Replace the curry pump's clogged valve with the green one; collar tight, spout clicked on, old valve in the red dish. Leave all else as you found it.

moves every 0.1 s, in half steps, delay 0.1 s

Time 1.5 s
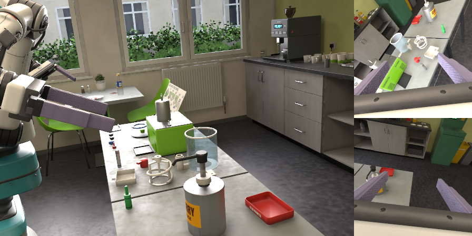C516 R462539399586543527531500405128e407487452 L354560635580550467445538426128e262576616

hold
R500506500 L500506500
R500520500e500518500 L500520500e500520500
R500536500e500536500 L500536500e500536500
R500542500e500544500 L500542500e500542500
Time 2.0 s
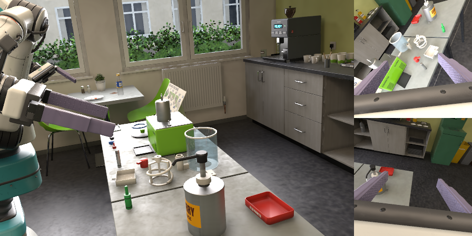C516 R462544399586543527531500405128e408491452 L354565635580551467445538426128e262580616

R500538500e500542502 L500538500e500540502
R500528500e498534502 L500528500e502530502
hold
hold
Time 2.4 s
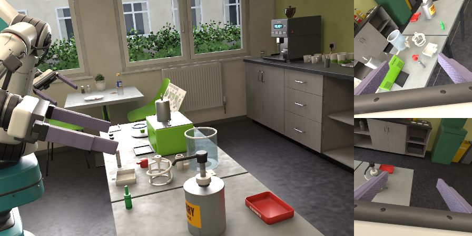C516 R462550399586543527531500405128e407498452 L354571635580550467445538426128e262586616

hold
hold
hold
B501500499
B504500490
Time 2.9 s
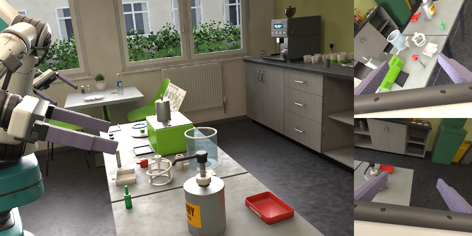C516 R462550399586543527531500405128e407498452 L354570635580550467445538426128e262587616

B510500474
R502502498 B516499457
R502502498 L506502499 B521499445
B524499437
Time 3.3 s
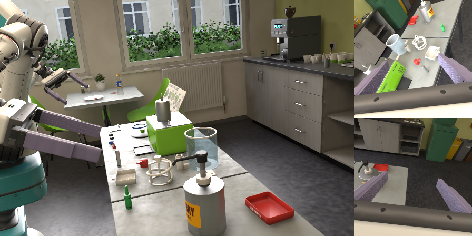C516 R456550390588543519521500402128e407498449 L371571635576550459438538431128e274587623

L502500500 B526499434
R500500500 B525498436
B522498443
B517499455
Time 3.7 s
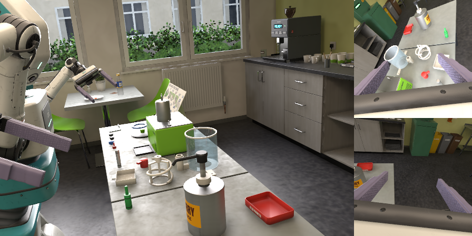C516 R441550370590543500500500400128e405498437 L411571628565551444425537446128e317586638

B511500470
R499498503 L496500502 B504500487
R502500504 L495500503
R501500502
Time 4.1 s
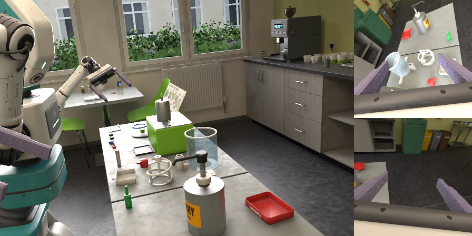C516 R436550366590543495494500400128e404498435 L420571625562551440422537450128e328586641

hold
hold
hold
hold
R507498492504516512500 L510506481508512485500
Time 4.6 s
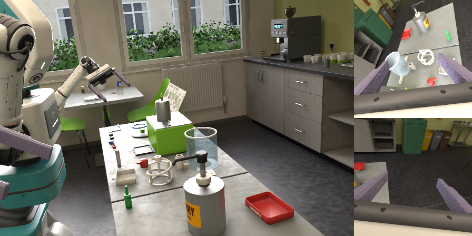C516 R436550366590543495495500400128e404498435 L419571625562550440422538450128e327587640

R516496483506532524500 L522512459516526467500
R527492479505548531500 L532516440525536449500
R534488478501560533500 L538514426531542434500
R543484480495566530500 L542510420535542428500
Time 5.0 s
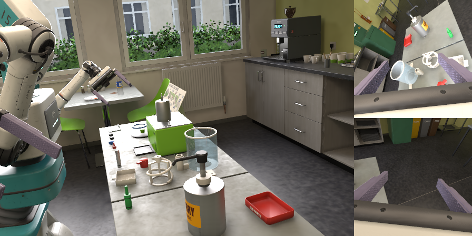C516 R439549363580556478473501404128e415502447 L423573617563543435426560469128e327591639

R553480486489568522500 L542508420540540425500e516532492
R563482492479566516500 L542504421545536422500e520526494
R572488496468560512500 L544502425548532419500
R583498499456552512500 L546502429552530419500
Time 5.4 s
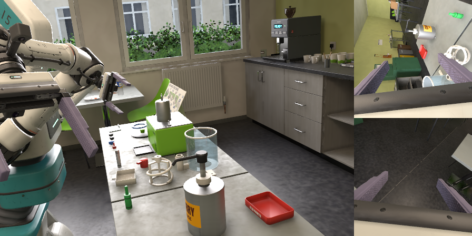C516 R451545360547564440431485429128e435525470 L432574600562529427468594510128e330598637

R593508501447542514500 L546504429557528418500
R599516500435530523500 L544504429561526418500
R603520498428520531500 L544504432566524418500e545504504
R605522497424508540500 L540506434567524422500
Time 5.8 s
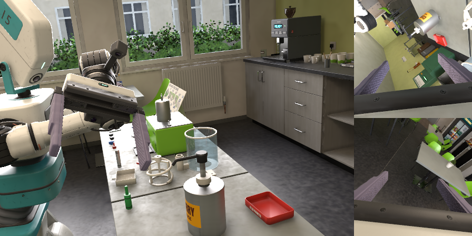C516 R470546360516537408417454467128e444564481 L442575584561522424532581549128e340603637

R603522498422500550500 L538506435570524423500
R597520504422496559500 L539508437571526424500
R593514510425496564500 L536510436572526426500
R591510518428498565500 L536510436574528430500
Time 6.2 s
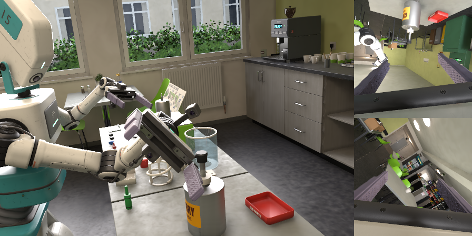C516 R493550361510484402441420508128e439601470 L451577569560527425575516565128e352602638

R587508524430498564500 L535510434576530433500
R584506531430500564500 L539510432578530437500
R578506536427504563500 L541512431577530440500
R574506543426508561500 L543510428578530446500
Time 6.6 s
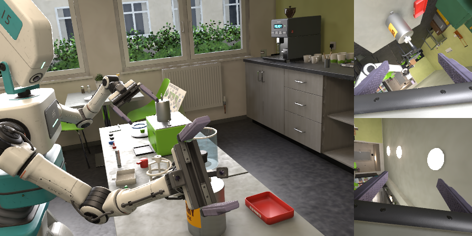C516 R512552366529444423483417554128e430619449 L459579554559538429576445534128e370600635

R572506548424512558500 L547508426579530452500
R567506551420516555500 L548504423575528458500
R563508551418518550500 L548504419571524463500
R555508553415518544500 L547504417567522469500
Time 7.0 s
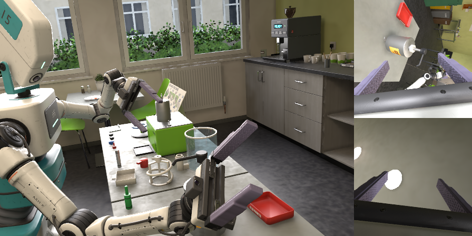C516 R529555377554427457519461590128e423622427 L469581537561554442550417476128e396592626

R550508553411520542500 L545504418563520474500
R545508551408522535500 L543506419559516478500
R538506550405522529500 L540510421553516481500
R531506547402520524500 L534512423548514484500
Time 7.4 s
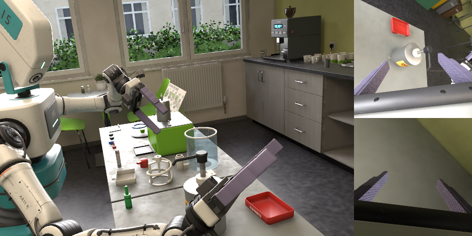C516 R541558389575434500536542583128e418611405 L479582517566566463524435428128e419574602

R525508543401518518500 L533514429544514486500
R518508538401518513500 L531514434541514488500
R511510535402514511500 L528514440537512489500
R506514533407510508500 L524514447533510490500
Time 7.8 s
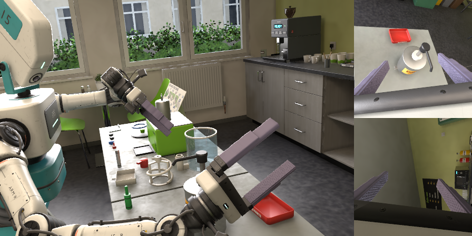C516 R546561397584454527537587534128e416600395 L486585503569569477511458410128e425566587

R501520529413506507500 L522514452530510489500
R497526529421502505500 L521512458528510490500
R496528527430498505500 L519508463527510491500
R496530527443496507500 L516506467523508492500
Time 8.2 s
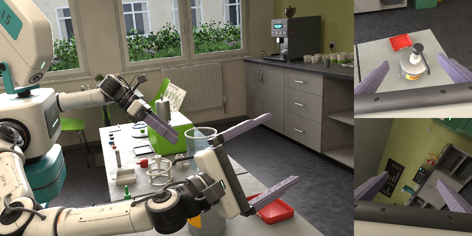C516 R547566404588486545532588465128e414585387 L491588491573567489500484401128e427559569

R495530525454496506500 L514504475520506492500
R496528522463494506500 L509504482515504494500
R497524520471494506500 L507502487510504497500
R497518515480496506500 L503500494
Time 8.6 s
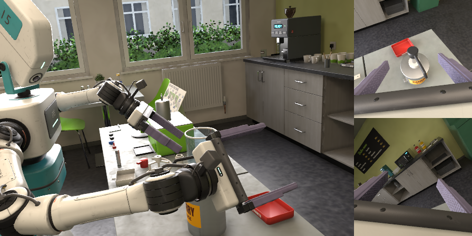C516 R546572409587505549530574440128e414580386 L493589486576565495495498400128e426557562

R497512511488498504500
R498506505494498501500 L500500500499500498500
hold
L500500500500500500500
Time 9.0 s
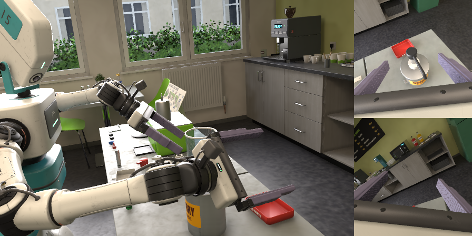C516 R545575411586512550529568433128e414579385 L494589485577564496494500400128e426557561

hold
L500500500
hold
R496504502497500504460 L509508500500502500460
R492514502489500510460 L528522501500504500460
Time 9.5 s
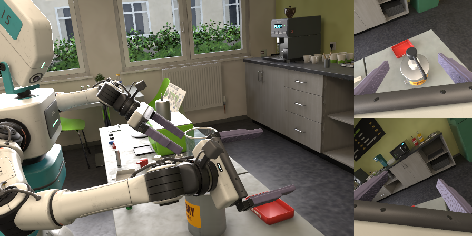C516 R545575411586513550529568433128e414579386 L494589485577564495494500400128e426557561

R486526503482500516460 L544534502500506500460
R479538504477500521460 L553542502500508500500
R474540502474500523472 L552542500500508500460
R473542500472500524500 L545536499500506500472
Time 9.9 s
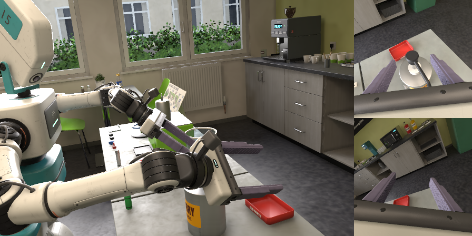C516 R541582412582534546520559422088e412574384 L505598486576565492489500401088e427563561

R475542500470498525500 L537530497
R473542500470498525500 L534528496
R472540503473500526500 L523520497499500498494
R473540500473500526500 L511508499
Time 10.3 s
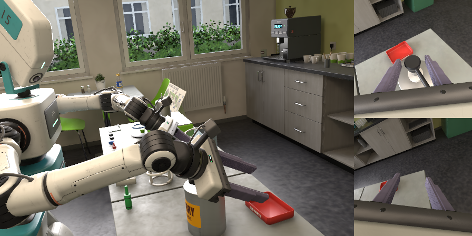C516 R536590412575555538511545412066e412571384 L512604485576565491488500401056e426565558

R471538501471498526500 L503502501500500500460
R470538502471498526500 L500500500500500500460
R468534508473498526500 L497500499500500500461
R467530510475500526500
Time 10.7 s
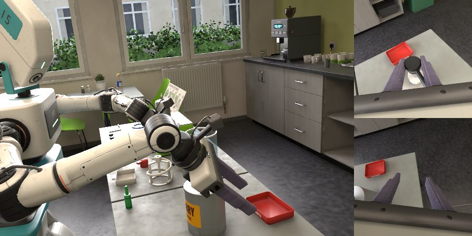C516 R529599412562575524505527404066e416569386 L513604485576564490488500401038e426566558

R464528514476500528500 L500500500
R460524519475498529500
R457516529477498530500
R453510540481498533500
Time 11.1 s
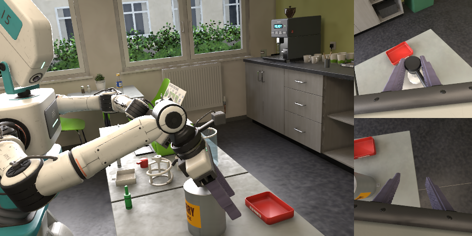C516 R521604416544589509502509400066e421567390 L513604485576564491488500401038e426566558

R446498553486498534500e541476540
R440486567492498536500e541472544
R439476577495500534500
R440472579497500533500
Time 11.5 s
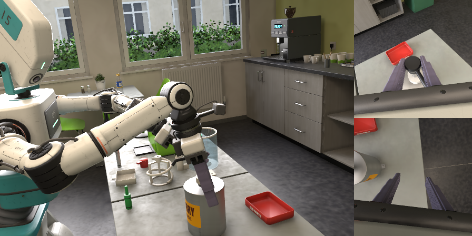C516 R509602429520598501502501400066e430563398 L513604485576564491488500401038e426566557

R448474570500500530500e530468545
R462480553500500522500e520468535
R476488533500500513500e511476521
R490496515
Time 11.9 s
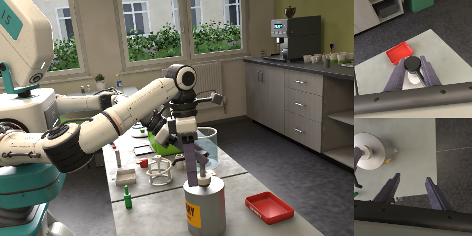C516 R499597442502600500502500400066e436557407 L513604485576564491488500401038e426566557

hold
hold
R500500500500544500500e497486499 L500490500
R500500500500588500500 L500480500
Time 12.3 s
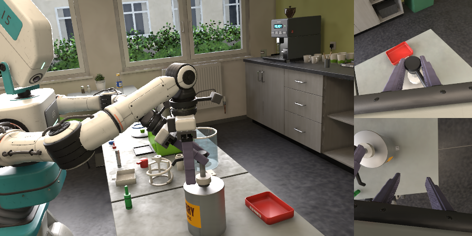C516 R498597443500600500498500400066e437555408 L513604485576564491488500401038e426566558

R500498500500606500500 L500472500
R499500498500608500500 L500462500
R498498501500606500500 L496468500
R500502500500606500500 L500472500
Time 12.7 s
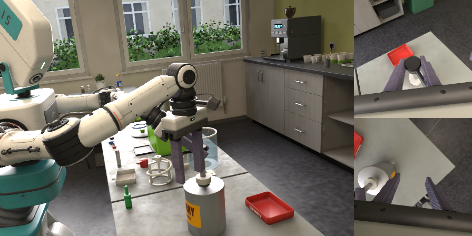C516 R498597443500600500427500431066e436554408 L513598485576564490488500401037e426564557

R500502500500606500500 L500468500
R500500500500606500500e497492499 L498466501
R500498500500608500500 L500478500
R500498500500600500500 L500492500
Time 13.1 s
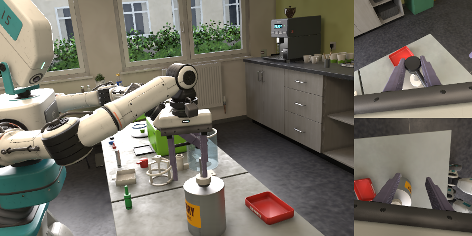C516 R498597443500600500400500505066e436553408 L513591485576564490488500401037e426560557

R500500500500562500500
hold
hold
hold
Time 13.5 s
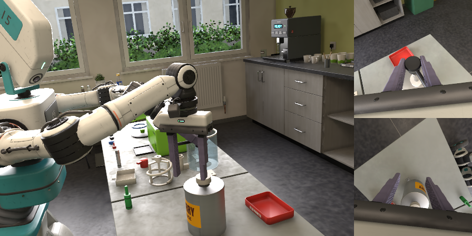C516 R498597443500600500409500542066e436553408 L513591485576564491488500401037e426560556

R500502500500500500500
L502500504
R500500500 L509494518
R500500504 L518488538
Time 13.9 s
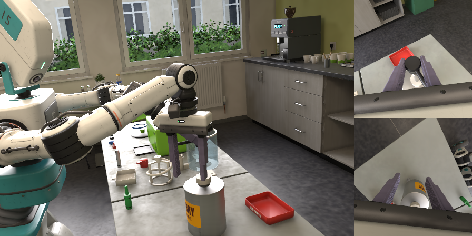C516 R498597443500600500409500542066e436553408 L513591486576564491488500401037e426560557

R506498524 L530498566
R512498548 L538512586
R517498572 L544522597
R520498586 L545522598
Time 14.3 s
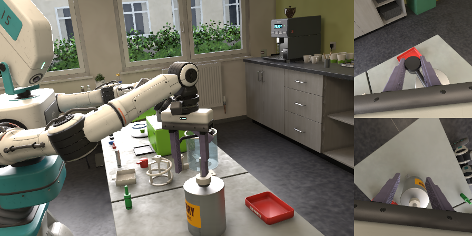C516 R500597450500600500409500542066e438552411 L520591501576564491488500401037e427561567

R521498593 L544522597
R522498594 L542520598
R522498594 L542522598
R523502592 L544520597
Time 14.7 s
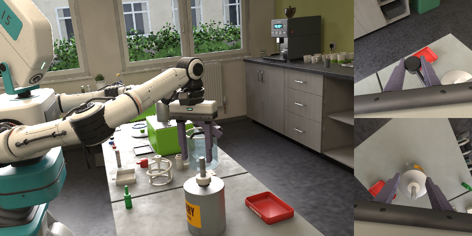C516 R505596473500600500409500542066e446550432 L531597525576564490487500401037e426566583

R519526576 L543520595
R513552554 L539518588
R508572528502500499500 L532516569
R503580510 L523512549
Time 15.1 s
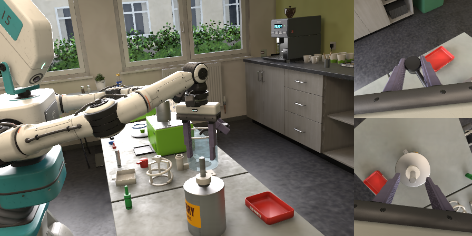C516 R508606486500600500409500542066e449554443 L539601544576565490487500401037e424569589

R500574500 L513504525
R499562498
R499552498
R500542500
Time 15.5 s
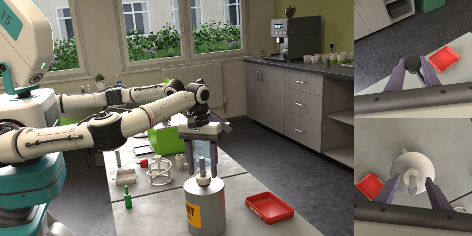C516 R508621486500600500409500542066e449561440 L541602547576564491488500401037e424569589

R502522499
R500506500
R500500500
hold
R500500500500500500460
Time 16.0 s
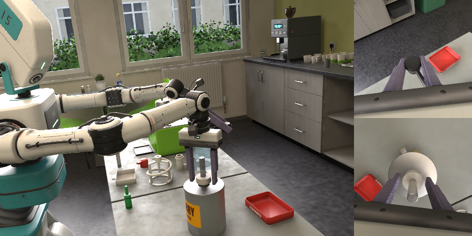C516 R509624486500600500409500542066e449563440 L541602547576564491488500401037e424569589

R499500498500500500460
R501498497500500500460
R502498499500500500460
R500498500500500500490
R500498500500500500490
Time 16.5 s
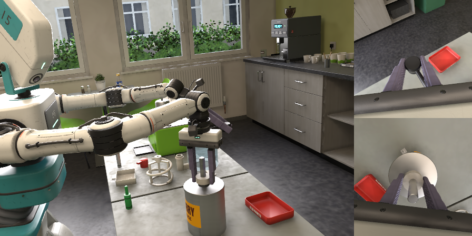C516 R509624485500600500409500542049e449563439 L541602547576564491488500401037e424569589

R500498500500494500490
R500498500500456500500
R500498500500416500500
R500498500500398500500
R500498500500394500500
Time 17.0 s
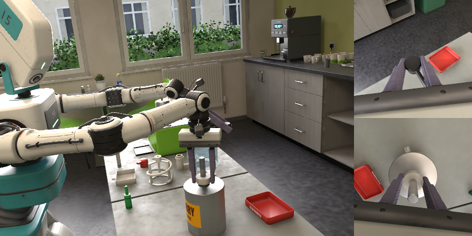C516 R509624485500600500400500502049e449563440 L541602547576564491488500401037e424569589

R500498500500394500500
R500498500500396500500
R500498500500396500500
R500498500500394500500
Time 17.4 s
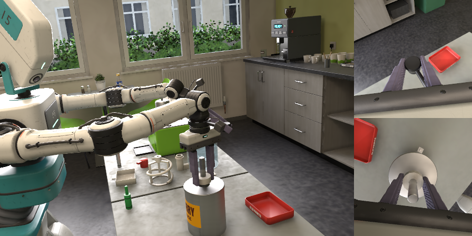C516 R509624485500600500429500430049e449563440 L541602547576564491488500401037e424569589

R500498500500394500500
R500498500500396500500
R500498500500396500500
R500498500500396500500
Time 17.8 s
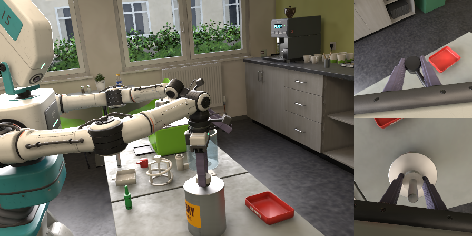C516 R509624485500600500490500400049e449563440 L541602547576564491488500401037e424569589

R500498500500396500500
R500498500500394500500
R500498500500394500500
R500498500500396500500
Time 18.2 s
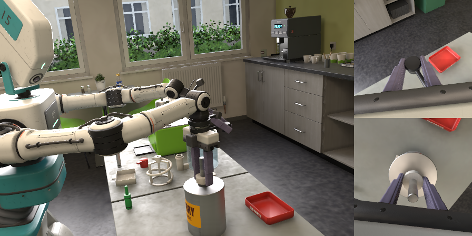C516 R509623485500600500572500430049e449563440 L541602547576564491488500401037e424569589

R500498500500396500500
R500498500500396500500
R500498500500396500500
R500498500500396500500
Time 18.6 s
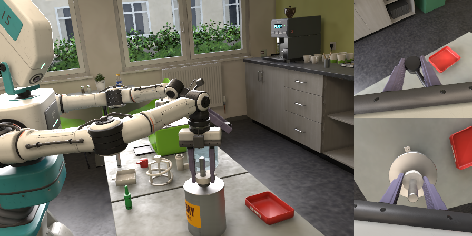C516 R509623485500600500600500491049e449563440 L541602547576564491488500401037e424569589

R500498500500394500500
R500498500500394500500
R500498500500396500500
R500498500500396500500
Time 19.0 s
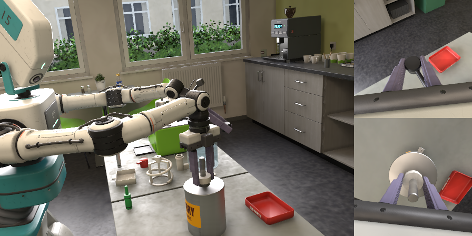C516 R509623485500600500576500565049e449563440 L541602547576564491488500401037e424569589

R500498500500396500500
R500498500500396500500
R500498500500396500500
R500498500500402500513
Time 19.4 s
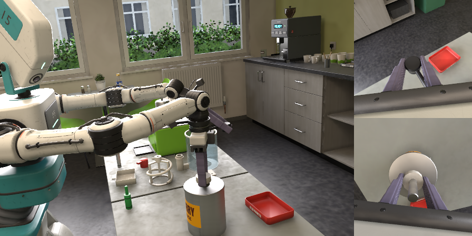C516 R509623485500600500507500600049e449563439 L541602547576564491488500401037e424569589

R500498500500438500500
hold
hold
R500500500500500500500
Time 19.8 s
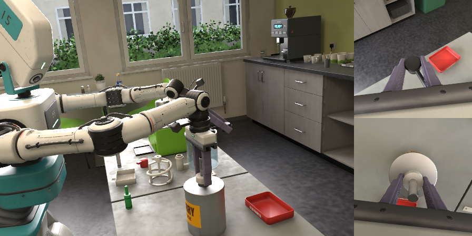C516 R509623485500600500461500592062e449563439 L541602547576564491488500401037e424569589

hold
hold
hold
R500500500500544500500
R500500500500590500500
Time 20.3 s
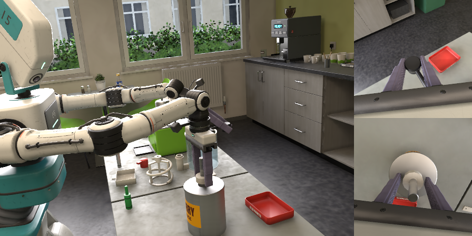C516 R509623485500600500473500596062e449563439 L541602547576564491488500401037e424569589

R500500500500606500500
R500500500500606500500
R500500500500606500500
R500500500500606500500
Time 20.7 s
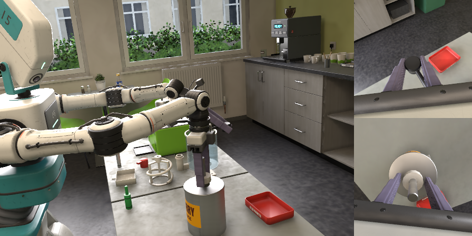C516 R509623485500600500542500591062e449563440 L541602547576564491488500401037e424569589

R500500500500606500500
R500500500502606499500
R500500500502606499500
R499500498500606500500e499492498
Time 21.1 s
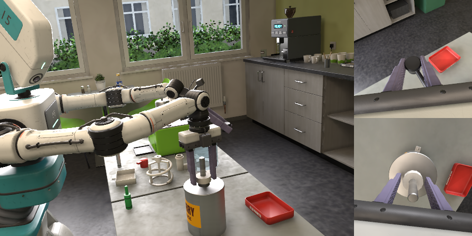C516 R509623485500600500597500523062e449563439 L541602547576564491488500401037e424569589

R500500500500606500500
R500498500500606500500
R500500500501606502500
R500500500500606500500
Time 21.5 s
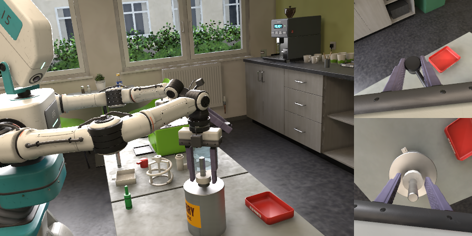C516 R509623485500600500589500455062e449562440 L541602547576564491488500401037e424569589

R498500501500606500500
R500500500500606500500
R500500500500606500500
R500500500500606500500
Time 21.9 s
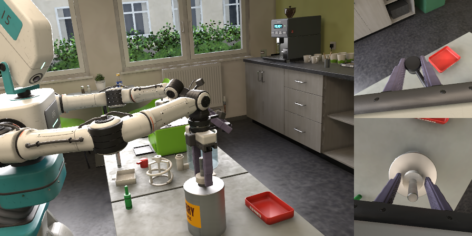C516 R509623485500600500520500402062e449562440 L541602547576564491488500401037e424569589

R500500500500606500500
R500500500500606500500
R500500500500606500500
R500500500500606500500
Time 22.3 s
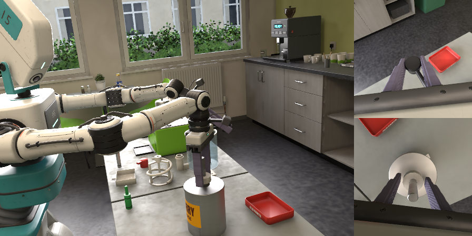C516 R509623485500600500452500412062e449562440 L541602547576564491488500401037e424569589

R500500500500606500500
R500500500500606500500
R499500498500606500500
R499500498500606500500
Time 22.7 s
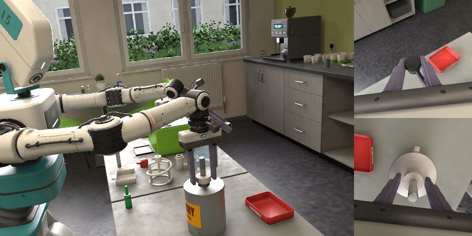C516 R509623485500600500403500474062e449562439 L541602547576564491488500401037e424569589

R500500500500606500500
R501500502500598500500
R499500503501562502500
hold
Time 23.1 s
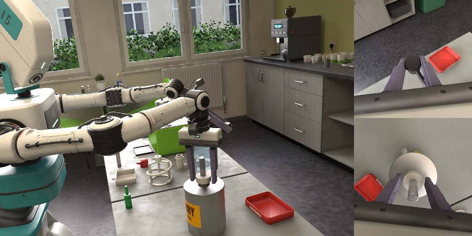C516 R509623485500600500411500546062e449562439 L541602547576564491488500401037e424569589

hold
R499500498500500500460
R499500498500500500460
R502500499500500500460
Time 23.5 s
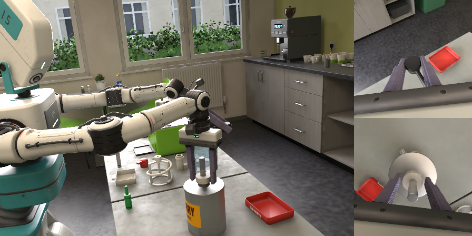C516 R508623485500600501413500550062e449562439 L541602547576564491488500401037e424569589

R500500500500500500460
R500500500500500500490
R500500500500500500490
R500500500500492500490
R500500500500454500500
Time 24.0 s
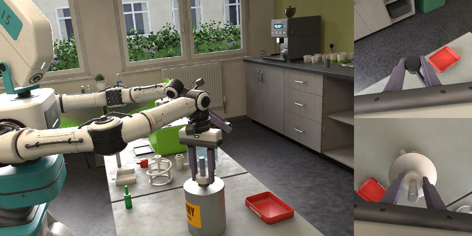C516 R508623485500600500413500550048e449562439 L541602547576564491488500401037e424569589

R500500500499416498500
R500500500499398498500
R500500500499394498500
R500500500499394498500
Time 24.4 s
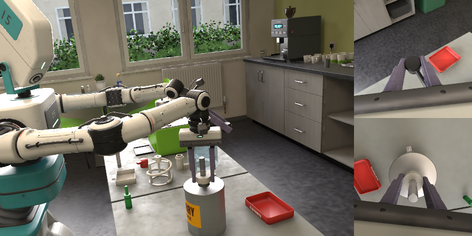C516 R509623485500600500400500499048e449562439 L541602547576564491488500401037e424569589

R500500500499394498500
R498500501499394498500
R498500501500394500500
R498500501500392500500
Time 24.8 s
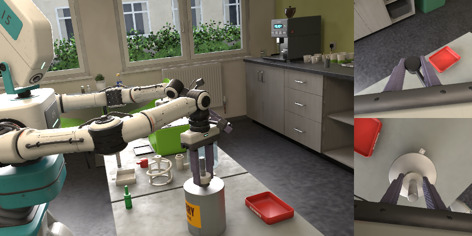C516 R509623485500600500431500428048e449562440 L541602547576564491488500401037e424569589

R498500501502392499500
R498500501502394499500
R497500499500394500500
R497500499500394500500
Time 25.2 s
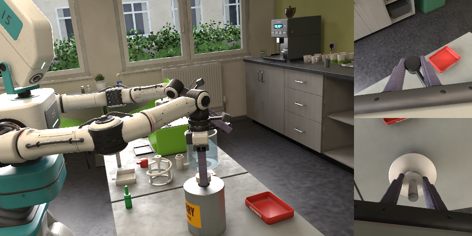C516 R509623485500600499505499400048e449562440 L541602547576564491488500401037e424569589

R497500499501394502500
R497500499501394502500
R499500498500394500500
R499500498500394500500
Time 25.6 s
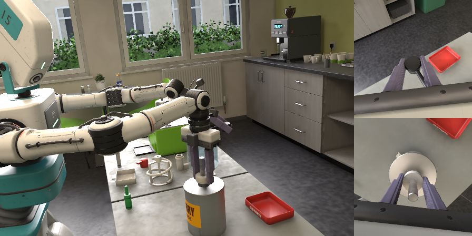C516 R509623486500600500581499442048e449562440 L541602547576564491488500401037e424569589

R499500498500394500500
R499500498500394500500
R499500498500394500500
R499500498500394500500
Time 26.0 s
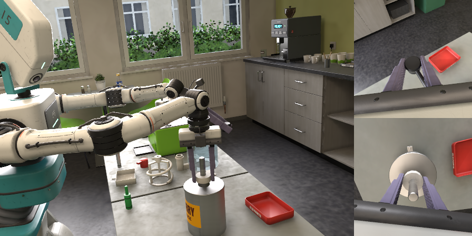C516 R509623486501600500600499508048e449562439 L541602547576564491488500401037e424569589

R499500498498394501500
R501500497498394501500
R501500497500394500500
R501500497500394500500
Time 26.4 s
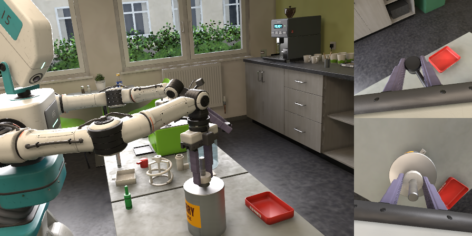C516 R508622485500600500555500583048e449563439 L541602547576564491488500401037e424569589

R502500499498394501500
R502500499500394500500
R502500499499400498514
R502500499499438498500
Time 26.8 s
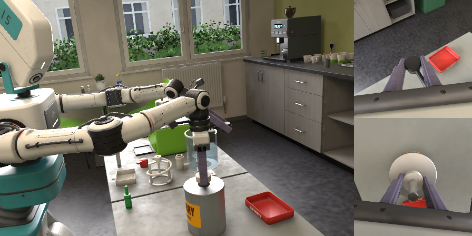C516 R508622485500600501479499598048e449563439 L541602547576564491488500401037e424569589

R502500499500478500500
hold
R499500503
hold
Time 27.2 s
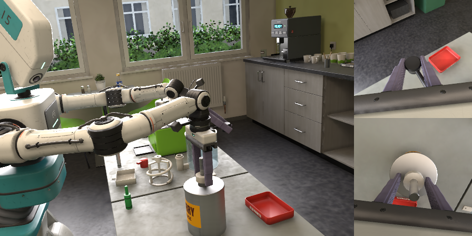C516 R509622485500600500461500592062e449563439 L541602547576564491488500401037e424569589

hold
hold
R500500500500546500500
R500500500500590500500
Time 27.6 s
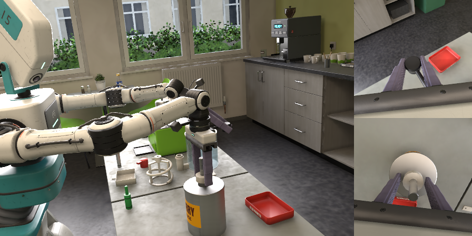C516 R509622485500600500465500594062e449563439 L541602547576564491488500401037e424569589

R500500500500604500500
R500500500500606500500
R500500500500606500500
R500500500500606500500
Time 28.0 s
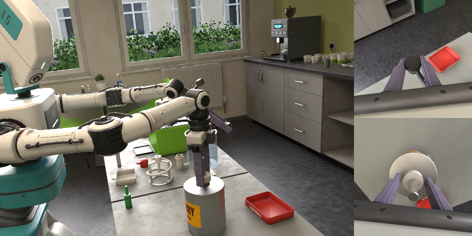C516 R509622485500600500551500586062e449563439 L541602547576564491488500401037e424569589

R500500500500606500500
R500500500500606500500
R500500500500606500500
R500500500500606500500e496492497
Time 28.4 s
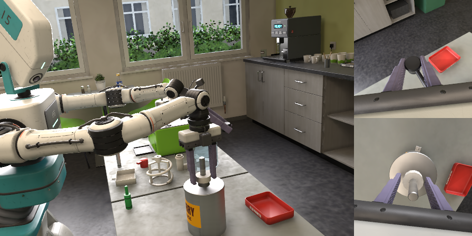C516 R509622485500600500595500533062e449563440 L541602547576564491488500401037e424569589

R500500500500606500500 Le497494504
R500498500500606500500
R498500501502606499500
R500502500502606499500
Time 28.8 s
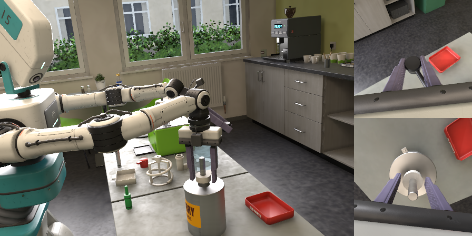C516 R508622485500600500584500446062e449561440 L541601547576564491488500401037e424568590

R502500499500606500500
R500498500500606500500
R498500501500606500500
R500500500500606500500
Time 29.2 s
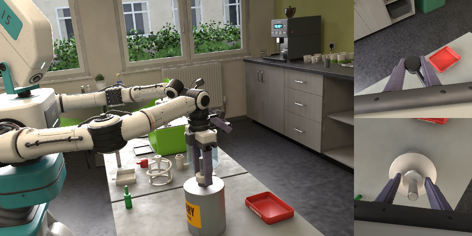C516 R508622485500600500519500402062e449561439 L541602547576564491488500401037e424568590

R500500500500606500500
R500500500500606500500
R500500500500606500500
R500500500500606500500
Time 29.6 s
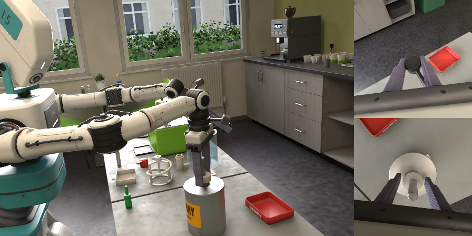C516 R509622485500600500443500418062e449561440 L541602547576564491488500401037e424568590

R500500500500606500500
R500500500500606500500
R500500500500606500500
R500500500500606500500
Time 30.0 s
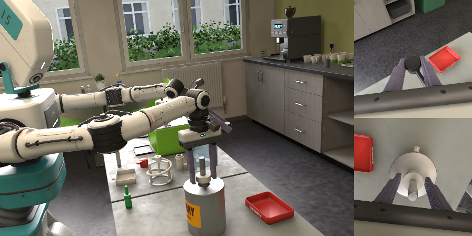C516 R509622485500600500403500474062e449561440 L541602547576564491488500401037e424568590

R500500500500606500500
R500500500500598500500
R500500500500562500500
hold
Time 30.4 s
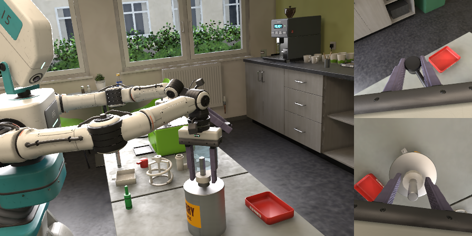C516 R509622485500600500411500546062e449561440 L541602547576564491488500401037e424568590

hold
R500500500500500500460
R500500500500500500460
R500500500500500500460
hold
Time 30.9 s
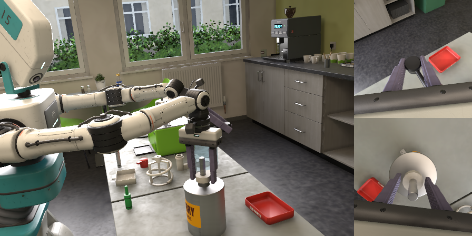C516 R509622485500600500413500550049e449561440 L541602547576564491488500401037e424568590

R500500500500500500460
R500500500500500500490
R500500500500492500490
R500500500500456500490
R500500500500416500500
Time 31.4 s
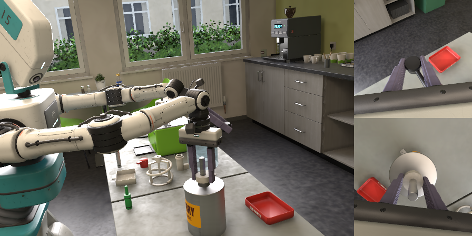C516 R509622485500600500412500548049e449561440 L541602547576564491488500401037e424568590

R500500500500398500500
R500500500500394500500
R500500500500394500500
R500500500500394500500
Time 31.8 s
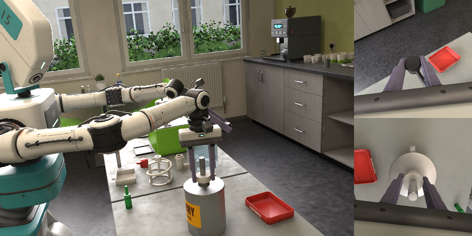C516 R509622485500600500402500479049e449561440 L541602547576564491488500401037e424568590

R500500500500394500500
R500500500500394500500
R500500500500394500500
R500500500500394500500
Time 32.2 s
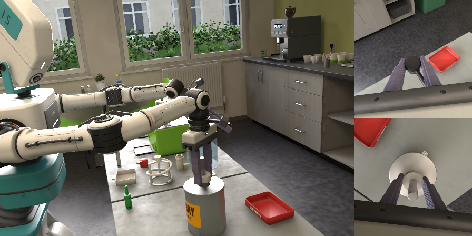C516 R509622485500600500447500415049e449562439 L541602547576564491488500401037e424568590

R500500500500394500500
R500500500500394500500
R500500500500392500500
R500500500500392500500
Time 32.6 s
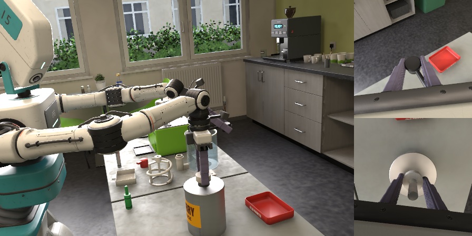C516 R509622485500600500534500406049e449562440 L541602547576564491488500401037e424568590

R500500500500394500500
R500498500500394500500
R500498500500394500500
R500498500500394500500
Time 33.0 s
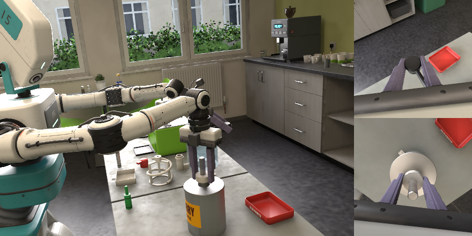C516 R509622485500600500587500450049e449562440 L541602547576564491488500401037e424568590

R500498500500394500500
R500498500500394500500
R500498500500394500500
R500498500500394500500
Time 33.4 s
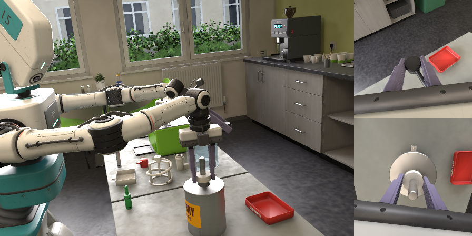C516 R509622485500600500593500537049e449562440 L541602547576564491488500401037e424568590

R500498500500394500500
R500498500500394500500
R500500500500394500500
R500500500500394500500
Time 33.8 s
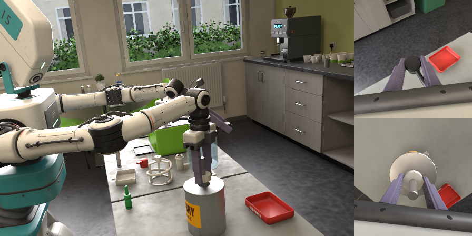C516 R509622485500600500547500588049e449562440 L541602547576564491488500401037e424568590

R500500500500394500500
R500500500500400500513
R500500500500438500500
hold
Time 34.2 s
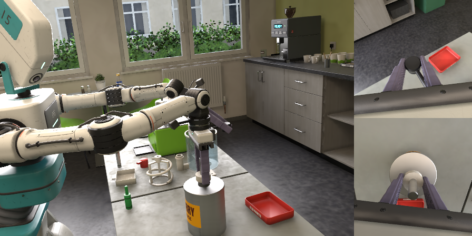C516 R509622485500600500471500596049e449562440 L541602547576564491488500401037e424568590

hold
R500500500500500500500
hold
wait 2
R500500500500544500500
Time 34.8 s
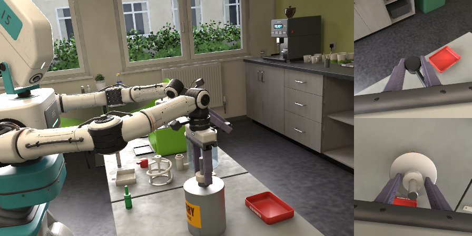C516 R509622485500600500462500592062e449562440 L541602547576564491488500401037e424568590

R500500500502590499500
R500500500502606499500
R499500498500606500500
R500500500501606502500
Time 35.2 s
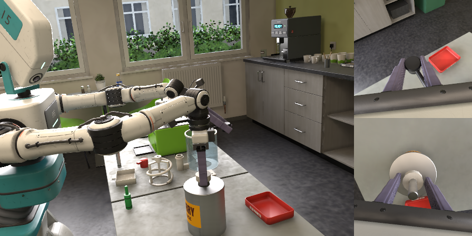C516 R509622485501600500514500599062e449562439 L541602547576564491488500401037e424568590

R500500500500606500500
R500500500500606500500
R500500500500606500500
R500500500500606500500
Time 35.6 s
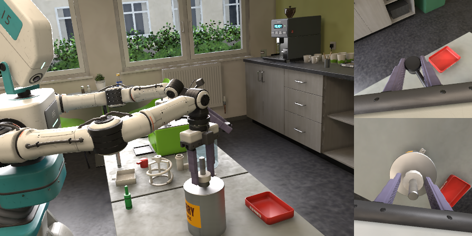C516 R509622485500600500581500559062e449562440 L541602547576564491488500401037e424568590

R500500500500606500500
R500500500500606500500
R500500500500606500500
R498500501500606500500
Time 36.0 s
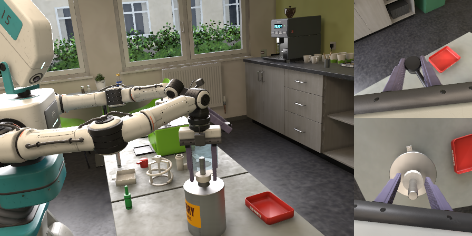C516 R509622485500600499596500473062e449562440 L541602547576564491488500401037e424568590

R498500501500604500500
R500500500500604500500
R502498499500606500500
R500498500500606500500e499494498
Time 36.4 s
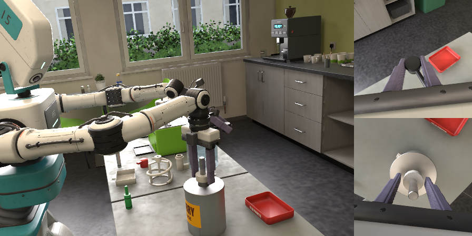C516 R508622485499600500556500417062e449562440 L541602547576564491488500401037e424568590

R500500500499606498500
R500500500499606498500
R500502500500606500500
R500500500500606500500
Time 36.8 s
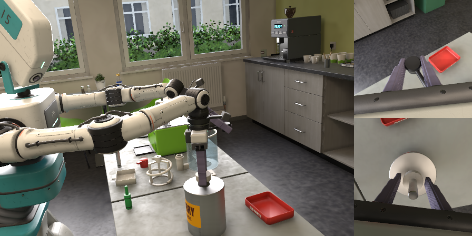C516 R508622485500600499480500402062e449562440 L541602547576564491488500401037e424568590

R500500500500606500500
R500500500500606500500
R500500500500606500500
R500500500500606500500
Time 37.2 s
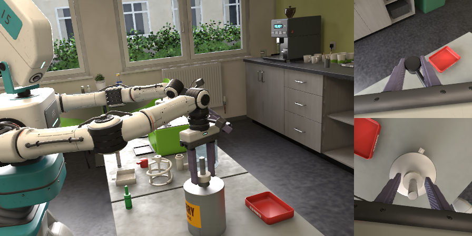C516 R509622485500600500415500447062e449562440 L541602547576564491488500401037e424568590

R498500501500606500500
R500500500500606500500
R500500500500598500500
R500500500500562500500
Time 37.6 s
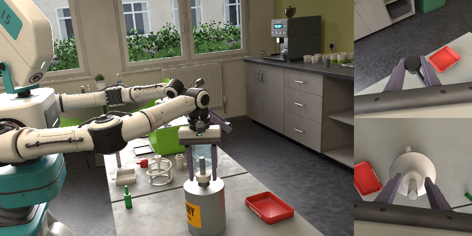C516 R508622485500600500403500524062e449562440 L541602547576564491488500401037e424568590

hold
hold
R499500498500500500460
R500500500500500500460
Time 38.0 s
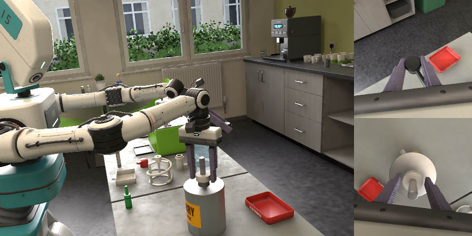C516 R508622485500600500413500549062e449562440 L541602547576564491488500401037e424568590

R500500500500500500460
R500500500500500500460
R500500500500492500490
R500500500500458500490
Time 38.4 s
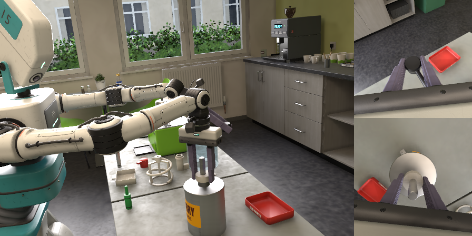C516 R508622485500600500413500550048e449562440 L541602547576564491488500401037e424568590

R500498500500420500490
R500498500500404500500
R498498501500400500500
R498498501500400500500
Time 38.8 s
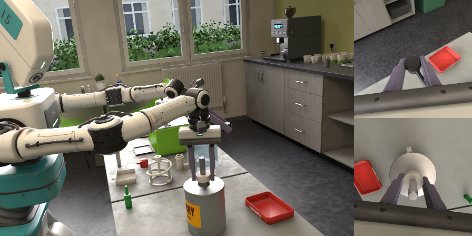C516 R509622485500600500400500502048e449562440 L541602547576564491488500401037e424568590

R498496501500400500500
R498496501500400500500
R498496501500400500500
R498496501500400500500
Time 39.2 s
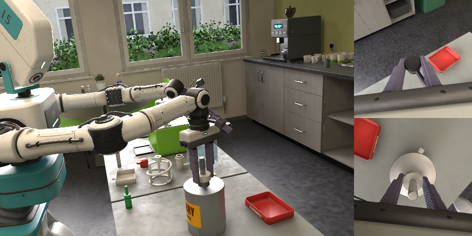C516 R509621485500600500426500433048e449562440 L541602547576564491488500401037e424568590

R498496501500400500500
R498494501500400500500
R497494499500400500500
R497494499500400500500
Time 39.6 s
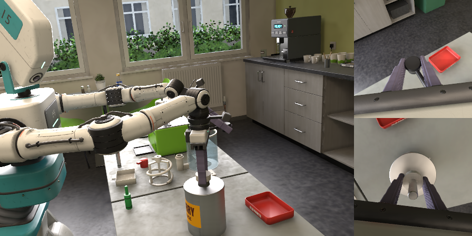C516 R509621485500600500492500400048e449562440 L541602547576564491488500401037e424568590

R499496498500400500500
R500498500498400501500
R498498501498406501500
R500498500500442500500
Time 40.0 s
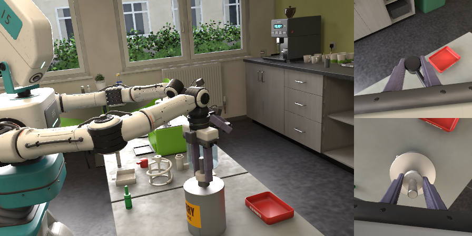C516 R509621485500600500563500422048e449561440 L541602547576564491488500401037e424568590

R499500498500480500500
hold
hold
R500502500500484500500
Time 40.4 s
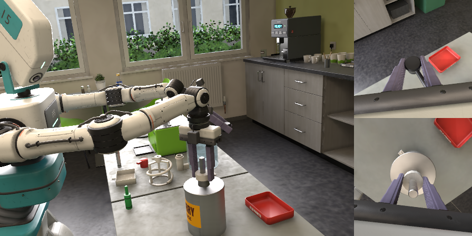C516 R509620485500600500581499441048e449561440 L541602547576564491488500401037e424568590

R500506500501472502514
R500504500501480502500
R500502500500492500500
hold
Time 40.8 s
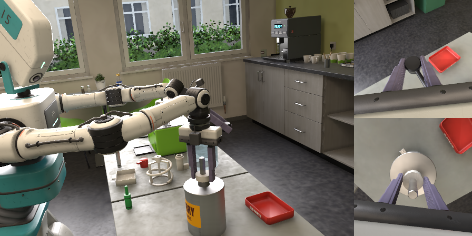C516 R509621485500600500588500453062e449562440 L541602547576564491488500401037e424568590

R500500500500506500500
R500500500500528500500
R500500500500550500500
R500498500500562500500
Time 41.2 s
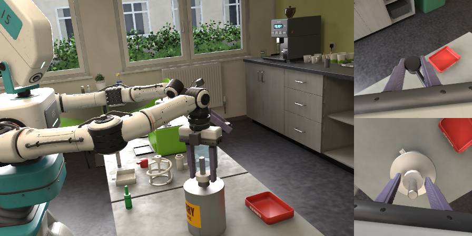C516 R508621485500600500581500441062e449562440 L541602547576564491488500401037e424568590

R500498500502560499500
R500496500505536493500
R500494500509512486500
R503490501514502479500
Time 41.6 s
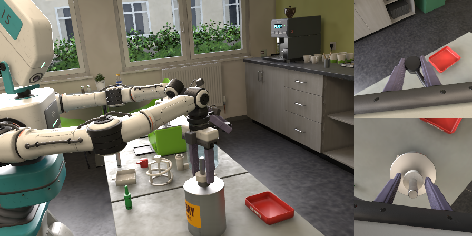C516 R509621485502600501557500418062e449562437 L541602547576564491488500401037e424568590

R504486503517500476500e481500429
R503484501518498475500e475502425
R503482501520498474500
R501484502520500474500
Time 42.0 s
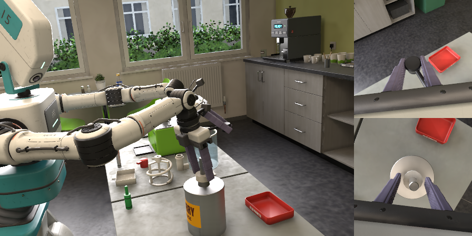C516 R509618486520597513556499417062e445562422 L541602547576564490488500401037e424568590

R502482504520500474474
R504482503519500472500
R504484503519500472500
R504484503520500474500
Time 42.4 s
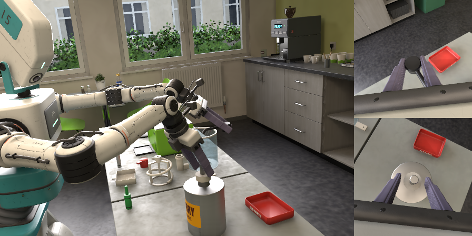C516 R510614486542586528556499417062e436566406 L541602547576564490488500401037e424568590

R504486503520500474500
R503486501518500475500
R501488502515500476500
R501492502513500482500
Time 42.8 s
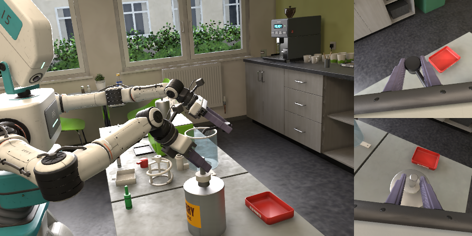C516 R510611486556573538556500417036e431569399 L541602547576564490488500401037e424568590

R501494502510498488500
R503496501505498493500
R501498502501500497500
hold
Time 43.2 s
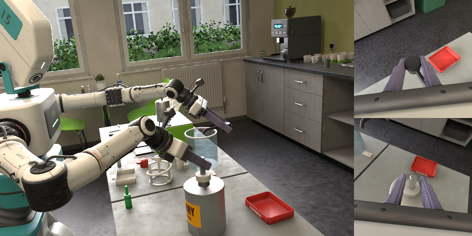C516 R511609487563564544557500418036e427572395 L541602547576564491488500401037e424568590

R500500500500500500464
hold
hold
hold
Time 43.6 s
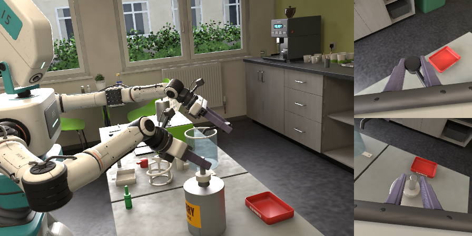C516 R511609487563564543557500418036e427572395 L541602547576564491488500401037e424568590

hold
hold
hold
R500492500
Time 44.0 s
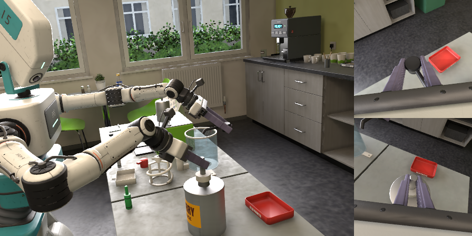C516 R511609487563564543557500418016e427572395 L541602547576564491488500401037e424568590

R500482500
R500476500
R498478501
hold
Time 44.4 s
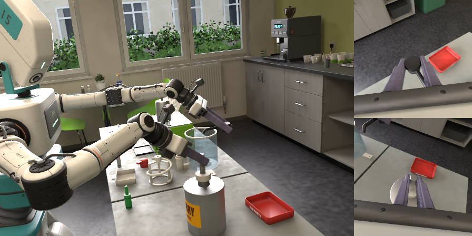C516 R511606487563564543557500418016e427571395 L541602547576564491488500401037e424568590

R500496500
hold
hold
hold
R500472500
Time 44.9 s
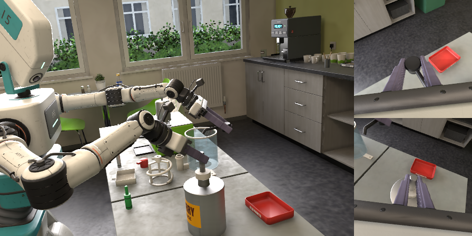C516 R511605487563564543557500418016e427570395 L541602547576564491488500401037e424568590

R500444500e506476503
R496428505e505466506 L498500501
R491430514500496500500
R475456542500486500500
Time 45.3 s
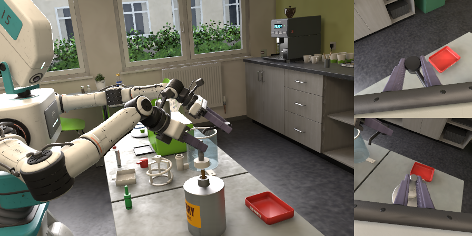C516 R510591488563564544557500418016e428564396 L541602547576564491488500401037e424568590

R456488571500478500500
R446522582500476500500
R447546580500476500500
R455568569500478500500
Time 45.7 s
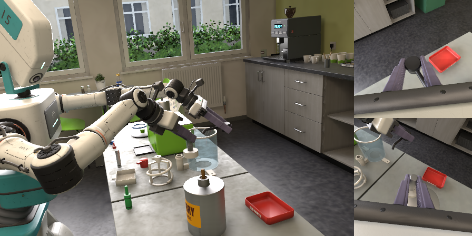C516 R499594504554565554571500429016e433566401 L541602547576564491488500401037e424568590

R460582557500482500500
R467590549502484499500e507532510
R469592544502486499500e506536512
R471594540500486500500e508544520
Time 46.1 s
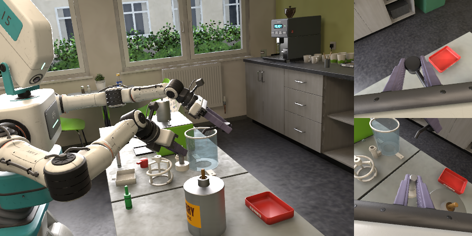C516 R492611515548564560578500437016e434571403 L541602547576564491488500401037e424569590

R473596539501488502500e507542519
R474598536500488500500
R477596534500490500500
R481594528500492500500
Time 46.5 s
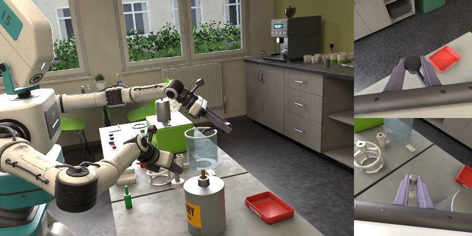C516 R486635524542564564584500446016e436584409 L541602547576564491488500401037e424568590

R487588518500494500500
R495568507
R498550501
R499538498
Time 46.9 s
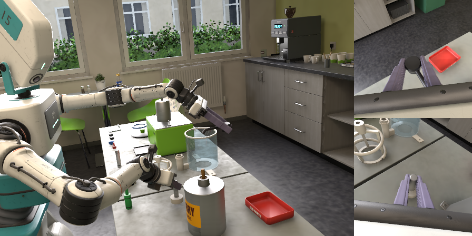C516 R484649527540564566586500448016e436592412 L541602547576564491488500401037e424568590

R500530500500500500528e498508505
R500516500
hold
R499502498
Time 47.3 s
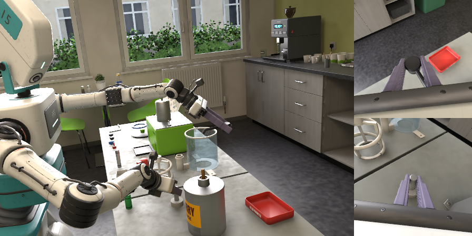C516 R484654527540564566586500448016e435594413 L541602547576564491488500401037e424568590

hold
hold
hold
hold
R494478488
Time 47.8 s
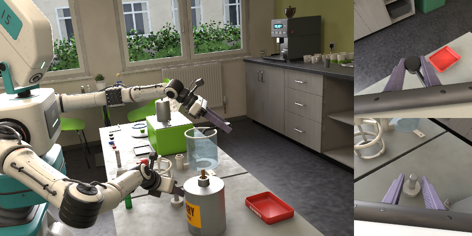C516 R484655526540564566586500448044e435594413 L541602547576564491488500401037e424568590

R484452474500500500494
R477432460500502500500
R474424450500504500500
R473422440500506500500
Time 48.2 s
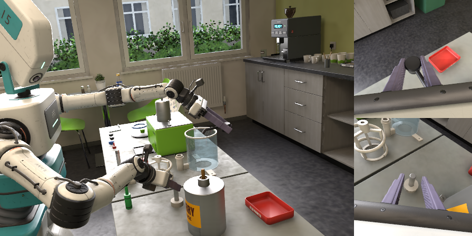C516 R480643520541564565585500447038e433590406 L541602547576564490488500401037e424568590

R475422434502508499500e459450438
R487424432504512498500
R503428428504514498500
R527434427504516498500
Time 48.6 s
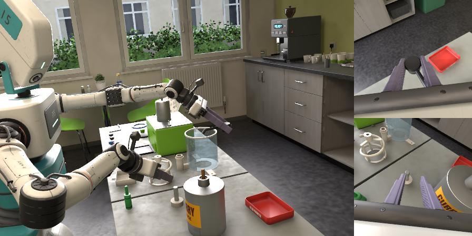C516 R476626505546562563581500441038e424580393 L541602547576564490488500401037e424568590

R551442428504518498500
R567452434503518496500
R579460439503520496500
R586466444503520496500
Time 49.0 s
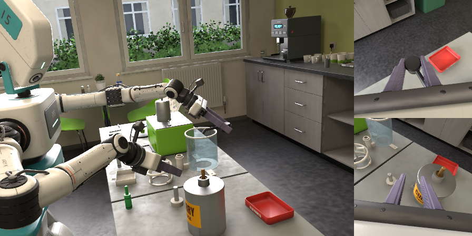C516 R490613488557560556570500429038e414573385 L541602547576564491488500401037e424568590

R588476452503518496500
R575498483503512496500e524502517
R559522514502506499500e536508526
R543530527e538512530
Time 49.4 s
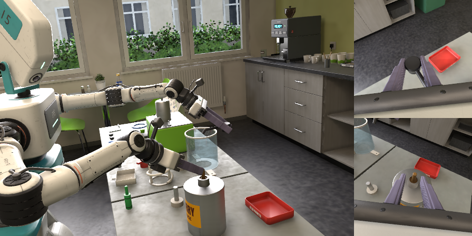C516 R505612483563558552564500423038e417573387 L541602547576564491488500401037e424568590

R529526521
R514512513
R503504505
hold
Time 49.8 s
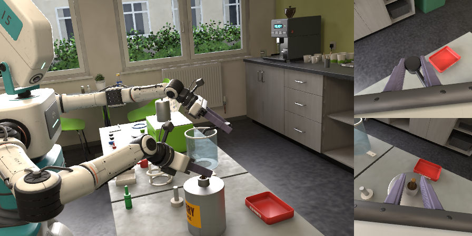C516 R511616487563558552564500423038e423575392 L541602547576564491488500401037e424568590

R499500498500500500462
hold
R500500500
hold
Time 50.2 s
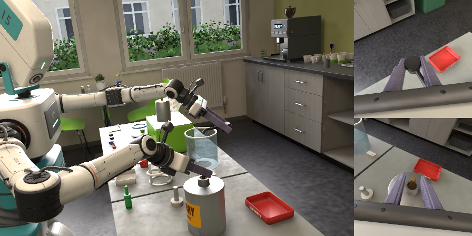C516 R511616487563558552564500423035e423575392 L541602547576564491488500401037e424568590

hold
hold
hold
hold
R500474500
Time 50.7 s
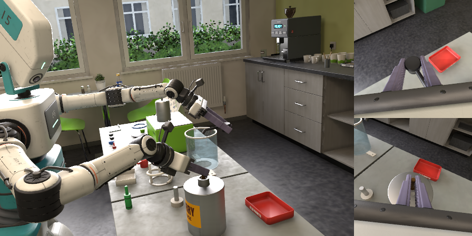C516 R511616487563558552564500423010e423575392 L541602547576564491488500401037e424568590

R500444500
R500426500
R500422500
R500418500
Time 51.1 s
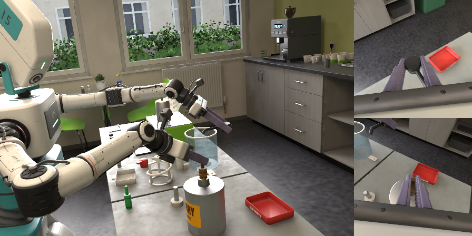C516 R511602487563558552563500423010e424571392 L541602547576564491488500401037e424568590

R505422502
R529452503500506500500e520480517
R559486505500510500500e533490528
R581520505501514497500e540502542
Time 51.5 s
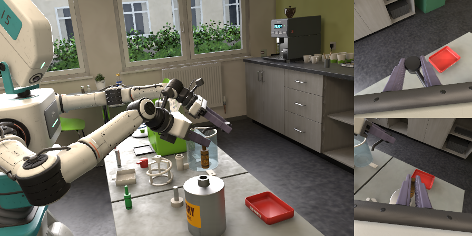C516 R515591488564558550561500421010e426567394 L540601547576564491488500401037e424568590

R593544505501516497500
R596554506502516499500
R595558505500516500500
R590564505499516498500
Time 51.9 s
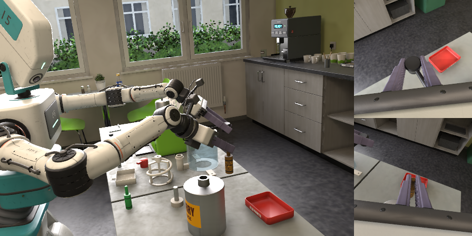C516 R535600489569558543553501415010e435570404 L541602547576564491488500401037e424568590

R586570505499514498500
R581576503499514498500
R576580503499514498500
R565584504501512497500
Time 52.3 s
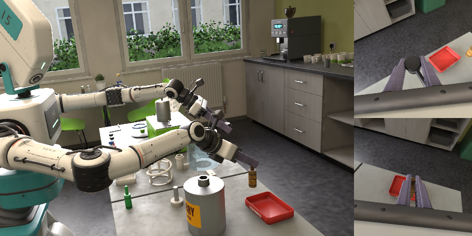C516 R553615490573558536544500410010e443576419 L541602547576564491488500401037e424568590

R556582503501510497500
R543568500499508498500
R530548500500506500500
R516526501
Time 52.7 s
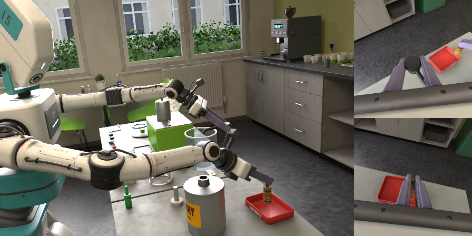C516 R564631491576558531538500407010e447583434 L541602547576564491488500401037e424568590

hold
hold
hold
R500524500
R500544500
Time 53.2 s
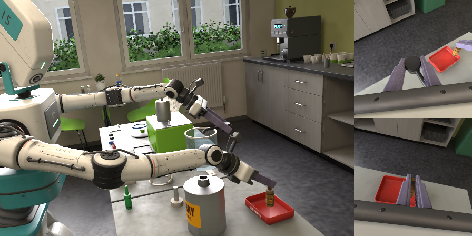C516 R566633491576557530537500407010e447585438 L541602547576564491488500401037e424568590

R500546500
R502536499
R500530500
R500524500500500500532
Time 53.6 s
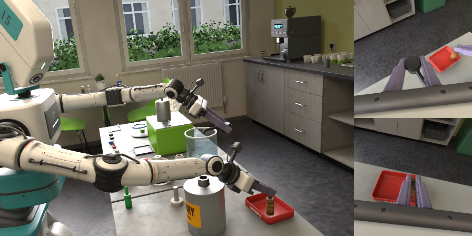C516 R566643491576558530537501407010e447589441 L541602547576564491488500401037e424568590

R501514497
R500504500
hold
hold
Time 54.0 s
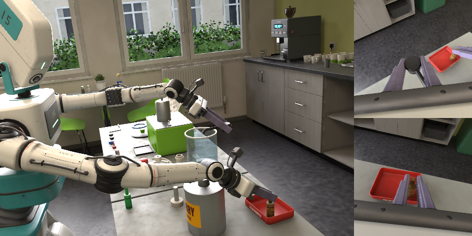C516 R566645491576557530537500407040e446590442 L541602547576564491488500401037e424568590

R500500500
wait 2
R486478494
R468456490500500500514
R448442496500496500500
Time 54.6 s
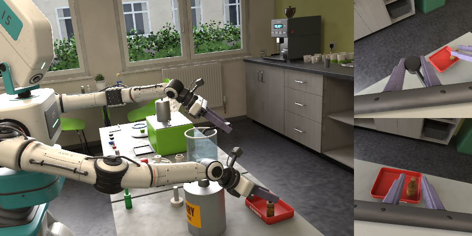C516 R564642490576557530537500407042e446588436 L541602547576564491488500401037e424568590

R498498501500500500500
R501494497
hold
R500502500500500500486
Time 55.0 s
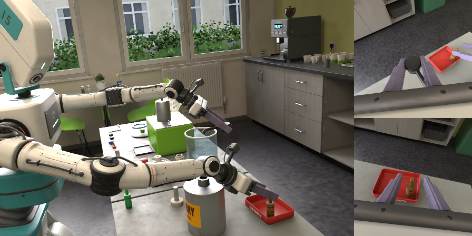C516 R563641489576557530537500407056e446588435 L541602547576564491488500401037e424568590

hold
hold
hold
R511478499500500500514
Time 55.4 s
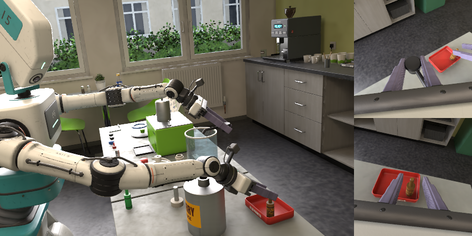C516 R563641489576557530537500407042e446588435 L541602547576564491488500401037e424568590

R520452499
R516432496
R500426496
R474424507498492501500
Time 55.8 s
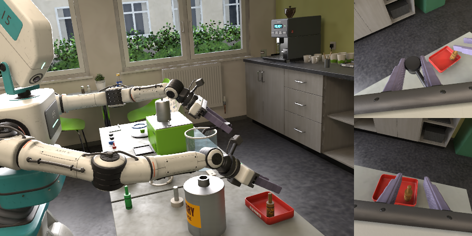C516 R566632489576557530537500407056e447584436 L541602547576564491488500401037e424568590

R445432524498484501500
R422456541498476501500
R406482554496472502500
R400496559497470504500
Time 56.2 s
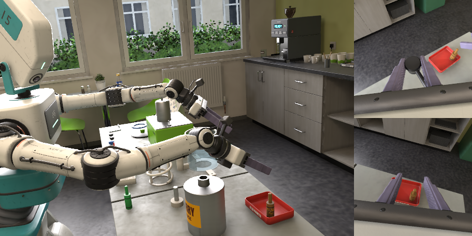C516 R556618494573558537546499411056e445578425 L541602547576564490488500401037e424568590

R399498557497468504500
R398498555497468504500
R395502555497468504500e488492472
R394504551497466504500
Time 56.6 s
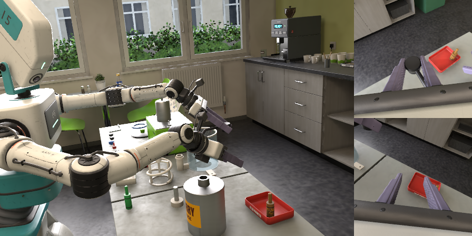C516 R534617506562560551565498424056e441578416 L541602547576564490488500401037e424568590

R393504545497466504500
R389510538497468504500
R387514530497468504500
R386518524497466504500
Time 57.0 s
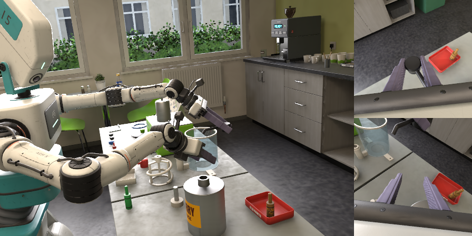C516 R511617515547562563581497442056e438577410 L541602547576564490488500401037e424568590

R387518516497466504500
R387522509496468502500e479502473
R386526503496468502500e477498469
R386530498497468504500
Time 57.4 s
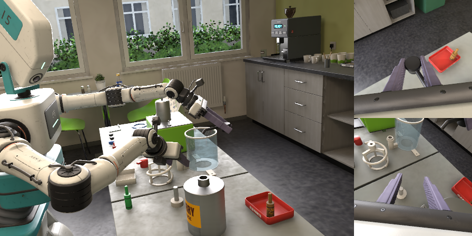C516 R486621519530564570593497463056e434578403 L541602547576564490488500401037e424568590

R390530492497470504500
R389530490497470504500
R391530489497470504500
R395530489497470504500
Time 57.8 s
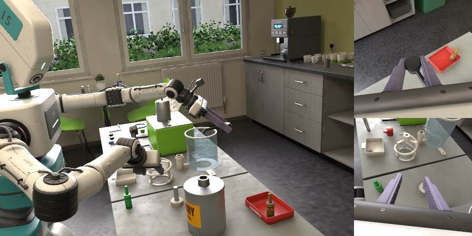C516 R461628518513566574599498485056e428580397 L541602547576564490488500401037e424568590

R401528488497472504500
R421522492498478501500e487500489
R444516493498486501500
R471508497498492501500
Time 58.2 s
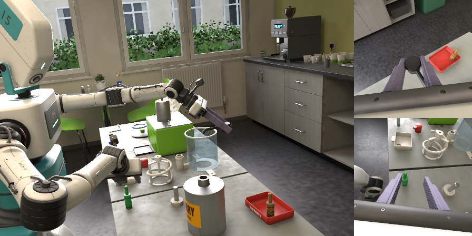C516 R441633515497567574600499504056e423581393 L541602547576564491488500401037e424568590

R490504498
hold
hold
hold
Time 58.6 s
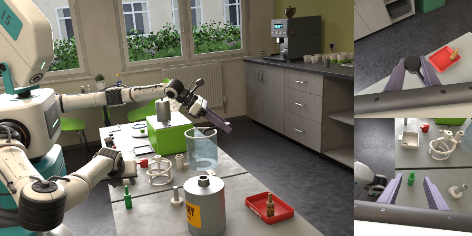C516 R437635515494568573600500508056e423581393 L541602547576564491488500401037e424568590

R498518517501500502484
R495536534
R496542540
R497536538
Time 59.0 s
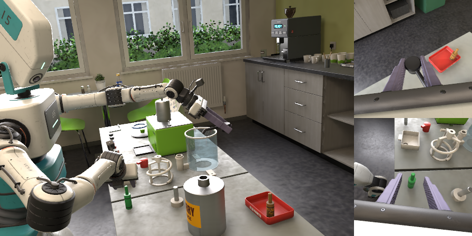C516 R436640520494568573600501508056e426584396 L541602547576564491488500401037e424568590

R495532534
R497528529
R500516518
hold
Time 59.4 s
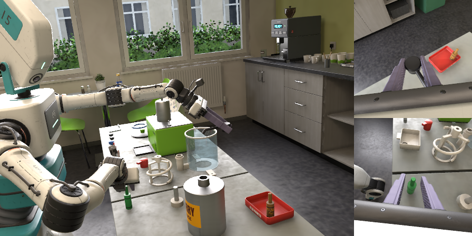C516 R436646527494568573600501508040e430589403 L541602547576564491488500401037e424568590

R500500500
R500500500500500500460
R500500500
hold
hold
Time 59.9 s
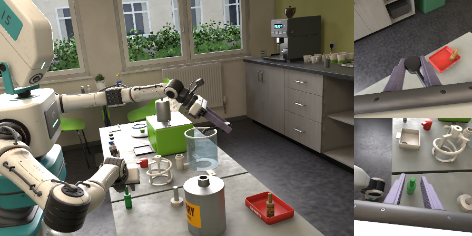C516 R436647527494568573600501508039e430590404 L541602547576564491488500401037e424568590

hold
hold
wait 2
R500472500
R504444498
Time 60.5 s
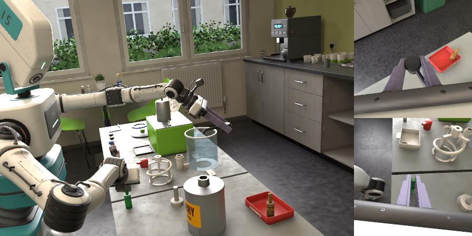C516 R436646527494568573600501508010e431589403 L541602547576564491488500401037e424568590

R519426490497508499500e506456490
R540418481496516502500
R557418475496520502500
R566426470495524503500
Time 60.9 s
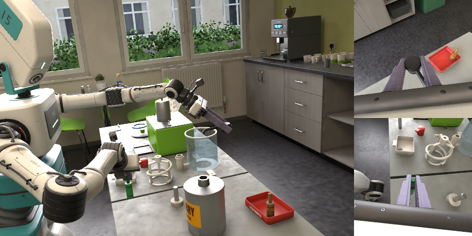C516 R440631525498569573600501502010e431582401 L541602547576564491488500401037e424568590

R574432468495528503500
R581436465495530503500
R583444461495532503500
R587448459495534503500
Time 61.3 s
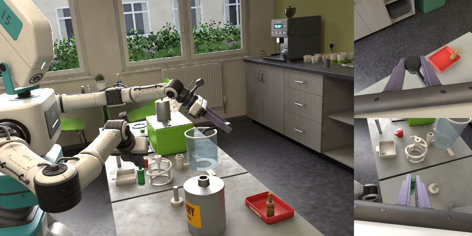C516 R456616518511572569598503482010e430574398 L541602547576564491488500401037e424568590

R590454457494536501500
R590458457492536502500
R590460457492536502500e510470511 Le500502500
R592462456492536502500e512468514
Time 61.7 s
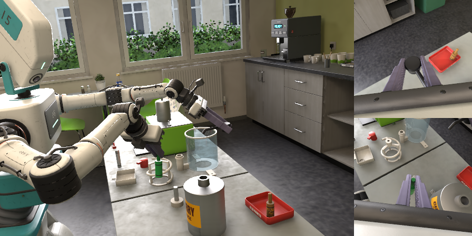C516 R475606508526575560590503456010e431569399 L541602547576564491488500401037e424568590

R593466454492536502500
R593468454493536504500
R591468455495536503500
R587470455494534501500
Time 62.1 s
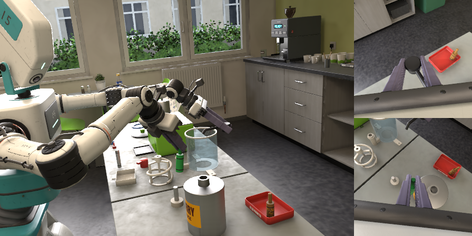C516 R496598498539579547575503434010e434563403 L541602547576564491488500401037e424569590

R574484461494530501500
R558500469494524501500
R532522483497514499500
R511536494
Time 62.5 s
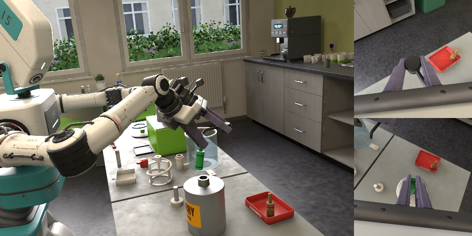C516 R512594490546582534558501419010e438559409 L541602547576564491488500401037e424569590

R502528499
hold
R498500501
hold
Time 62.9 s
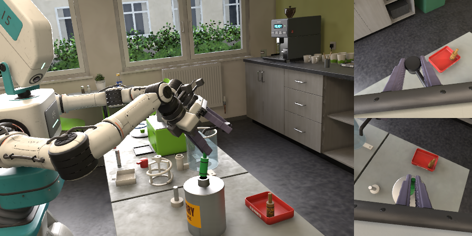C516 R514599489548582533557500418010e438562408 L541602547576564491488500401037e424569590

R499500498
R499506498
R500512500
R503512501
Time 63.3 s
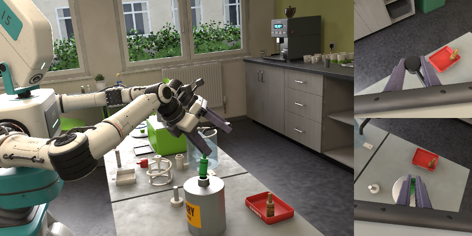C516 R513600489548581533557500418010e437562408 L541602547576564491488500401037e424569590

R504508503
R504504503
hold
R497500499506500490500
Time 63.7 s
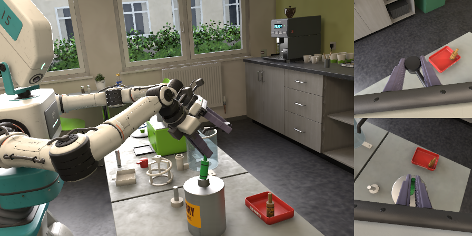C516 R514602489547582533557500418010e438563408 L541602547576564491488500401037e424569590

R490500494512500480500
R486500491517500476500
R486502491516500478500
R490506494510498488500
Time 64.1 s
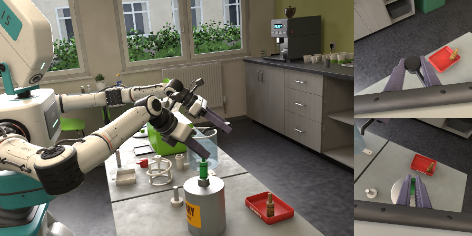C516 R511602487560569540556499417010e430567398 L541602547576564490488500401037e424569590

R495510498
hold
hold
hold
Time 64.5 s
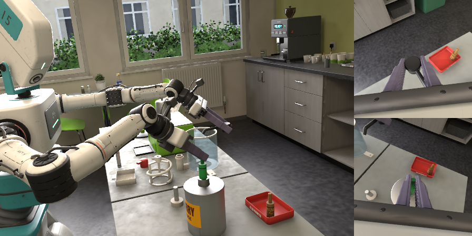C516 R511603487560568542557500418010e429568397 L541602547576564491488500401037e424569590

R499516498
R499534498e498502496
R500542500e496506497
R500538500
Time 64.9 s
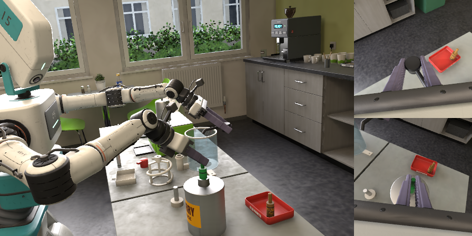C516 R511608487561568542557500418010e429569396 L541602547576564491488500401037e424569590

R498534501
R499528498
R500522500
R500518500500500500529
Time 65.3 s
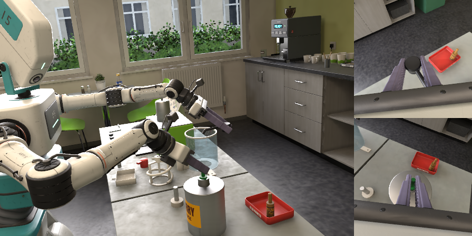C516 R511615487560568542557500418010e428571396 L541602547576564491488500401037e424569590

R498512501
hold
hold
hold
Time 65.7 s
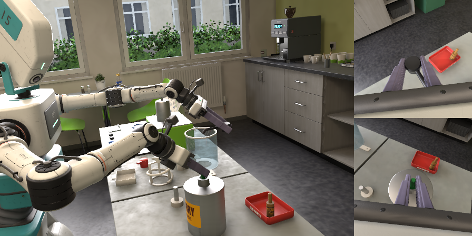C516 R511617487561568542557500418036e428572396 L541602547576564491488500401037e424569590

hold
hold
hold
R488478490
R472458485500500500524
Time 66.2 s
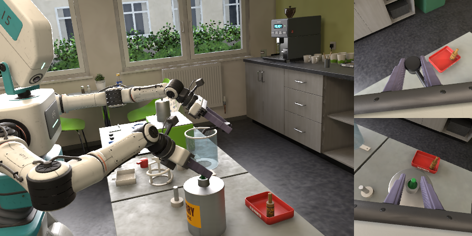C516 R510617487560568542557500418039e428572396 L541602547576564491488500401037e424569590

R456450498502492499500
R443458521502480499500
R436476549502476499500
R432494574502474499500
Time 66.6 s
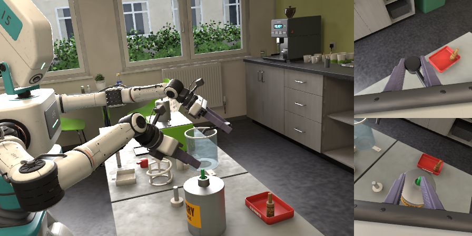C516 R498606490556567549566500425062e424569392 L541602547576564491488500401037e424569590

R433508583502474499500e520498517
R435518579504476498500
R443542568504480498500
R454570554502482499500
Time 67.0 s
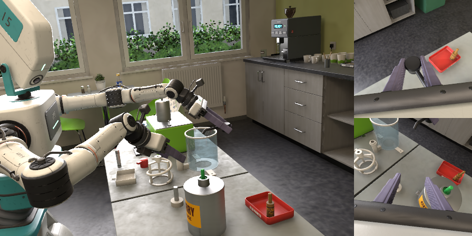C516 R484611507547565559578500438063e428571396 L541602547576564491488500401037e424569590

R468588537502484499500
R481596524502488499500
R486594516500490500500
R489590513500492500500e499538512
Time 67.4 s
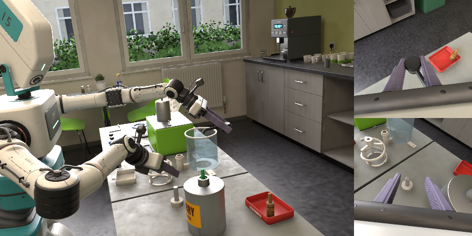C516 R479629513542565564583500445063e429578398 L541602547576564491488500401037e424569590

R491570509e498530510
R492550506502496499500e498520505
R496526502e499510503
R500508500e499502498
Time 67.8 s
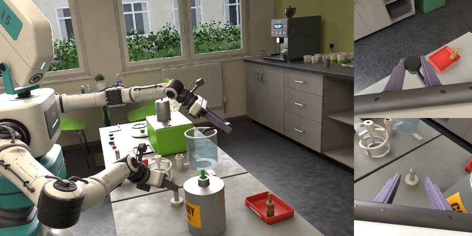C516 R477643515540564566586500448063e429585400 L541602547576564491488500401037e424569590

hold
hold
hold
hold
R511516517498500501481
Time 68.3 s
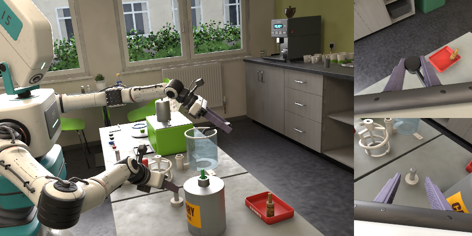C516 R477643515540564566586500448063e429585400 L541602547576564491488500401037e424569590

R519532533
R522538538
R523534535
R519532533
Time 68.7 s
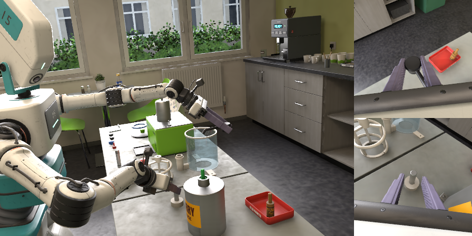C516 R481649522539565565586500448044e433589406 L541602547576564491488500401037e424569590

R517528527
R510514515
R502504504
R500500500
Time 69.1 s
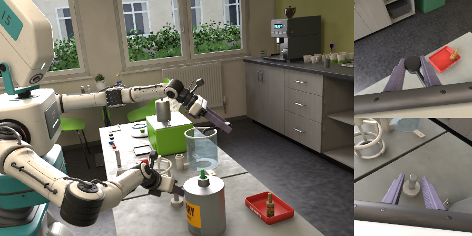C516 R484654526539565565586500448044e435593413 L541602547576564491488500401037e424569590

R500500500500500500460
R500500500501500502460
R500500500500500500460
R502500499500500500461
R500500500
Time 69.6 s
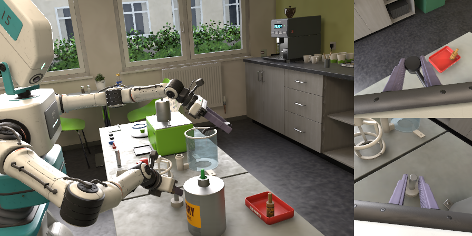C516 R484654526539565565586500448017e435593413 L541602547576564491488500401037e424569590

hold
hold
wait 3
R500474500
R499446498
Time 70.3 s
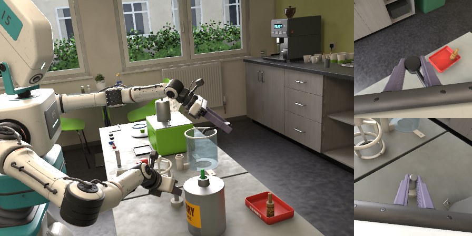C516 R484654526539565566586500448016e435593413 L541602547576564491488500401037e424569590

R498422488500502500500e503456480
R497408477500506500500e498448470
R495404469500506500500e491450466
R494406463500508500500e486454464
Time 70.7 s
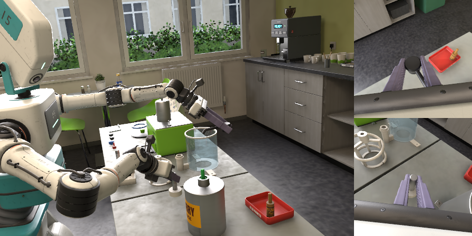C516 R484636523541564564584500446016e436585408 L541602547576564490488500401037e424569590

R496408457500508500500e481456465
R499408455500510500500e480454465
R509410452500512500500e480456470
R519414450500512500500e479460473
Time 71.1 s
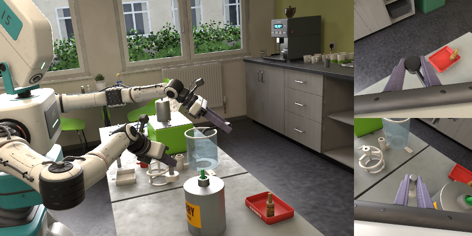C516 R483615513546564561580500440016e432575401 L541602547576564490488500401037e424569590

R535422446500516500500
R549428443500520500500
R562440443500522500500
R571450442500522500500
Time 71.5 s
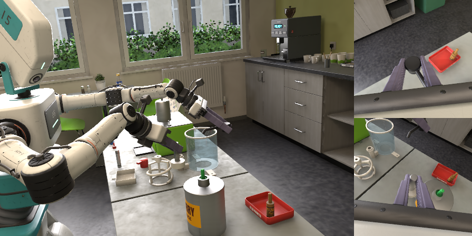C516 R492599501553564555572500430016e428567396 L541602547576564491488500401037e424569590

R577458444500522500500
R572466449499522498500
R554494461499518498500
R536522474501512497500
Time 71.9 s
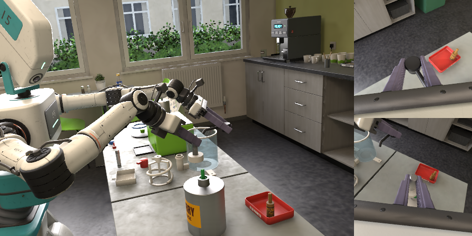C516 R507591489561565546560500420016e428565396 L541602547576564491488500401037e424569590

R519540485
R506540495500502500500e496510497
R498524501e500502500
R498508501e501500502
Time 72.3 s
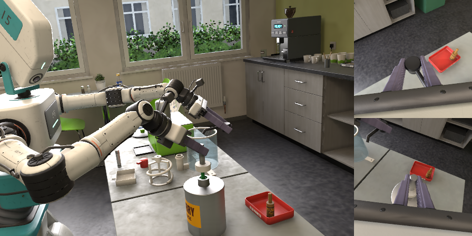C516 R511599487563564543556500417016e428567395 L541602547576564491488500401037e424568590

Re501500502
hold
hold
R500504500
R500512500
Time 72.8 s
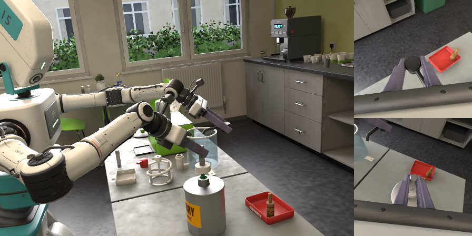C516 R511599487563565543556500417016e428567395 L541602547576564491488500401037e424569590

R500516500
R500514500
R500510500
hold
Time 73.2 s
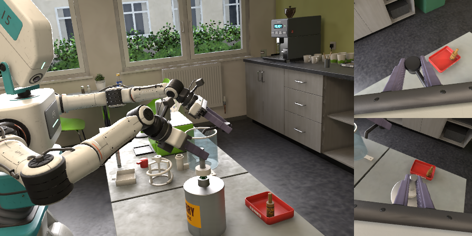C516 R511602487563564543556500417016e427568395 L541602547576564491488500401037e424569590

hold
hold
R500508500
R498516501
R497522499
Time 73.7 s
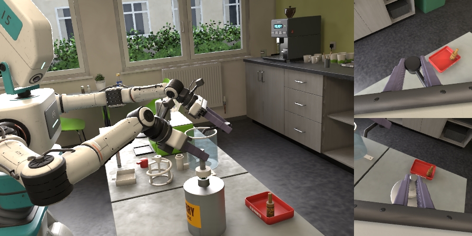C516 R511603487563564543556500417016e427568395 L541602547576564491488500401037e424569590

R499522498
R500522500
R500518500
R500512500
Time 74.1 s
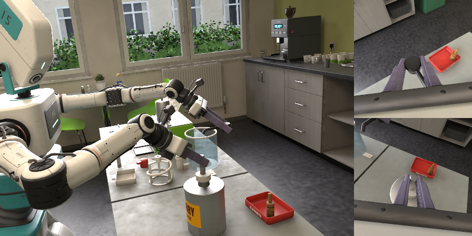C516 R511608487563564543556500417016e427570395 L541602547576564491488500401037e424569590

hold
hold
R500502500500500500540
R500502500500500500540
R500502500500500500540
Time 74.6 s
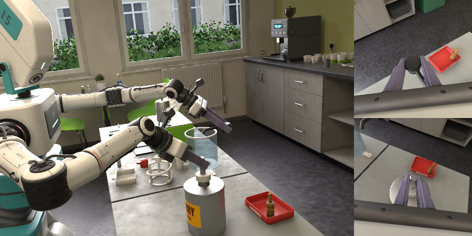C516 R511609487563564543556500417016e427571395 L541602547576564491488500401037e424569590

R500502500500500500540
R500500500500500500529
R500498500
hold
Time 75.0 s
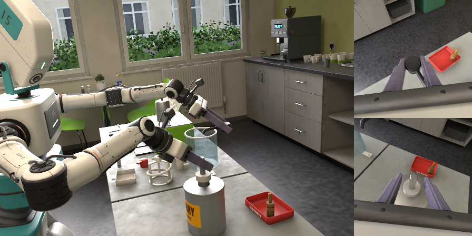C516 R510610487563564543556500417056e427571395 L541602547576564491488500401037e424569590

hold
hold
hold
R500502500497500504500
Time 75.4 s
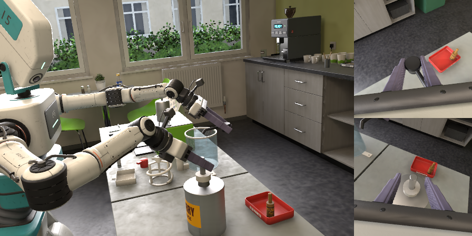C516 R511609487563564543556500417062e427571395 L541602547576564491488500401037e424569590

R500504500494500510500
R499508498489500517500
R497512499484500522500
R497514499482500525500e534476539 Le502500499
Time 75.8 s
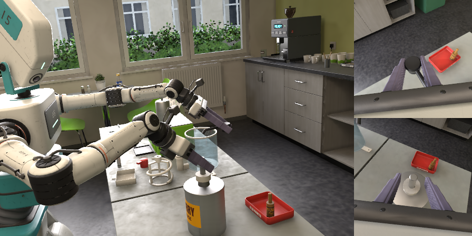C516 R510611487555574538557500417062e431569399 L541602547576564491488500401037e424569590

R496516497481500528500e535474545
R496516497481500528500
R496516497481500528500
R499516498481500528500
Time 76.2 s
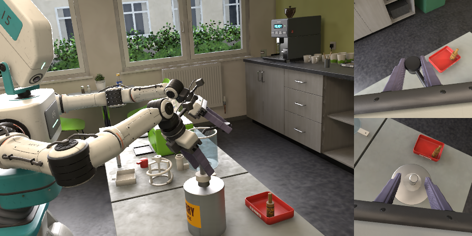C516 R510614486540587528557500418062e437565407 L541602547576564491488500401037e424569590

R499518498480500526500
R497518499480500526500
R496516497480500526500
R498516496482500525500
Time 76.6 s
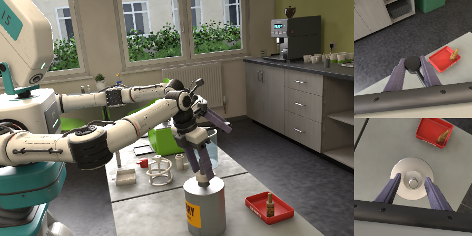C516 R509618486520597514557500418062e444562420 L541602547576564491488500401037e424569590

R499514498483502524500
R497512499484502522500
R499508498488500515500
R500506500493476508500
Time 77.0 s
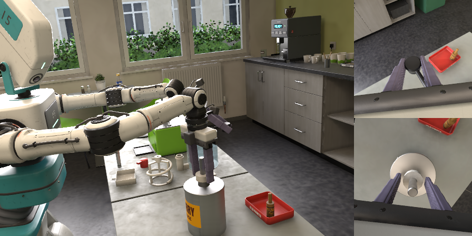C516 R509621485501600501556500417062e449561438 L541602547576564491488500401037e424569590

R500502500496432502500
R499500498499402498500
R500500500500394500500
R502500499500394500500
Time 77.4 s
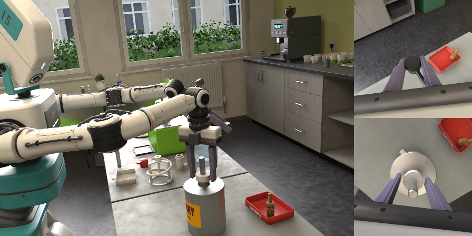C516 R508621485500600500591500458062e449561439 L541602547576564491488500401037e424569590

R500500500500392500500
R500500500500392500500
R500500500500392500500
R500500500500392500500
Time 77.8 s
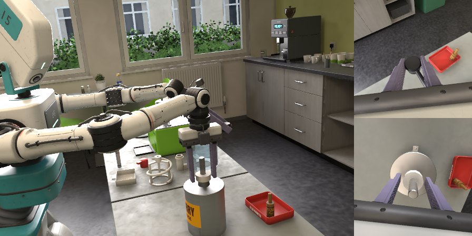C516 R508621485500600500589500546062e449561440 L541602547576564491488500401037e424569590

R500500500500392500500
R500500500500394500500
R500500500500394500500
R500500500500392500500
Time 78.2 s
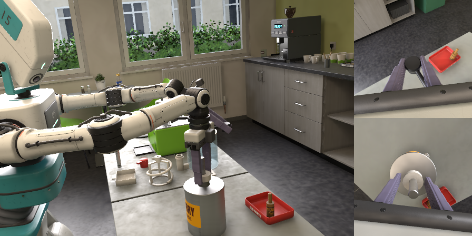C516 R508621485500600500537500593062e449561440 L541602547576564491488500401037e424569590

R500500500500392500500
R500500500500418500500
R500500500500460500500
hold
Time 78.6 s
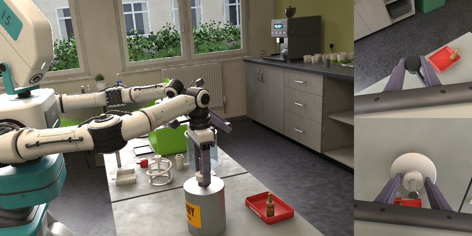C516 R508621485500600500470500595062e449561440 L541602547576564491488500401037e424569590

hold
R500500500500502500460
R500500500500508500460
R500500500500544500460
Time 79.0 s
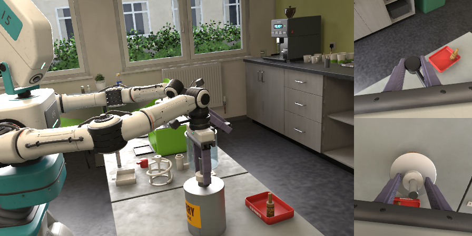C516 R508621485500600500471500596060e449561440 L541602547576564491488500401037e424569590

R500500500500584500460
R500500500500600500490
R500500500500604500490
R500500500500604500490
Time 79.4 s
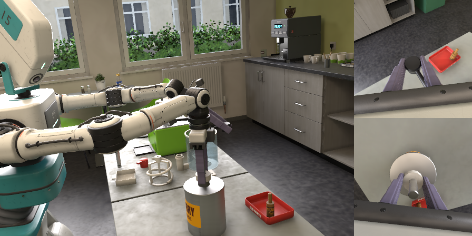C516 R508621485500600500540500592048e449561440 L541602547576564491488500401037e424569590

R500500500500604500500
R500500500500606500500
R500500500500606500500
R500500500500604500500
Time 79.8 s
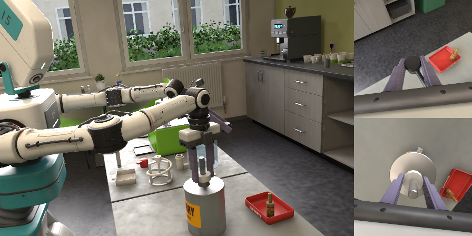C516 R509621485500600500589500545048e449562440 L541602547576564491488500401037e424569590

R500500500500604500500
R500500500500604500500e500492500
R499500498500604500500
R499500498500604500500
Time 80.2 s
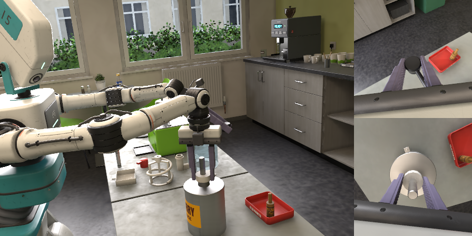C516 R509621485500600500595500468048e449561440 L541602547576564491488500401037e424569590

R499500498500606500500
R500500500500606500500
R500500500500604500500
R500500500500604500500
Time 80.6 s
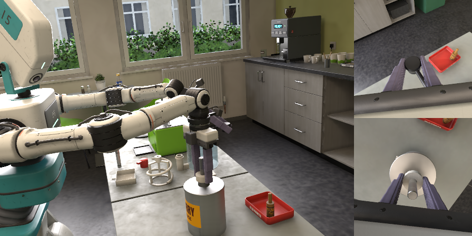C516 R509621485500600500544500410048e449561440 L541602547576564491488500401037e424569590

R500500500501604502500
R500500500500604500500
R500500500500606500500
R500500500500606500500
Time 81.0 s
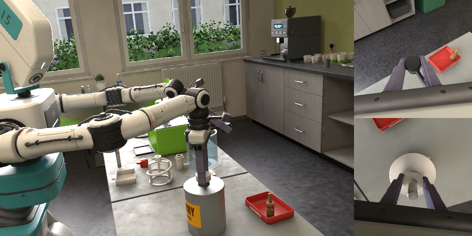C516 R509621485500600500467500406048e449561440 L541602547576564491488500401037e424569590

R500500500500604500500
R500500500500604500500
R500500500500604500500
R500500500500604500500
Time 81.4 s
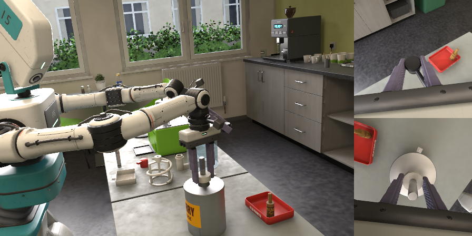C516 R509622485500600500410500457048e449561440 L541602547576564491488500401037e424569590

R500500500502604499500
R500500500500606500500
R500500500500598500513
R500500500500560500500
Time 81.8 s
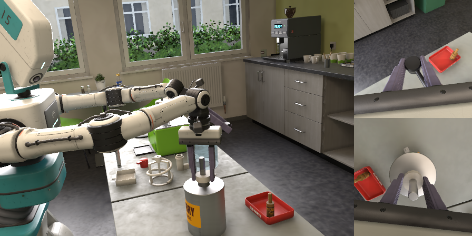C516 R509622485500600500406500534048e449561440 L541602547576564491488500401037e424569590

R500500500500522500500
hold
hold
hold
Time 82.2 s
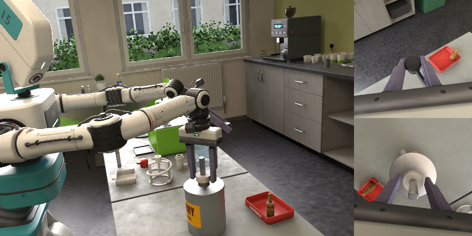C516 R509622485500600500413500550061e449561440 L541602547576564491488500401037e424569590

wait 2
R500500500500454500500
R500500500500410500500
R500500500500396500500
R500500500500394500500
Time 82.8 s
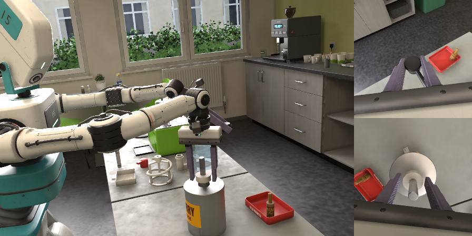C516 R509622485500600500402500519061e449561440 L541602547576564491488500401037e424569590

R500500500500394500500
R500500500500394500500
R500500500500394500500
R500500500500394500500
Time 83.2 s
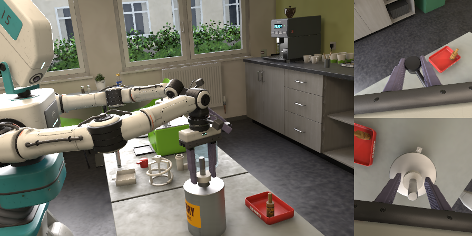C516 R509622485500600500424500435061e449561440 L541602547576564491488500401037e424569590

R500500500500394500500
R500500500500394500500
R500500500500394500500
R500500500502394499500
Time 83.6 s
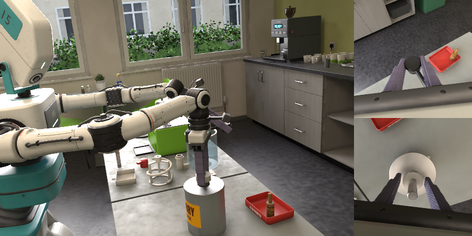C516 R509622485500600500484500401061e449561440 L541602547576564491488500401037e424569590

R500500500502394499500
R500500500500394500500
R500500500500394500500
R500500500500394500500
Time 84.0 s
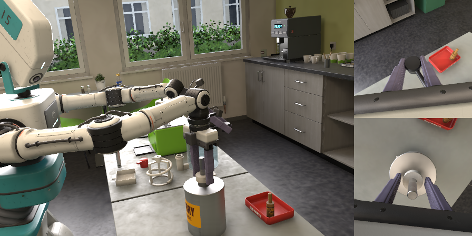C516 R508622485500600500568500427061e449561440 L541602547576564491488500401037e424569590

R500500500500394500500
R500500500500394500500
R500500500500394500500
R500500500500394500500
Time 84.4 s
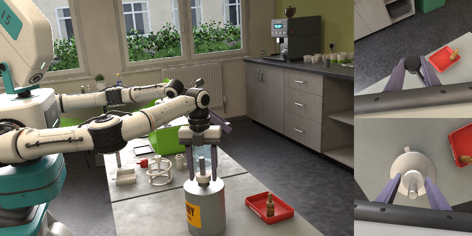C516 R508622485500600500599500488061e449562440 L541602547576564491488500401037e424569590

R500500500500394500500
R500500500500394500500
R500500500500394500500
R500500500500394500500
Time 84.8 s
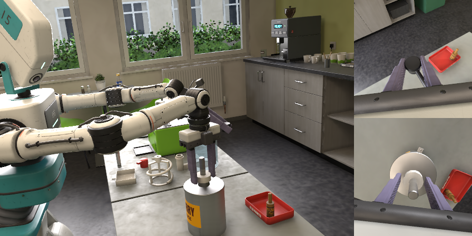C516 R509622485500600500578500563061e449562440 L541602547576564491488500401037e424569590

R500502500500394500500
R500502500500394500500
R500500500500394500500
R500498500500402500500
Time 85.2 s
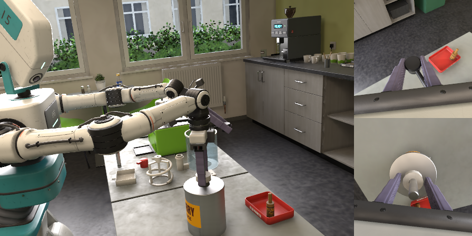C516 R509622485500600500498500600061e449562440 L541602547576564491488500401037e424569590

R500500500500438500500
hold
hold
R500500500500500500460
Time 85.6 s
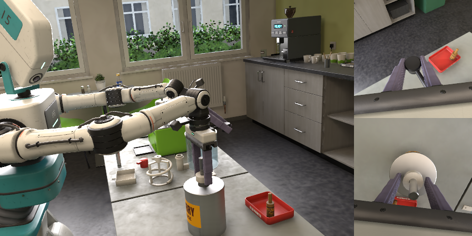C516 R509622485500600500462500592061e449562440 L541602547576564491488500401037e424569590

R500500500500500500460
R500500500500500500460
hold
R500500500500500500490
R500500500500500500490
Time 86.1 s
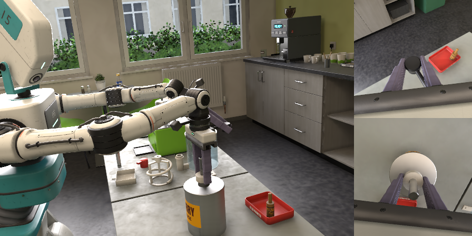C516 R509622485500600500462500592049e449562440 L541602547576564491488500401037e424569590

R500500500500508500490
R500500500500546500500
R500500500500584500500
R500500500500602500500
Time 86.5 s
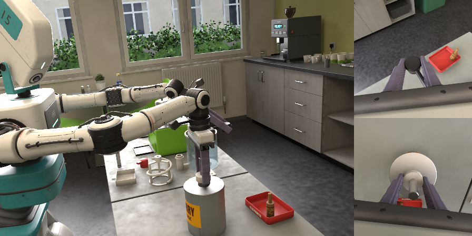C516 R509622485500600500484500599048e449562440 L541602547576564491488500401037e424569590

R500500500500606500500
R500500500500606500500
R500500500500606500500e501494502
R500500500500606500500
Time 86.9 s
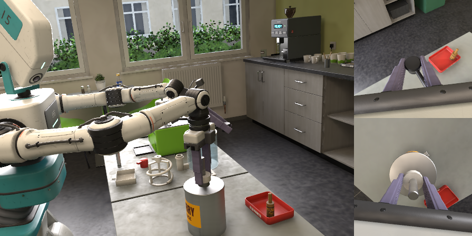C516 R509622485500600500567500574048e449562440 L541602547576564491488500401037e424569590

R500500500500606500500
R500500500500606500500
R500500500500606500500
R500500500500606500500
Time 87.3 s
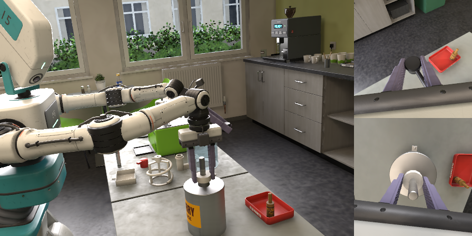C516 R509622485500600500599500513048e449561440 L541602547576564491488500401037e424569590

R500500500500606500500
R500500500500606500500
R500500500500606500500
R500500500500606500500
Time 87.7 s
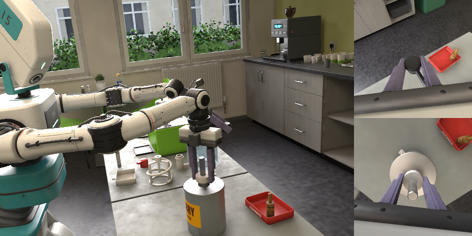C516 R509622485500600500578500438048e449561440 L541602547576564491488500401037e424569590

R500500500500606500500
R500500500500606500500
R500500500500606500500
R500500500500606500500
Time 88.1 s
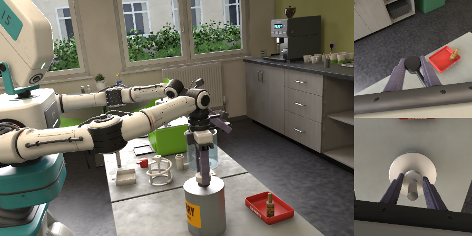C516 R509622485500600500510500400048e449562440 L541602547576564491488500401037e424569590

R500500500500606500500
R500500500500606500500e495492496
R500500500500608500500
R500500500500608500500
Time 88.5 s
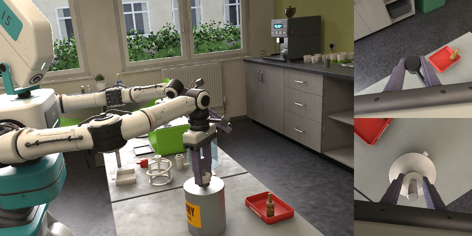C516 R509622485500600500428500431048e449561440 L541602547576564491488500401037e424569590

R500500500502606499500
R500500500500606500500
R500500500500606500500
R500500500500606500500
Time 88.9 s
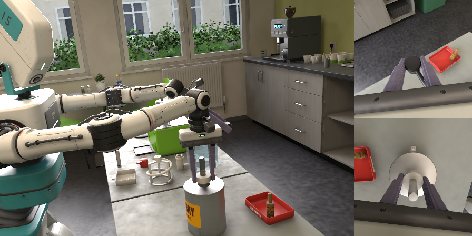C516 R509622485500600500400500504048e449560440 L541602547576564491488500401037e424569590

R500500500500598500513
R500500500500562500500
hold
hold
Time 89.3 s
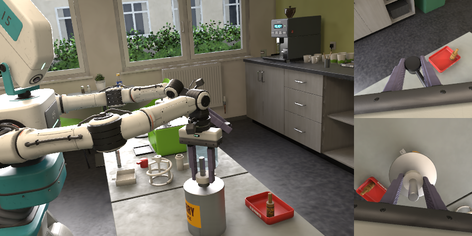C516 R509622485500600500413500549048e449560440 L541602547576564491488500401037e424569590

hold
hold
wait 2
R500500500500456500500
R500500500500412500500
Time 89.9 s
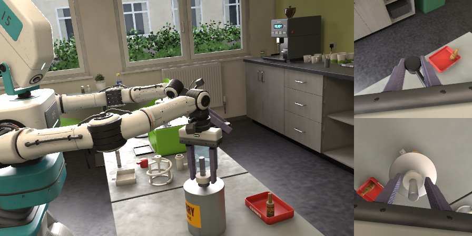C516 R509622485500600500411500545061e449560440 L541602547576564491488500401037e424569590

R500500500500396500500
R500500500502394499500
R500500500502394499500
R500500500499394498500
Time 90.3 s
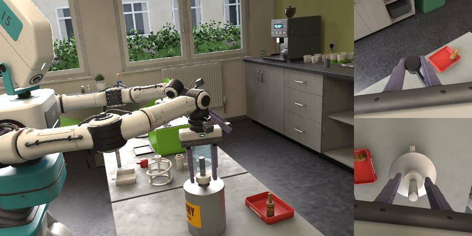C516 R509622485500600500402500479061e449561440 L541602547576564491488500401037e424569590

R500500500499394498500
R500500500500394500500
R500500500500394500500
R500500500500394500500
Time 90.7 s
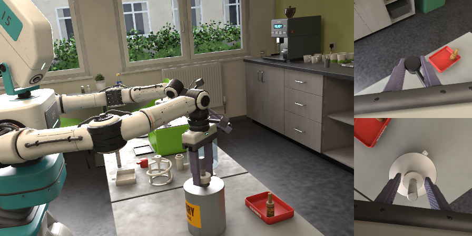C516 R509622485500600500447500415061e449561439 L541602547576564491488500401037e424569590

R500500500500394500500
R500500500500394500500
R500500500500394500500
R500500500500394500500
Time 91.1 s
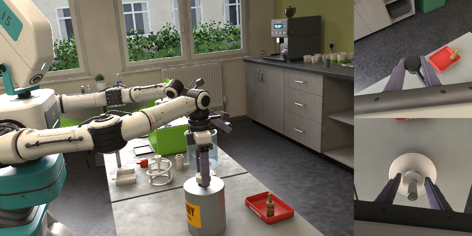C516 R509622485500600500534500406061e449561440 L541602547576564491488500401037e424569590

R500500500500394500500
R500500500500394500500
R500500500500394500500
R500500500500394500500
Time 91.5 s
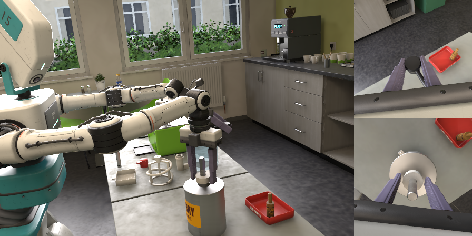C516 R509622485500600500587500450061e449562440 L541602547576564491488500401037e424569590

R500500500500394500500
R499500498500394500500
R499500498500394500500
R500500500500394500500
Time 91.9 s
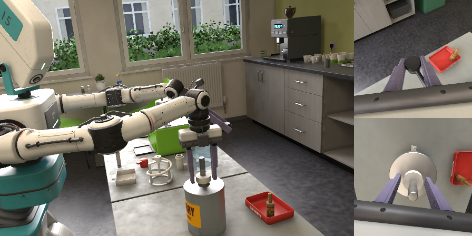C516 R508622485500600500596500528061e449562440 L541602547576564491488500401037e424569590

R500500500500396500500
R500500500500396500500
R500500500500394500500
R500500500500394500500
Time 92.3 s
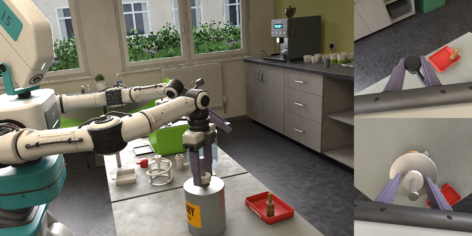C516 R508622485500600500547500588061e449562439 L541602547576564491488500401037e424569590

R500500500500394500500
R500500500500402500500
R500500500500438500500
hold
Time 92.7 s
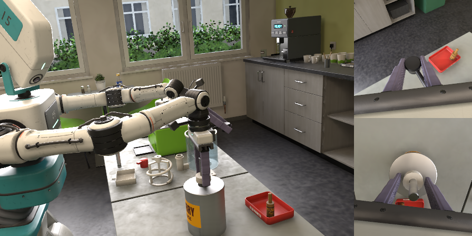C516 R508622485500600500466500594061e449562439 L541602547576564491488500401037e424569590

hold
R500500500500500500460
R500500500500500500460
R500500500500500500460
hold
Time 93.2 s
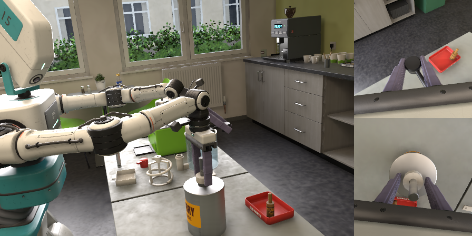C516 R508622485500600500462500593061e449562439 L541602547576564491488500401037e424569590

R500500500500500500460
R500500500500500500490
R500500500500508500490
R500500500500546500490
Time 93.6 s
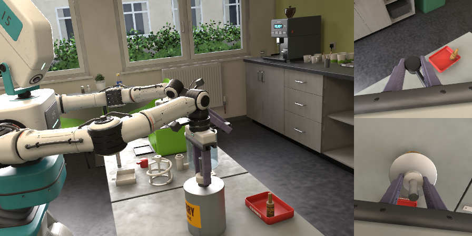C516 R508622485500600500463500593049e449562439 L541602547576564491488500401037e424569590

R500500500500584500500
R500500500500602500500
R500500500500606500500
R500500500500606500500
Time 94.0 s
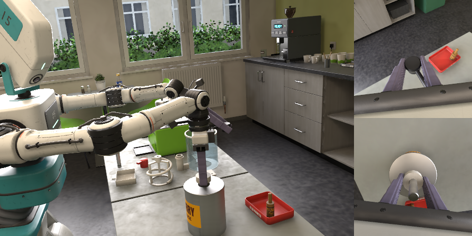C516 R508622485500600500514500599049e449562439 L541602547576564491488500401037e424569590

R500500500500606500500e501492502
R500500500500606500500
R500500500500606500500
R499500498500606500500
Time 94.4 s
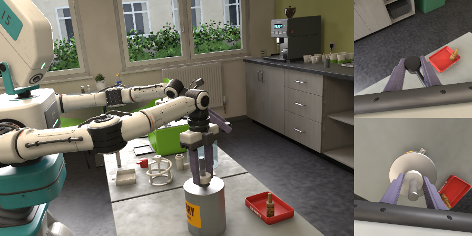C516 R508623485500600500586500550049e449561439 L541602547576564491488500401037e424569590

R499500498500606500500
R499500498501606502500
R499500498501606502500
R499500498500606500500
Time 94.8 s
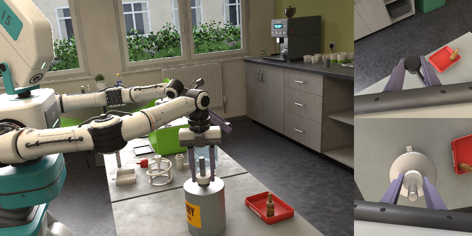C516 R509623485500600500599500483049e449561440 L541602547576564491488500401037e424569590

R499500498500606500500
R499500498501606502500
R499500498500606500500
R499500498500606500500
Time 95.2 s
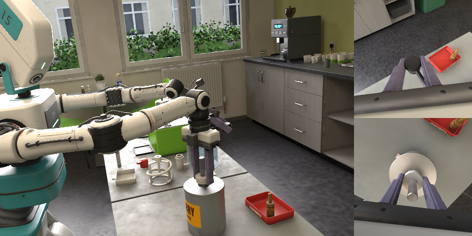C516 R509623485500600500556500417049e449562440 L541602547576564491488500401037e424569590

R497500499501608502500
R497500499500608500500
R498500501500606500500
R498500501502606499500
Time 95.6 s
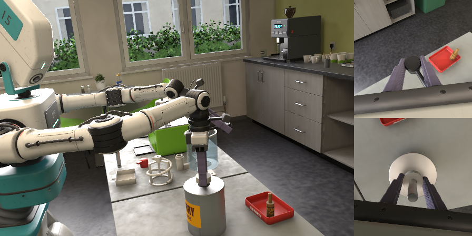C516 R509623485500600500469500405049e449562440 L541602547576564491488500401037e424569590

R498500501502606499500
R498500501503606501500
R498500501502606499500
R498500501502606499500
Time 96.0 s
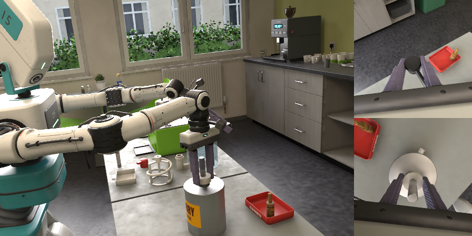C516 R509623485500600500415500447049e449562440 L541602547576564491488500401037e424569590

R498500501502606499500
R500500500502606499500e502492499
R500500500502598499513
R500500500500562500500
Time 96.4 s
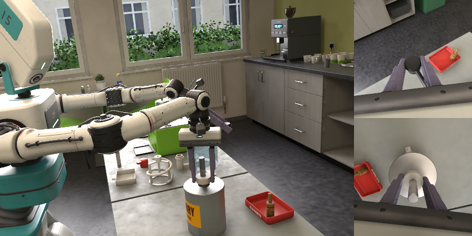C516 R509623485500600500403500524049e449561439 L541602547576564491488500401037e424569590

R500500500500522500500
hold
hold
hold
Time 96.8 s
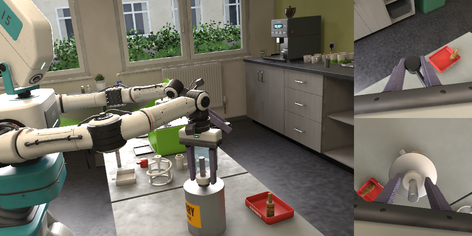C516 R508623485500600500413500550062e449561439 L541602547576564491488500401037e424569590

hold
hold
R500500500500456500500
R500500500500412500500
R500500500500398500500
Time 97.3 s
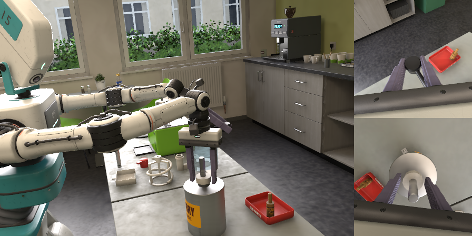C516 R509623485500600500402500519062e449561439 L541602547576564491488500401037e424569590

R501500502500398500500
R501500502500396500500
R500500500500396500500
R499500498500396500500
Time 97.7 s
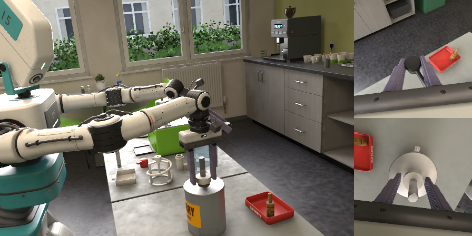C516 R509623485499600500412500453062e449561440 L541602547576564491488500401037e424569590

R500500500502396499500
R500500500502396499500
R500500500499396498500
R500500500499396498500
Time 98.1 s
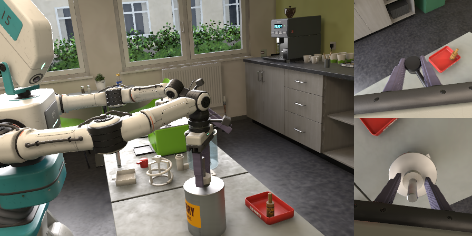C516 R508623485500600500480500402062e449561439 L541602547576564491488500401037e424569590

R500500500500396500500
R500500500500396500500
R500500500500396500500
R500500500500396500500
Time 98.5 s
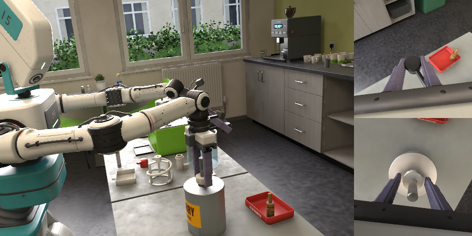C516 R508623485500600500547500412062e449562439 L541602547576564491488500401037e424569590

R500500500500396500500
R500500500500396500500
R500500500500398500500
R500500500500398500500
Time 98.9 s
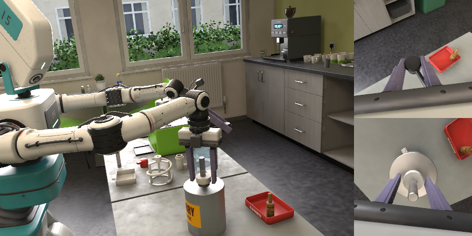C516 R508623485500600500596500471062e449562439 L541602547576564491488500401037e424569590

R500500500500396500500
R500500500500396500500
R500500500500396500500
R502500499498396501500
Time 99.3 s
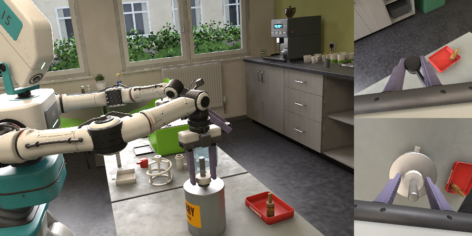C516 R508623485500600500583500556062e449562439 L541602547576564491488500401037e424569590

R502500499498396501500
R500500500500396500500
R498500501500404500500
R500500500500440500500
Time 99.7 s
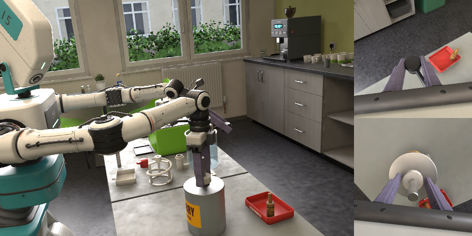C516 R509623485500600500521500598062e449562440 L541602547576564491488500401037e424569590

R500500500500478500500
hold
R500500500500502500460
R500500500500502500460
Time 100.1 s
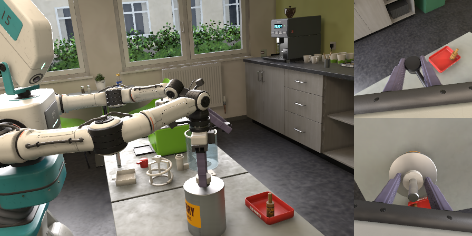C516 R509623485500600500512500599062e449562440 L541602547576564491488500401037e424569590

R500500500500500500460
hold
R500500500500500500460
R500500500500500500490
R500500500500500500490
R500500500500500500490
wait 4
R500500500500536500500
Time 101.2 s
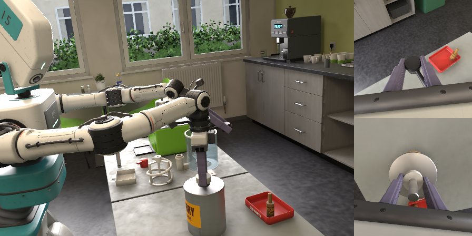C516 R509623485500600500512500599049e449562440 L541602547576564491488500401037e424569590

R500500500500574500500
R500500500500586500500
R500500500500586500500
R500500500500586500500
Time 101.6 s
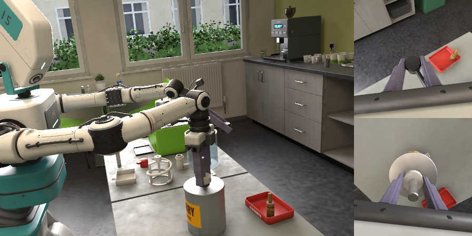C516 R509623485500600500559500581049e449562440 L541602547576564491488500401037e424569590

R500500500500588500500
R500500500500588500500
R500500500500586500500
R500500500500586500500
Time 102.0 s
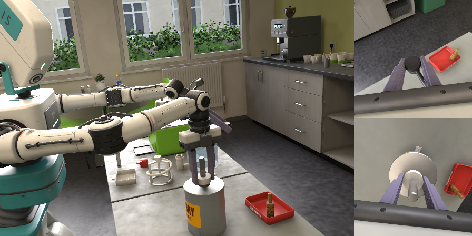C516 R509623485500600500596500527049e449562440 L541602547576564491488500401037e424569590

R500500500500588500500
R500500500500588500500
R500500500500586500500e500494500
R500500500500586500500
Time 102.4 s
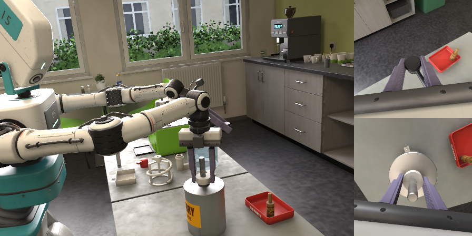C516 R509623485500600500593500463049e449562440 L541602547576564491488500401037e424569590

R500500500500584500500
R500500500500564500500
R500500500500494500490
R500500500500472500490
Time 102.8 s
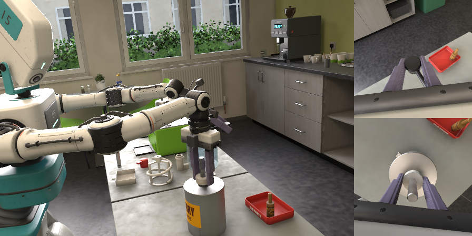C516 R509623485500600500565500424049e449562440 L541602547576564491488500401037e424569590

R500500500500488500490
hold
hold
R500500500500526500500
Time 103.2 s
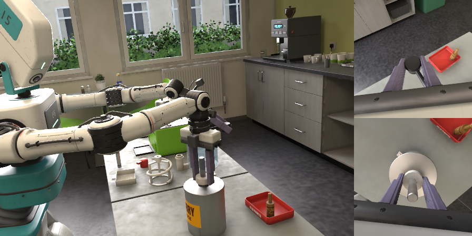C516 R509623485500600500574500433048e449562440 L541602547576564491488500401037e424569590

R500500500500554500500
R500500500500566500500
R500500500500566500500
R500500500500570500500
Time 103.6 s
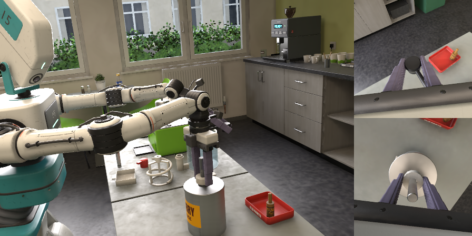C516 R509623485500600500546500411050e449562440 L541602547576564491488500401037e424569590

R500500500500566500516
R500500500500542500500
hold
hold
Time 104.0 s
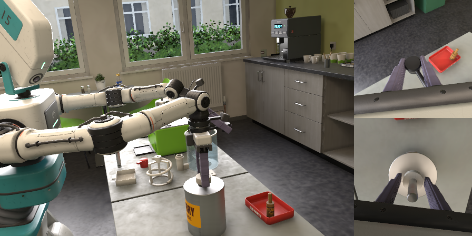C516 R509623485500600500511500401066e449562440 L541602547576564491488500401037e424569590

hold
hold
R500476500
R500448500
R498422501
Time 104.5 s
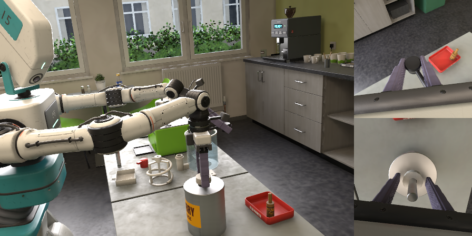C516 R509622485500600500510500401066e449561440 L541602547576564491488500401037e424569590

R500410500500500500524 L498498496
R506404495500500496500 L492490480
R515412485500502491500 L481478460
R534442466501502481500 L471466441
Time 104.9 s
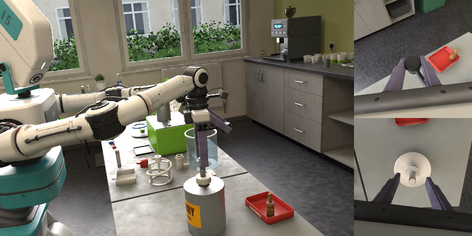C516 R509603485501600500510500401066e448552442 L540601545576564490488500401037e424568589

R551476451502502470500 L468460426
R557492441502502465500 L466460418
R560496442502502465500 L463464416
R559494444502504465500 L461468417
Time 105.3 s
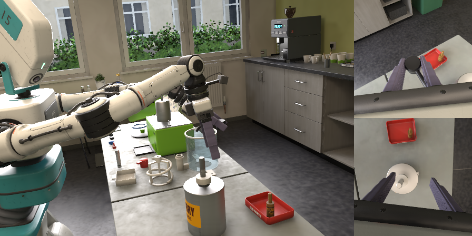C516 R519595475521598501509499400090e446549432 L533593530576564491488500401037e425564584

R559496444502504465500 L463476416
R558494443502502465500 L461486412
R558492443502502465500 L460496410
R556490444504504464500 L461504412
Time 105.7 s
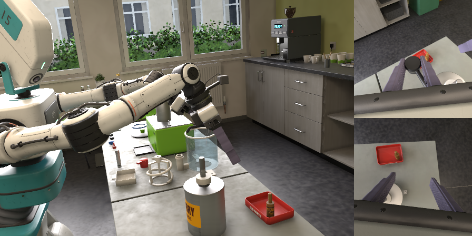C516 R533593461549587502506499400090e441553416 L523588509576564491488500401037e427560572

R556492444504504464500 L462510414
R553492445503502467500 L465514421
R548492450502502470500 L468516431
R539494462500502475500 L477526451
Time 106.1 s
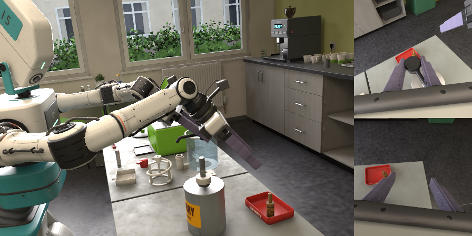C516 R544592450567574502503500400090e437557408 L516589493576564491488500401037e427560562

R527494474501502484500 L486536469
R513498486500500491500 L493540486e500512496
R504498495 L498538496
L500522500
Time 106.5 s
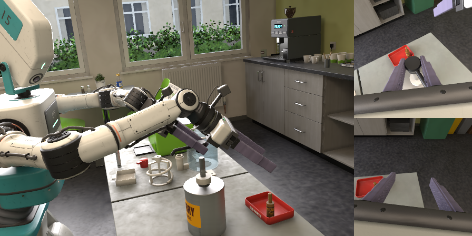C516 R550591444577564502503500400090e435560404 L513597485576564491488500401037e426563557

L500508500
hold
hold
L500506500
L500512500
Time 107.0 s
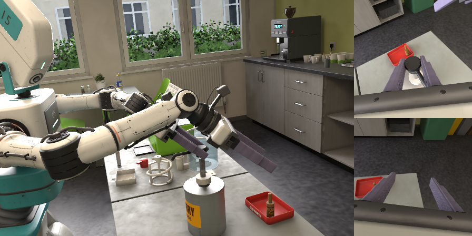C516 R550590444577564502503500400090e435560404 L513599485576564491488500401037e426564557

L500516500
L500514500
L500508500
hold
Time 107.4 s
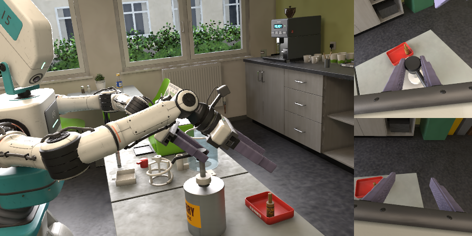C516 R550590444577564502503500400090e435560404 L513602485576564491488500401037e426565558

hold
L501508502
L501516502501500502500
L500520500
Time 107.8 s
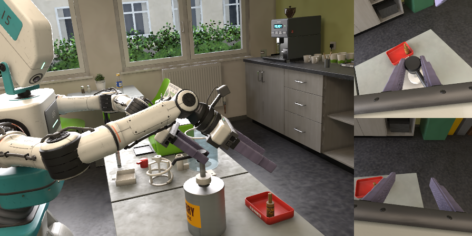C516 R550590444577564502503500400090e435560404 L513604485576564491488500401037e426566558

L498526501500500504500
L498534501
L498542501502500508500
hold
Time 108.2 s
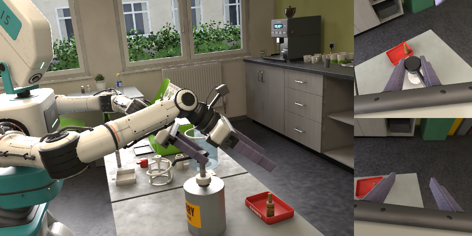C516 R550590444577564502503500400090e435560404 L513604485576564490487500401037e426567558

L498542501
hold
hold
L498528501501500506500
L498514501500500504500
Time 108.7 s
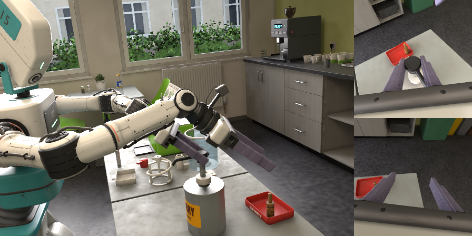C516 R549590444577564502503500400090e435560404 L513604485576564490487500401038e426567558

L500508500499500503500
L500500500
L500496500500500500500
L500492500
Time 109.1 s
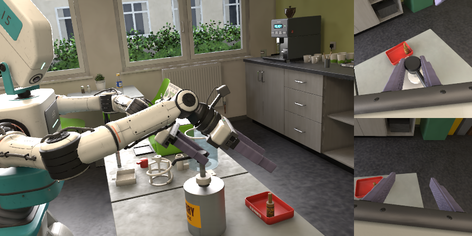C516 R550590444577564502503500400090e435560404 L513604485576565490487500401038e426567558

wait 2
L498496501
L498500501500498500533
hold
L500500500500500500500
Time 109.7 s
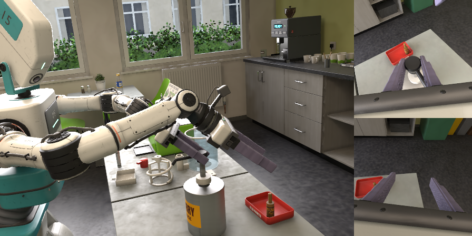C516 R550590444577564502503500400090e435560404 L513604485576564490487500401037e426566558

hold
hold
hold
L496498500500500500529
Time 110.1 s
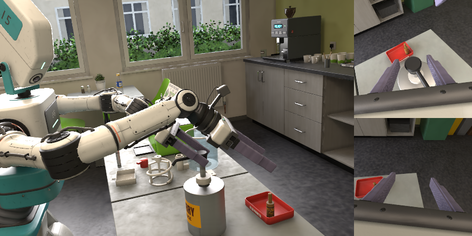C516 R550590444577564502503500400090e435560404 L513604485576564490487500401070e426566558

L479480502
L462458504
L446440508
L435428509
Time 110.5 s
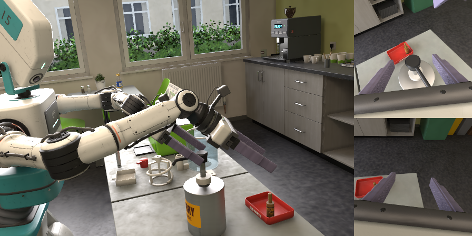C516 R550590444577564502503500400090e435560404 L507597486576564490487500401099e427562562

L430424509
L435428509
L447444507
L463460503
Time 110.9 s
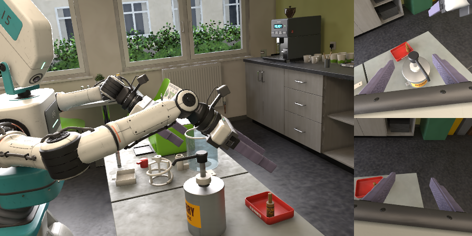C516 R550590444577564502503500400090e435560404 L494583488576564490487500401099e426556566

L480480501
L494494501
hold
hold
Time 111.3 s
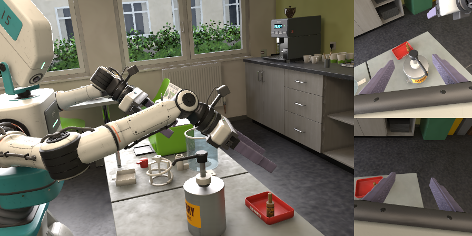C516 R550590444577564502503500400090e435560404 L489578488576564490487500401099e426553567

hold
hold
hold
hold
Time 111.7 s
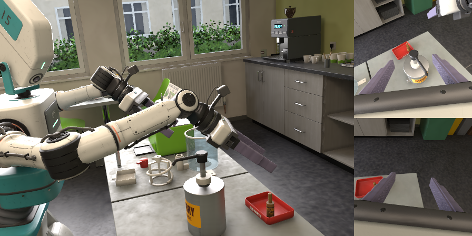C516 R550590444577564502503500400090e435560404 L489578488576564490487500401099e426553567

hold
hold
hold
hold
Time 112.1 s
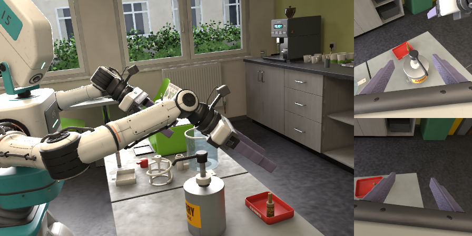C516 R550590444577564502503500400090e435560404 L489578488576564490488500401099e426553567

done
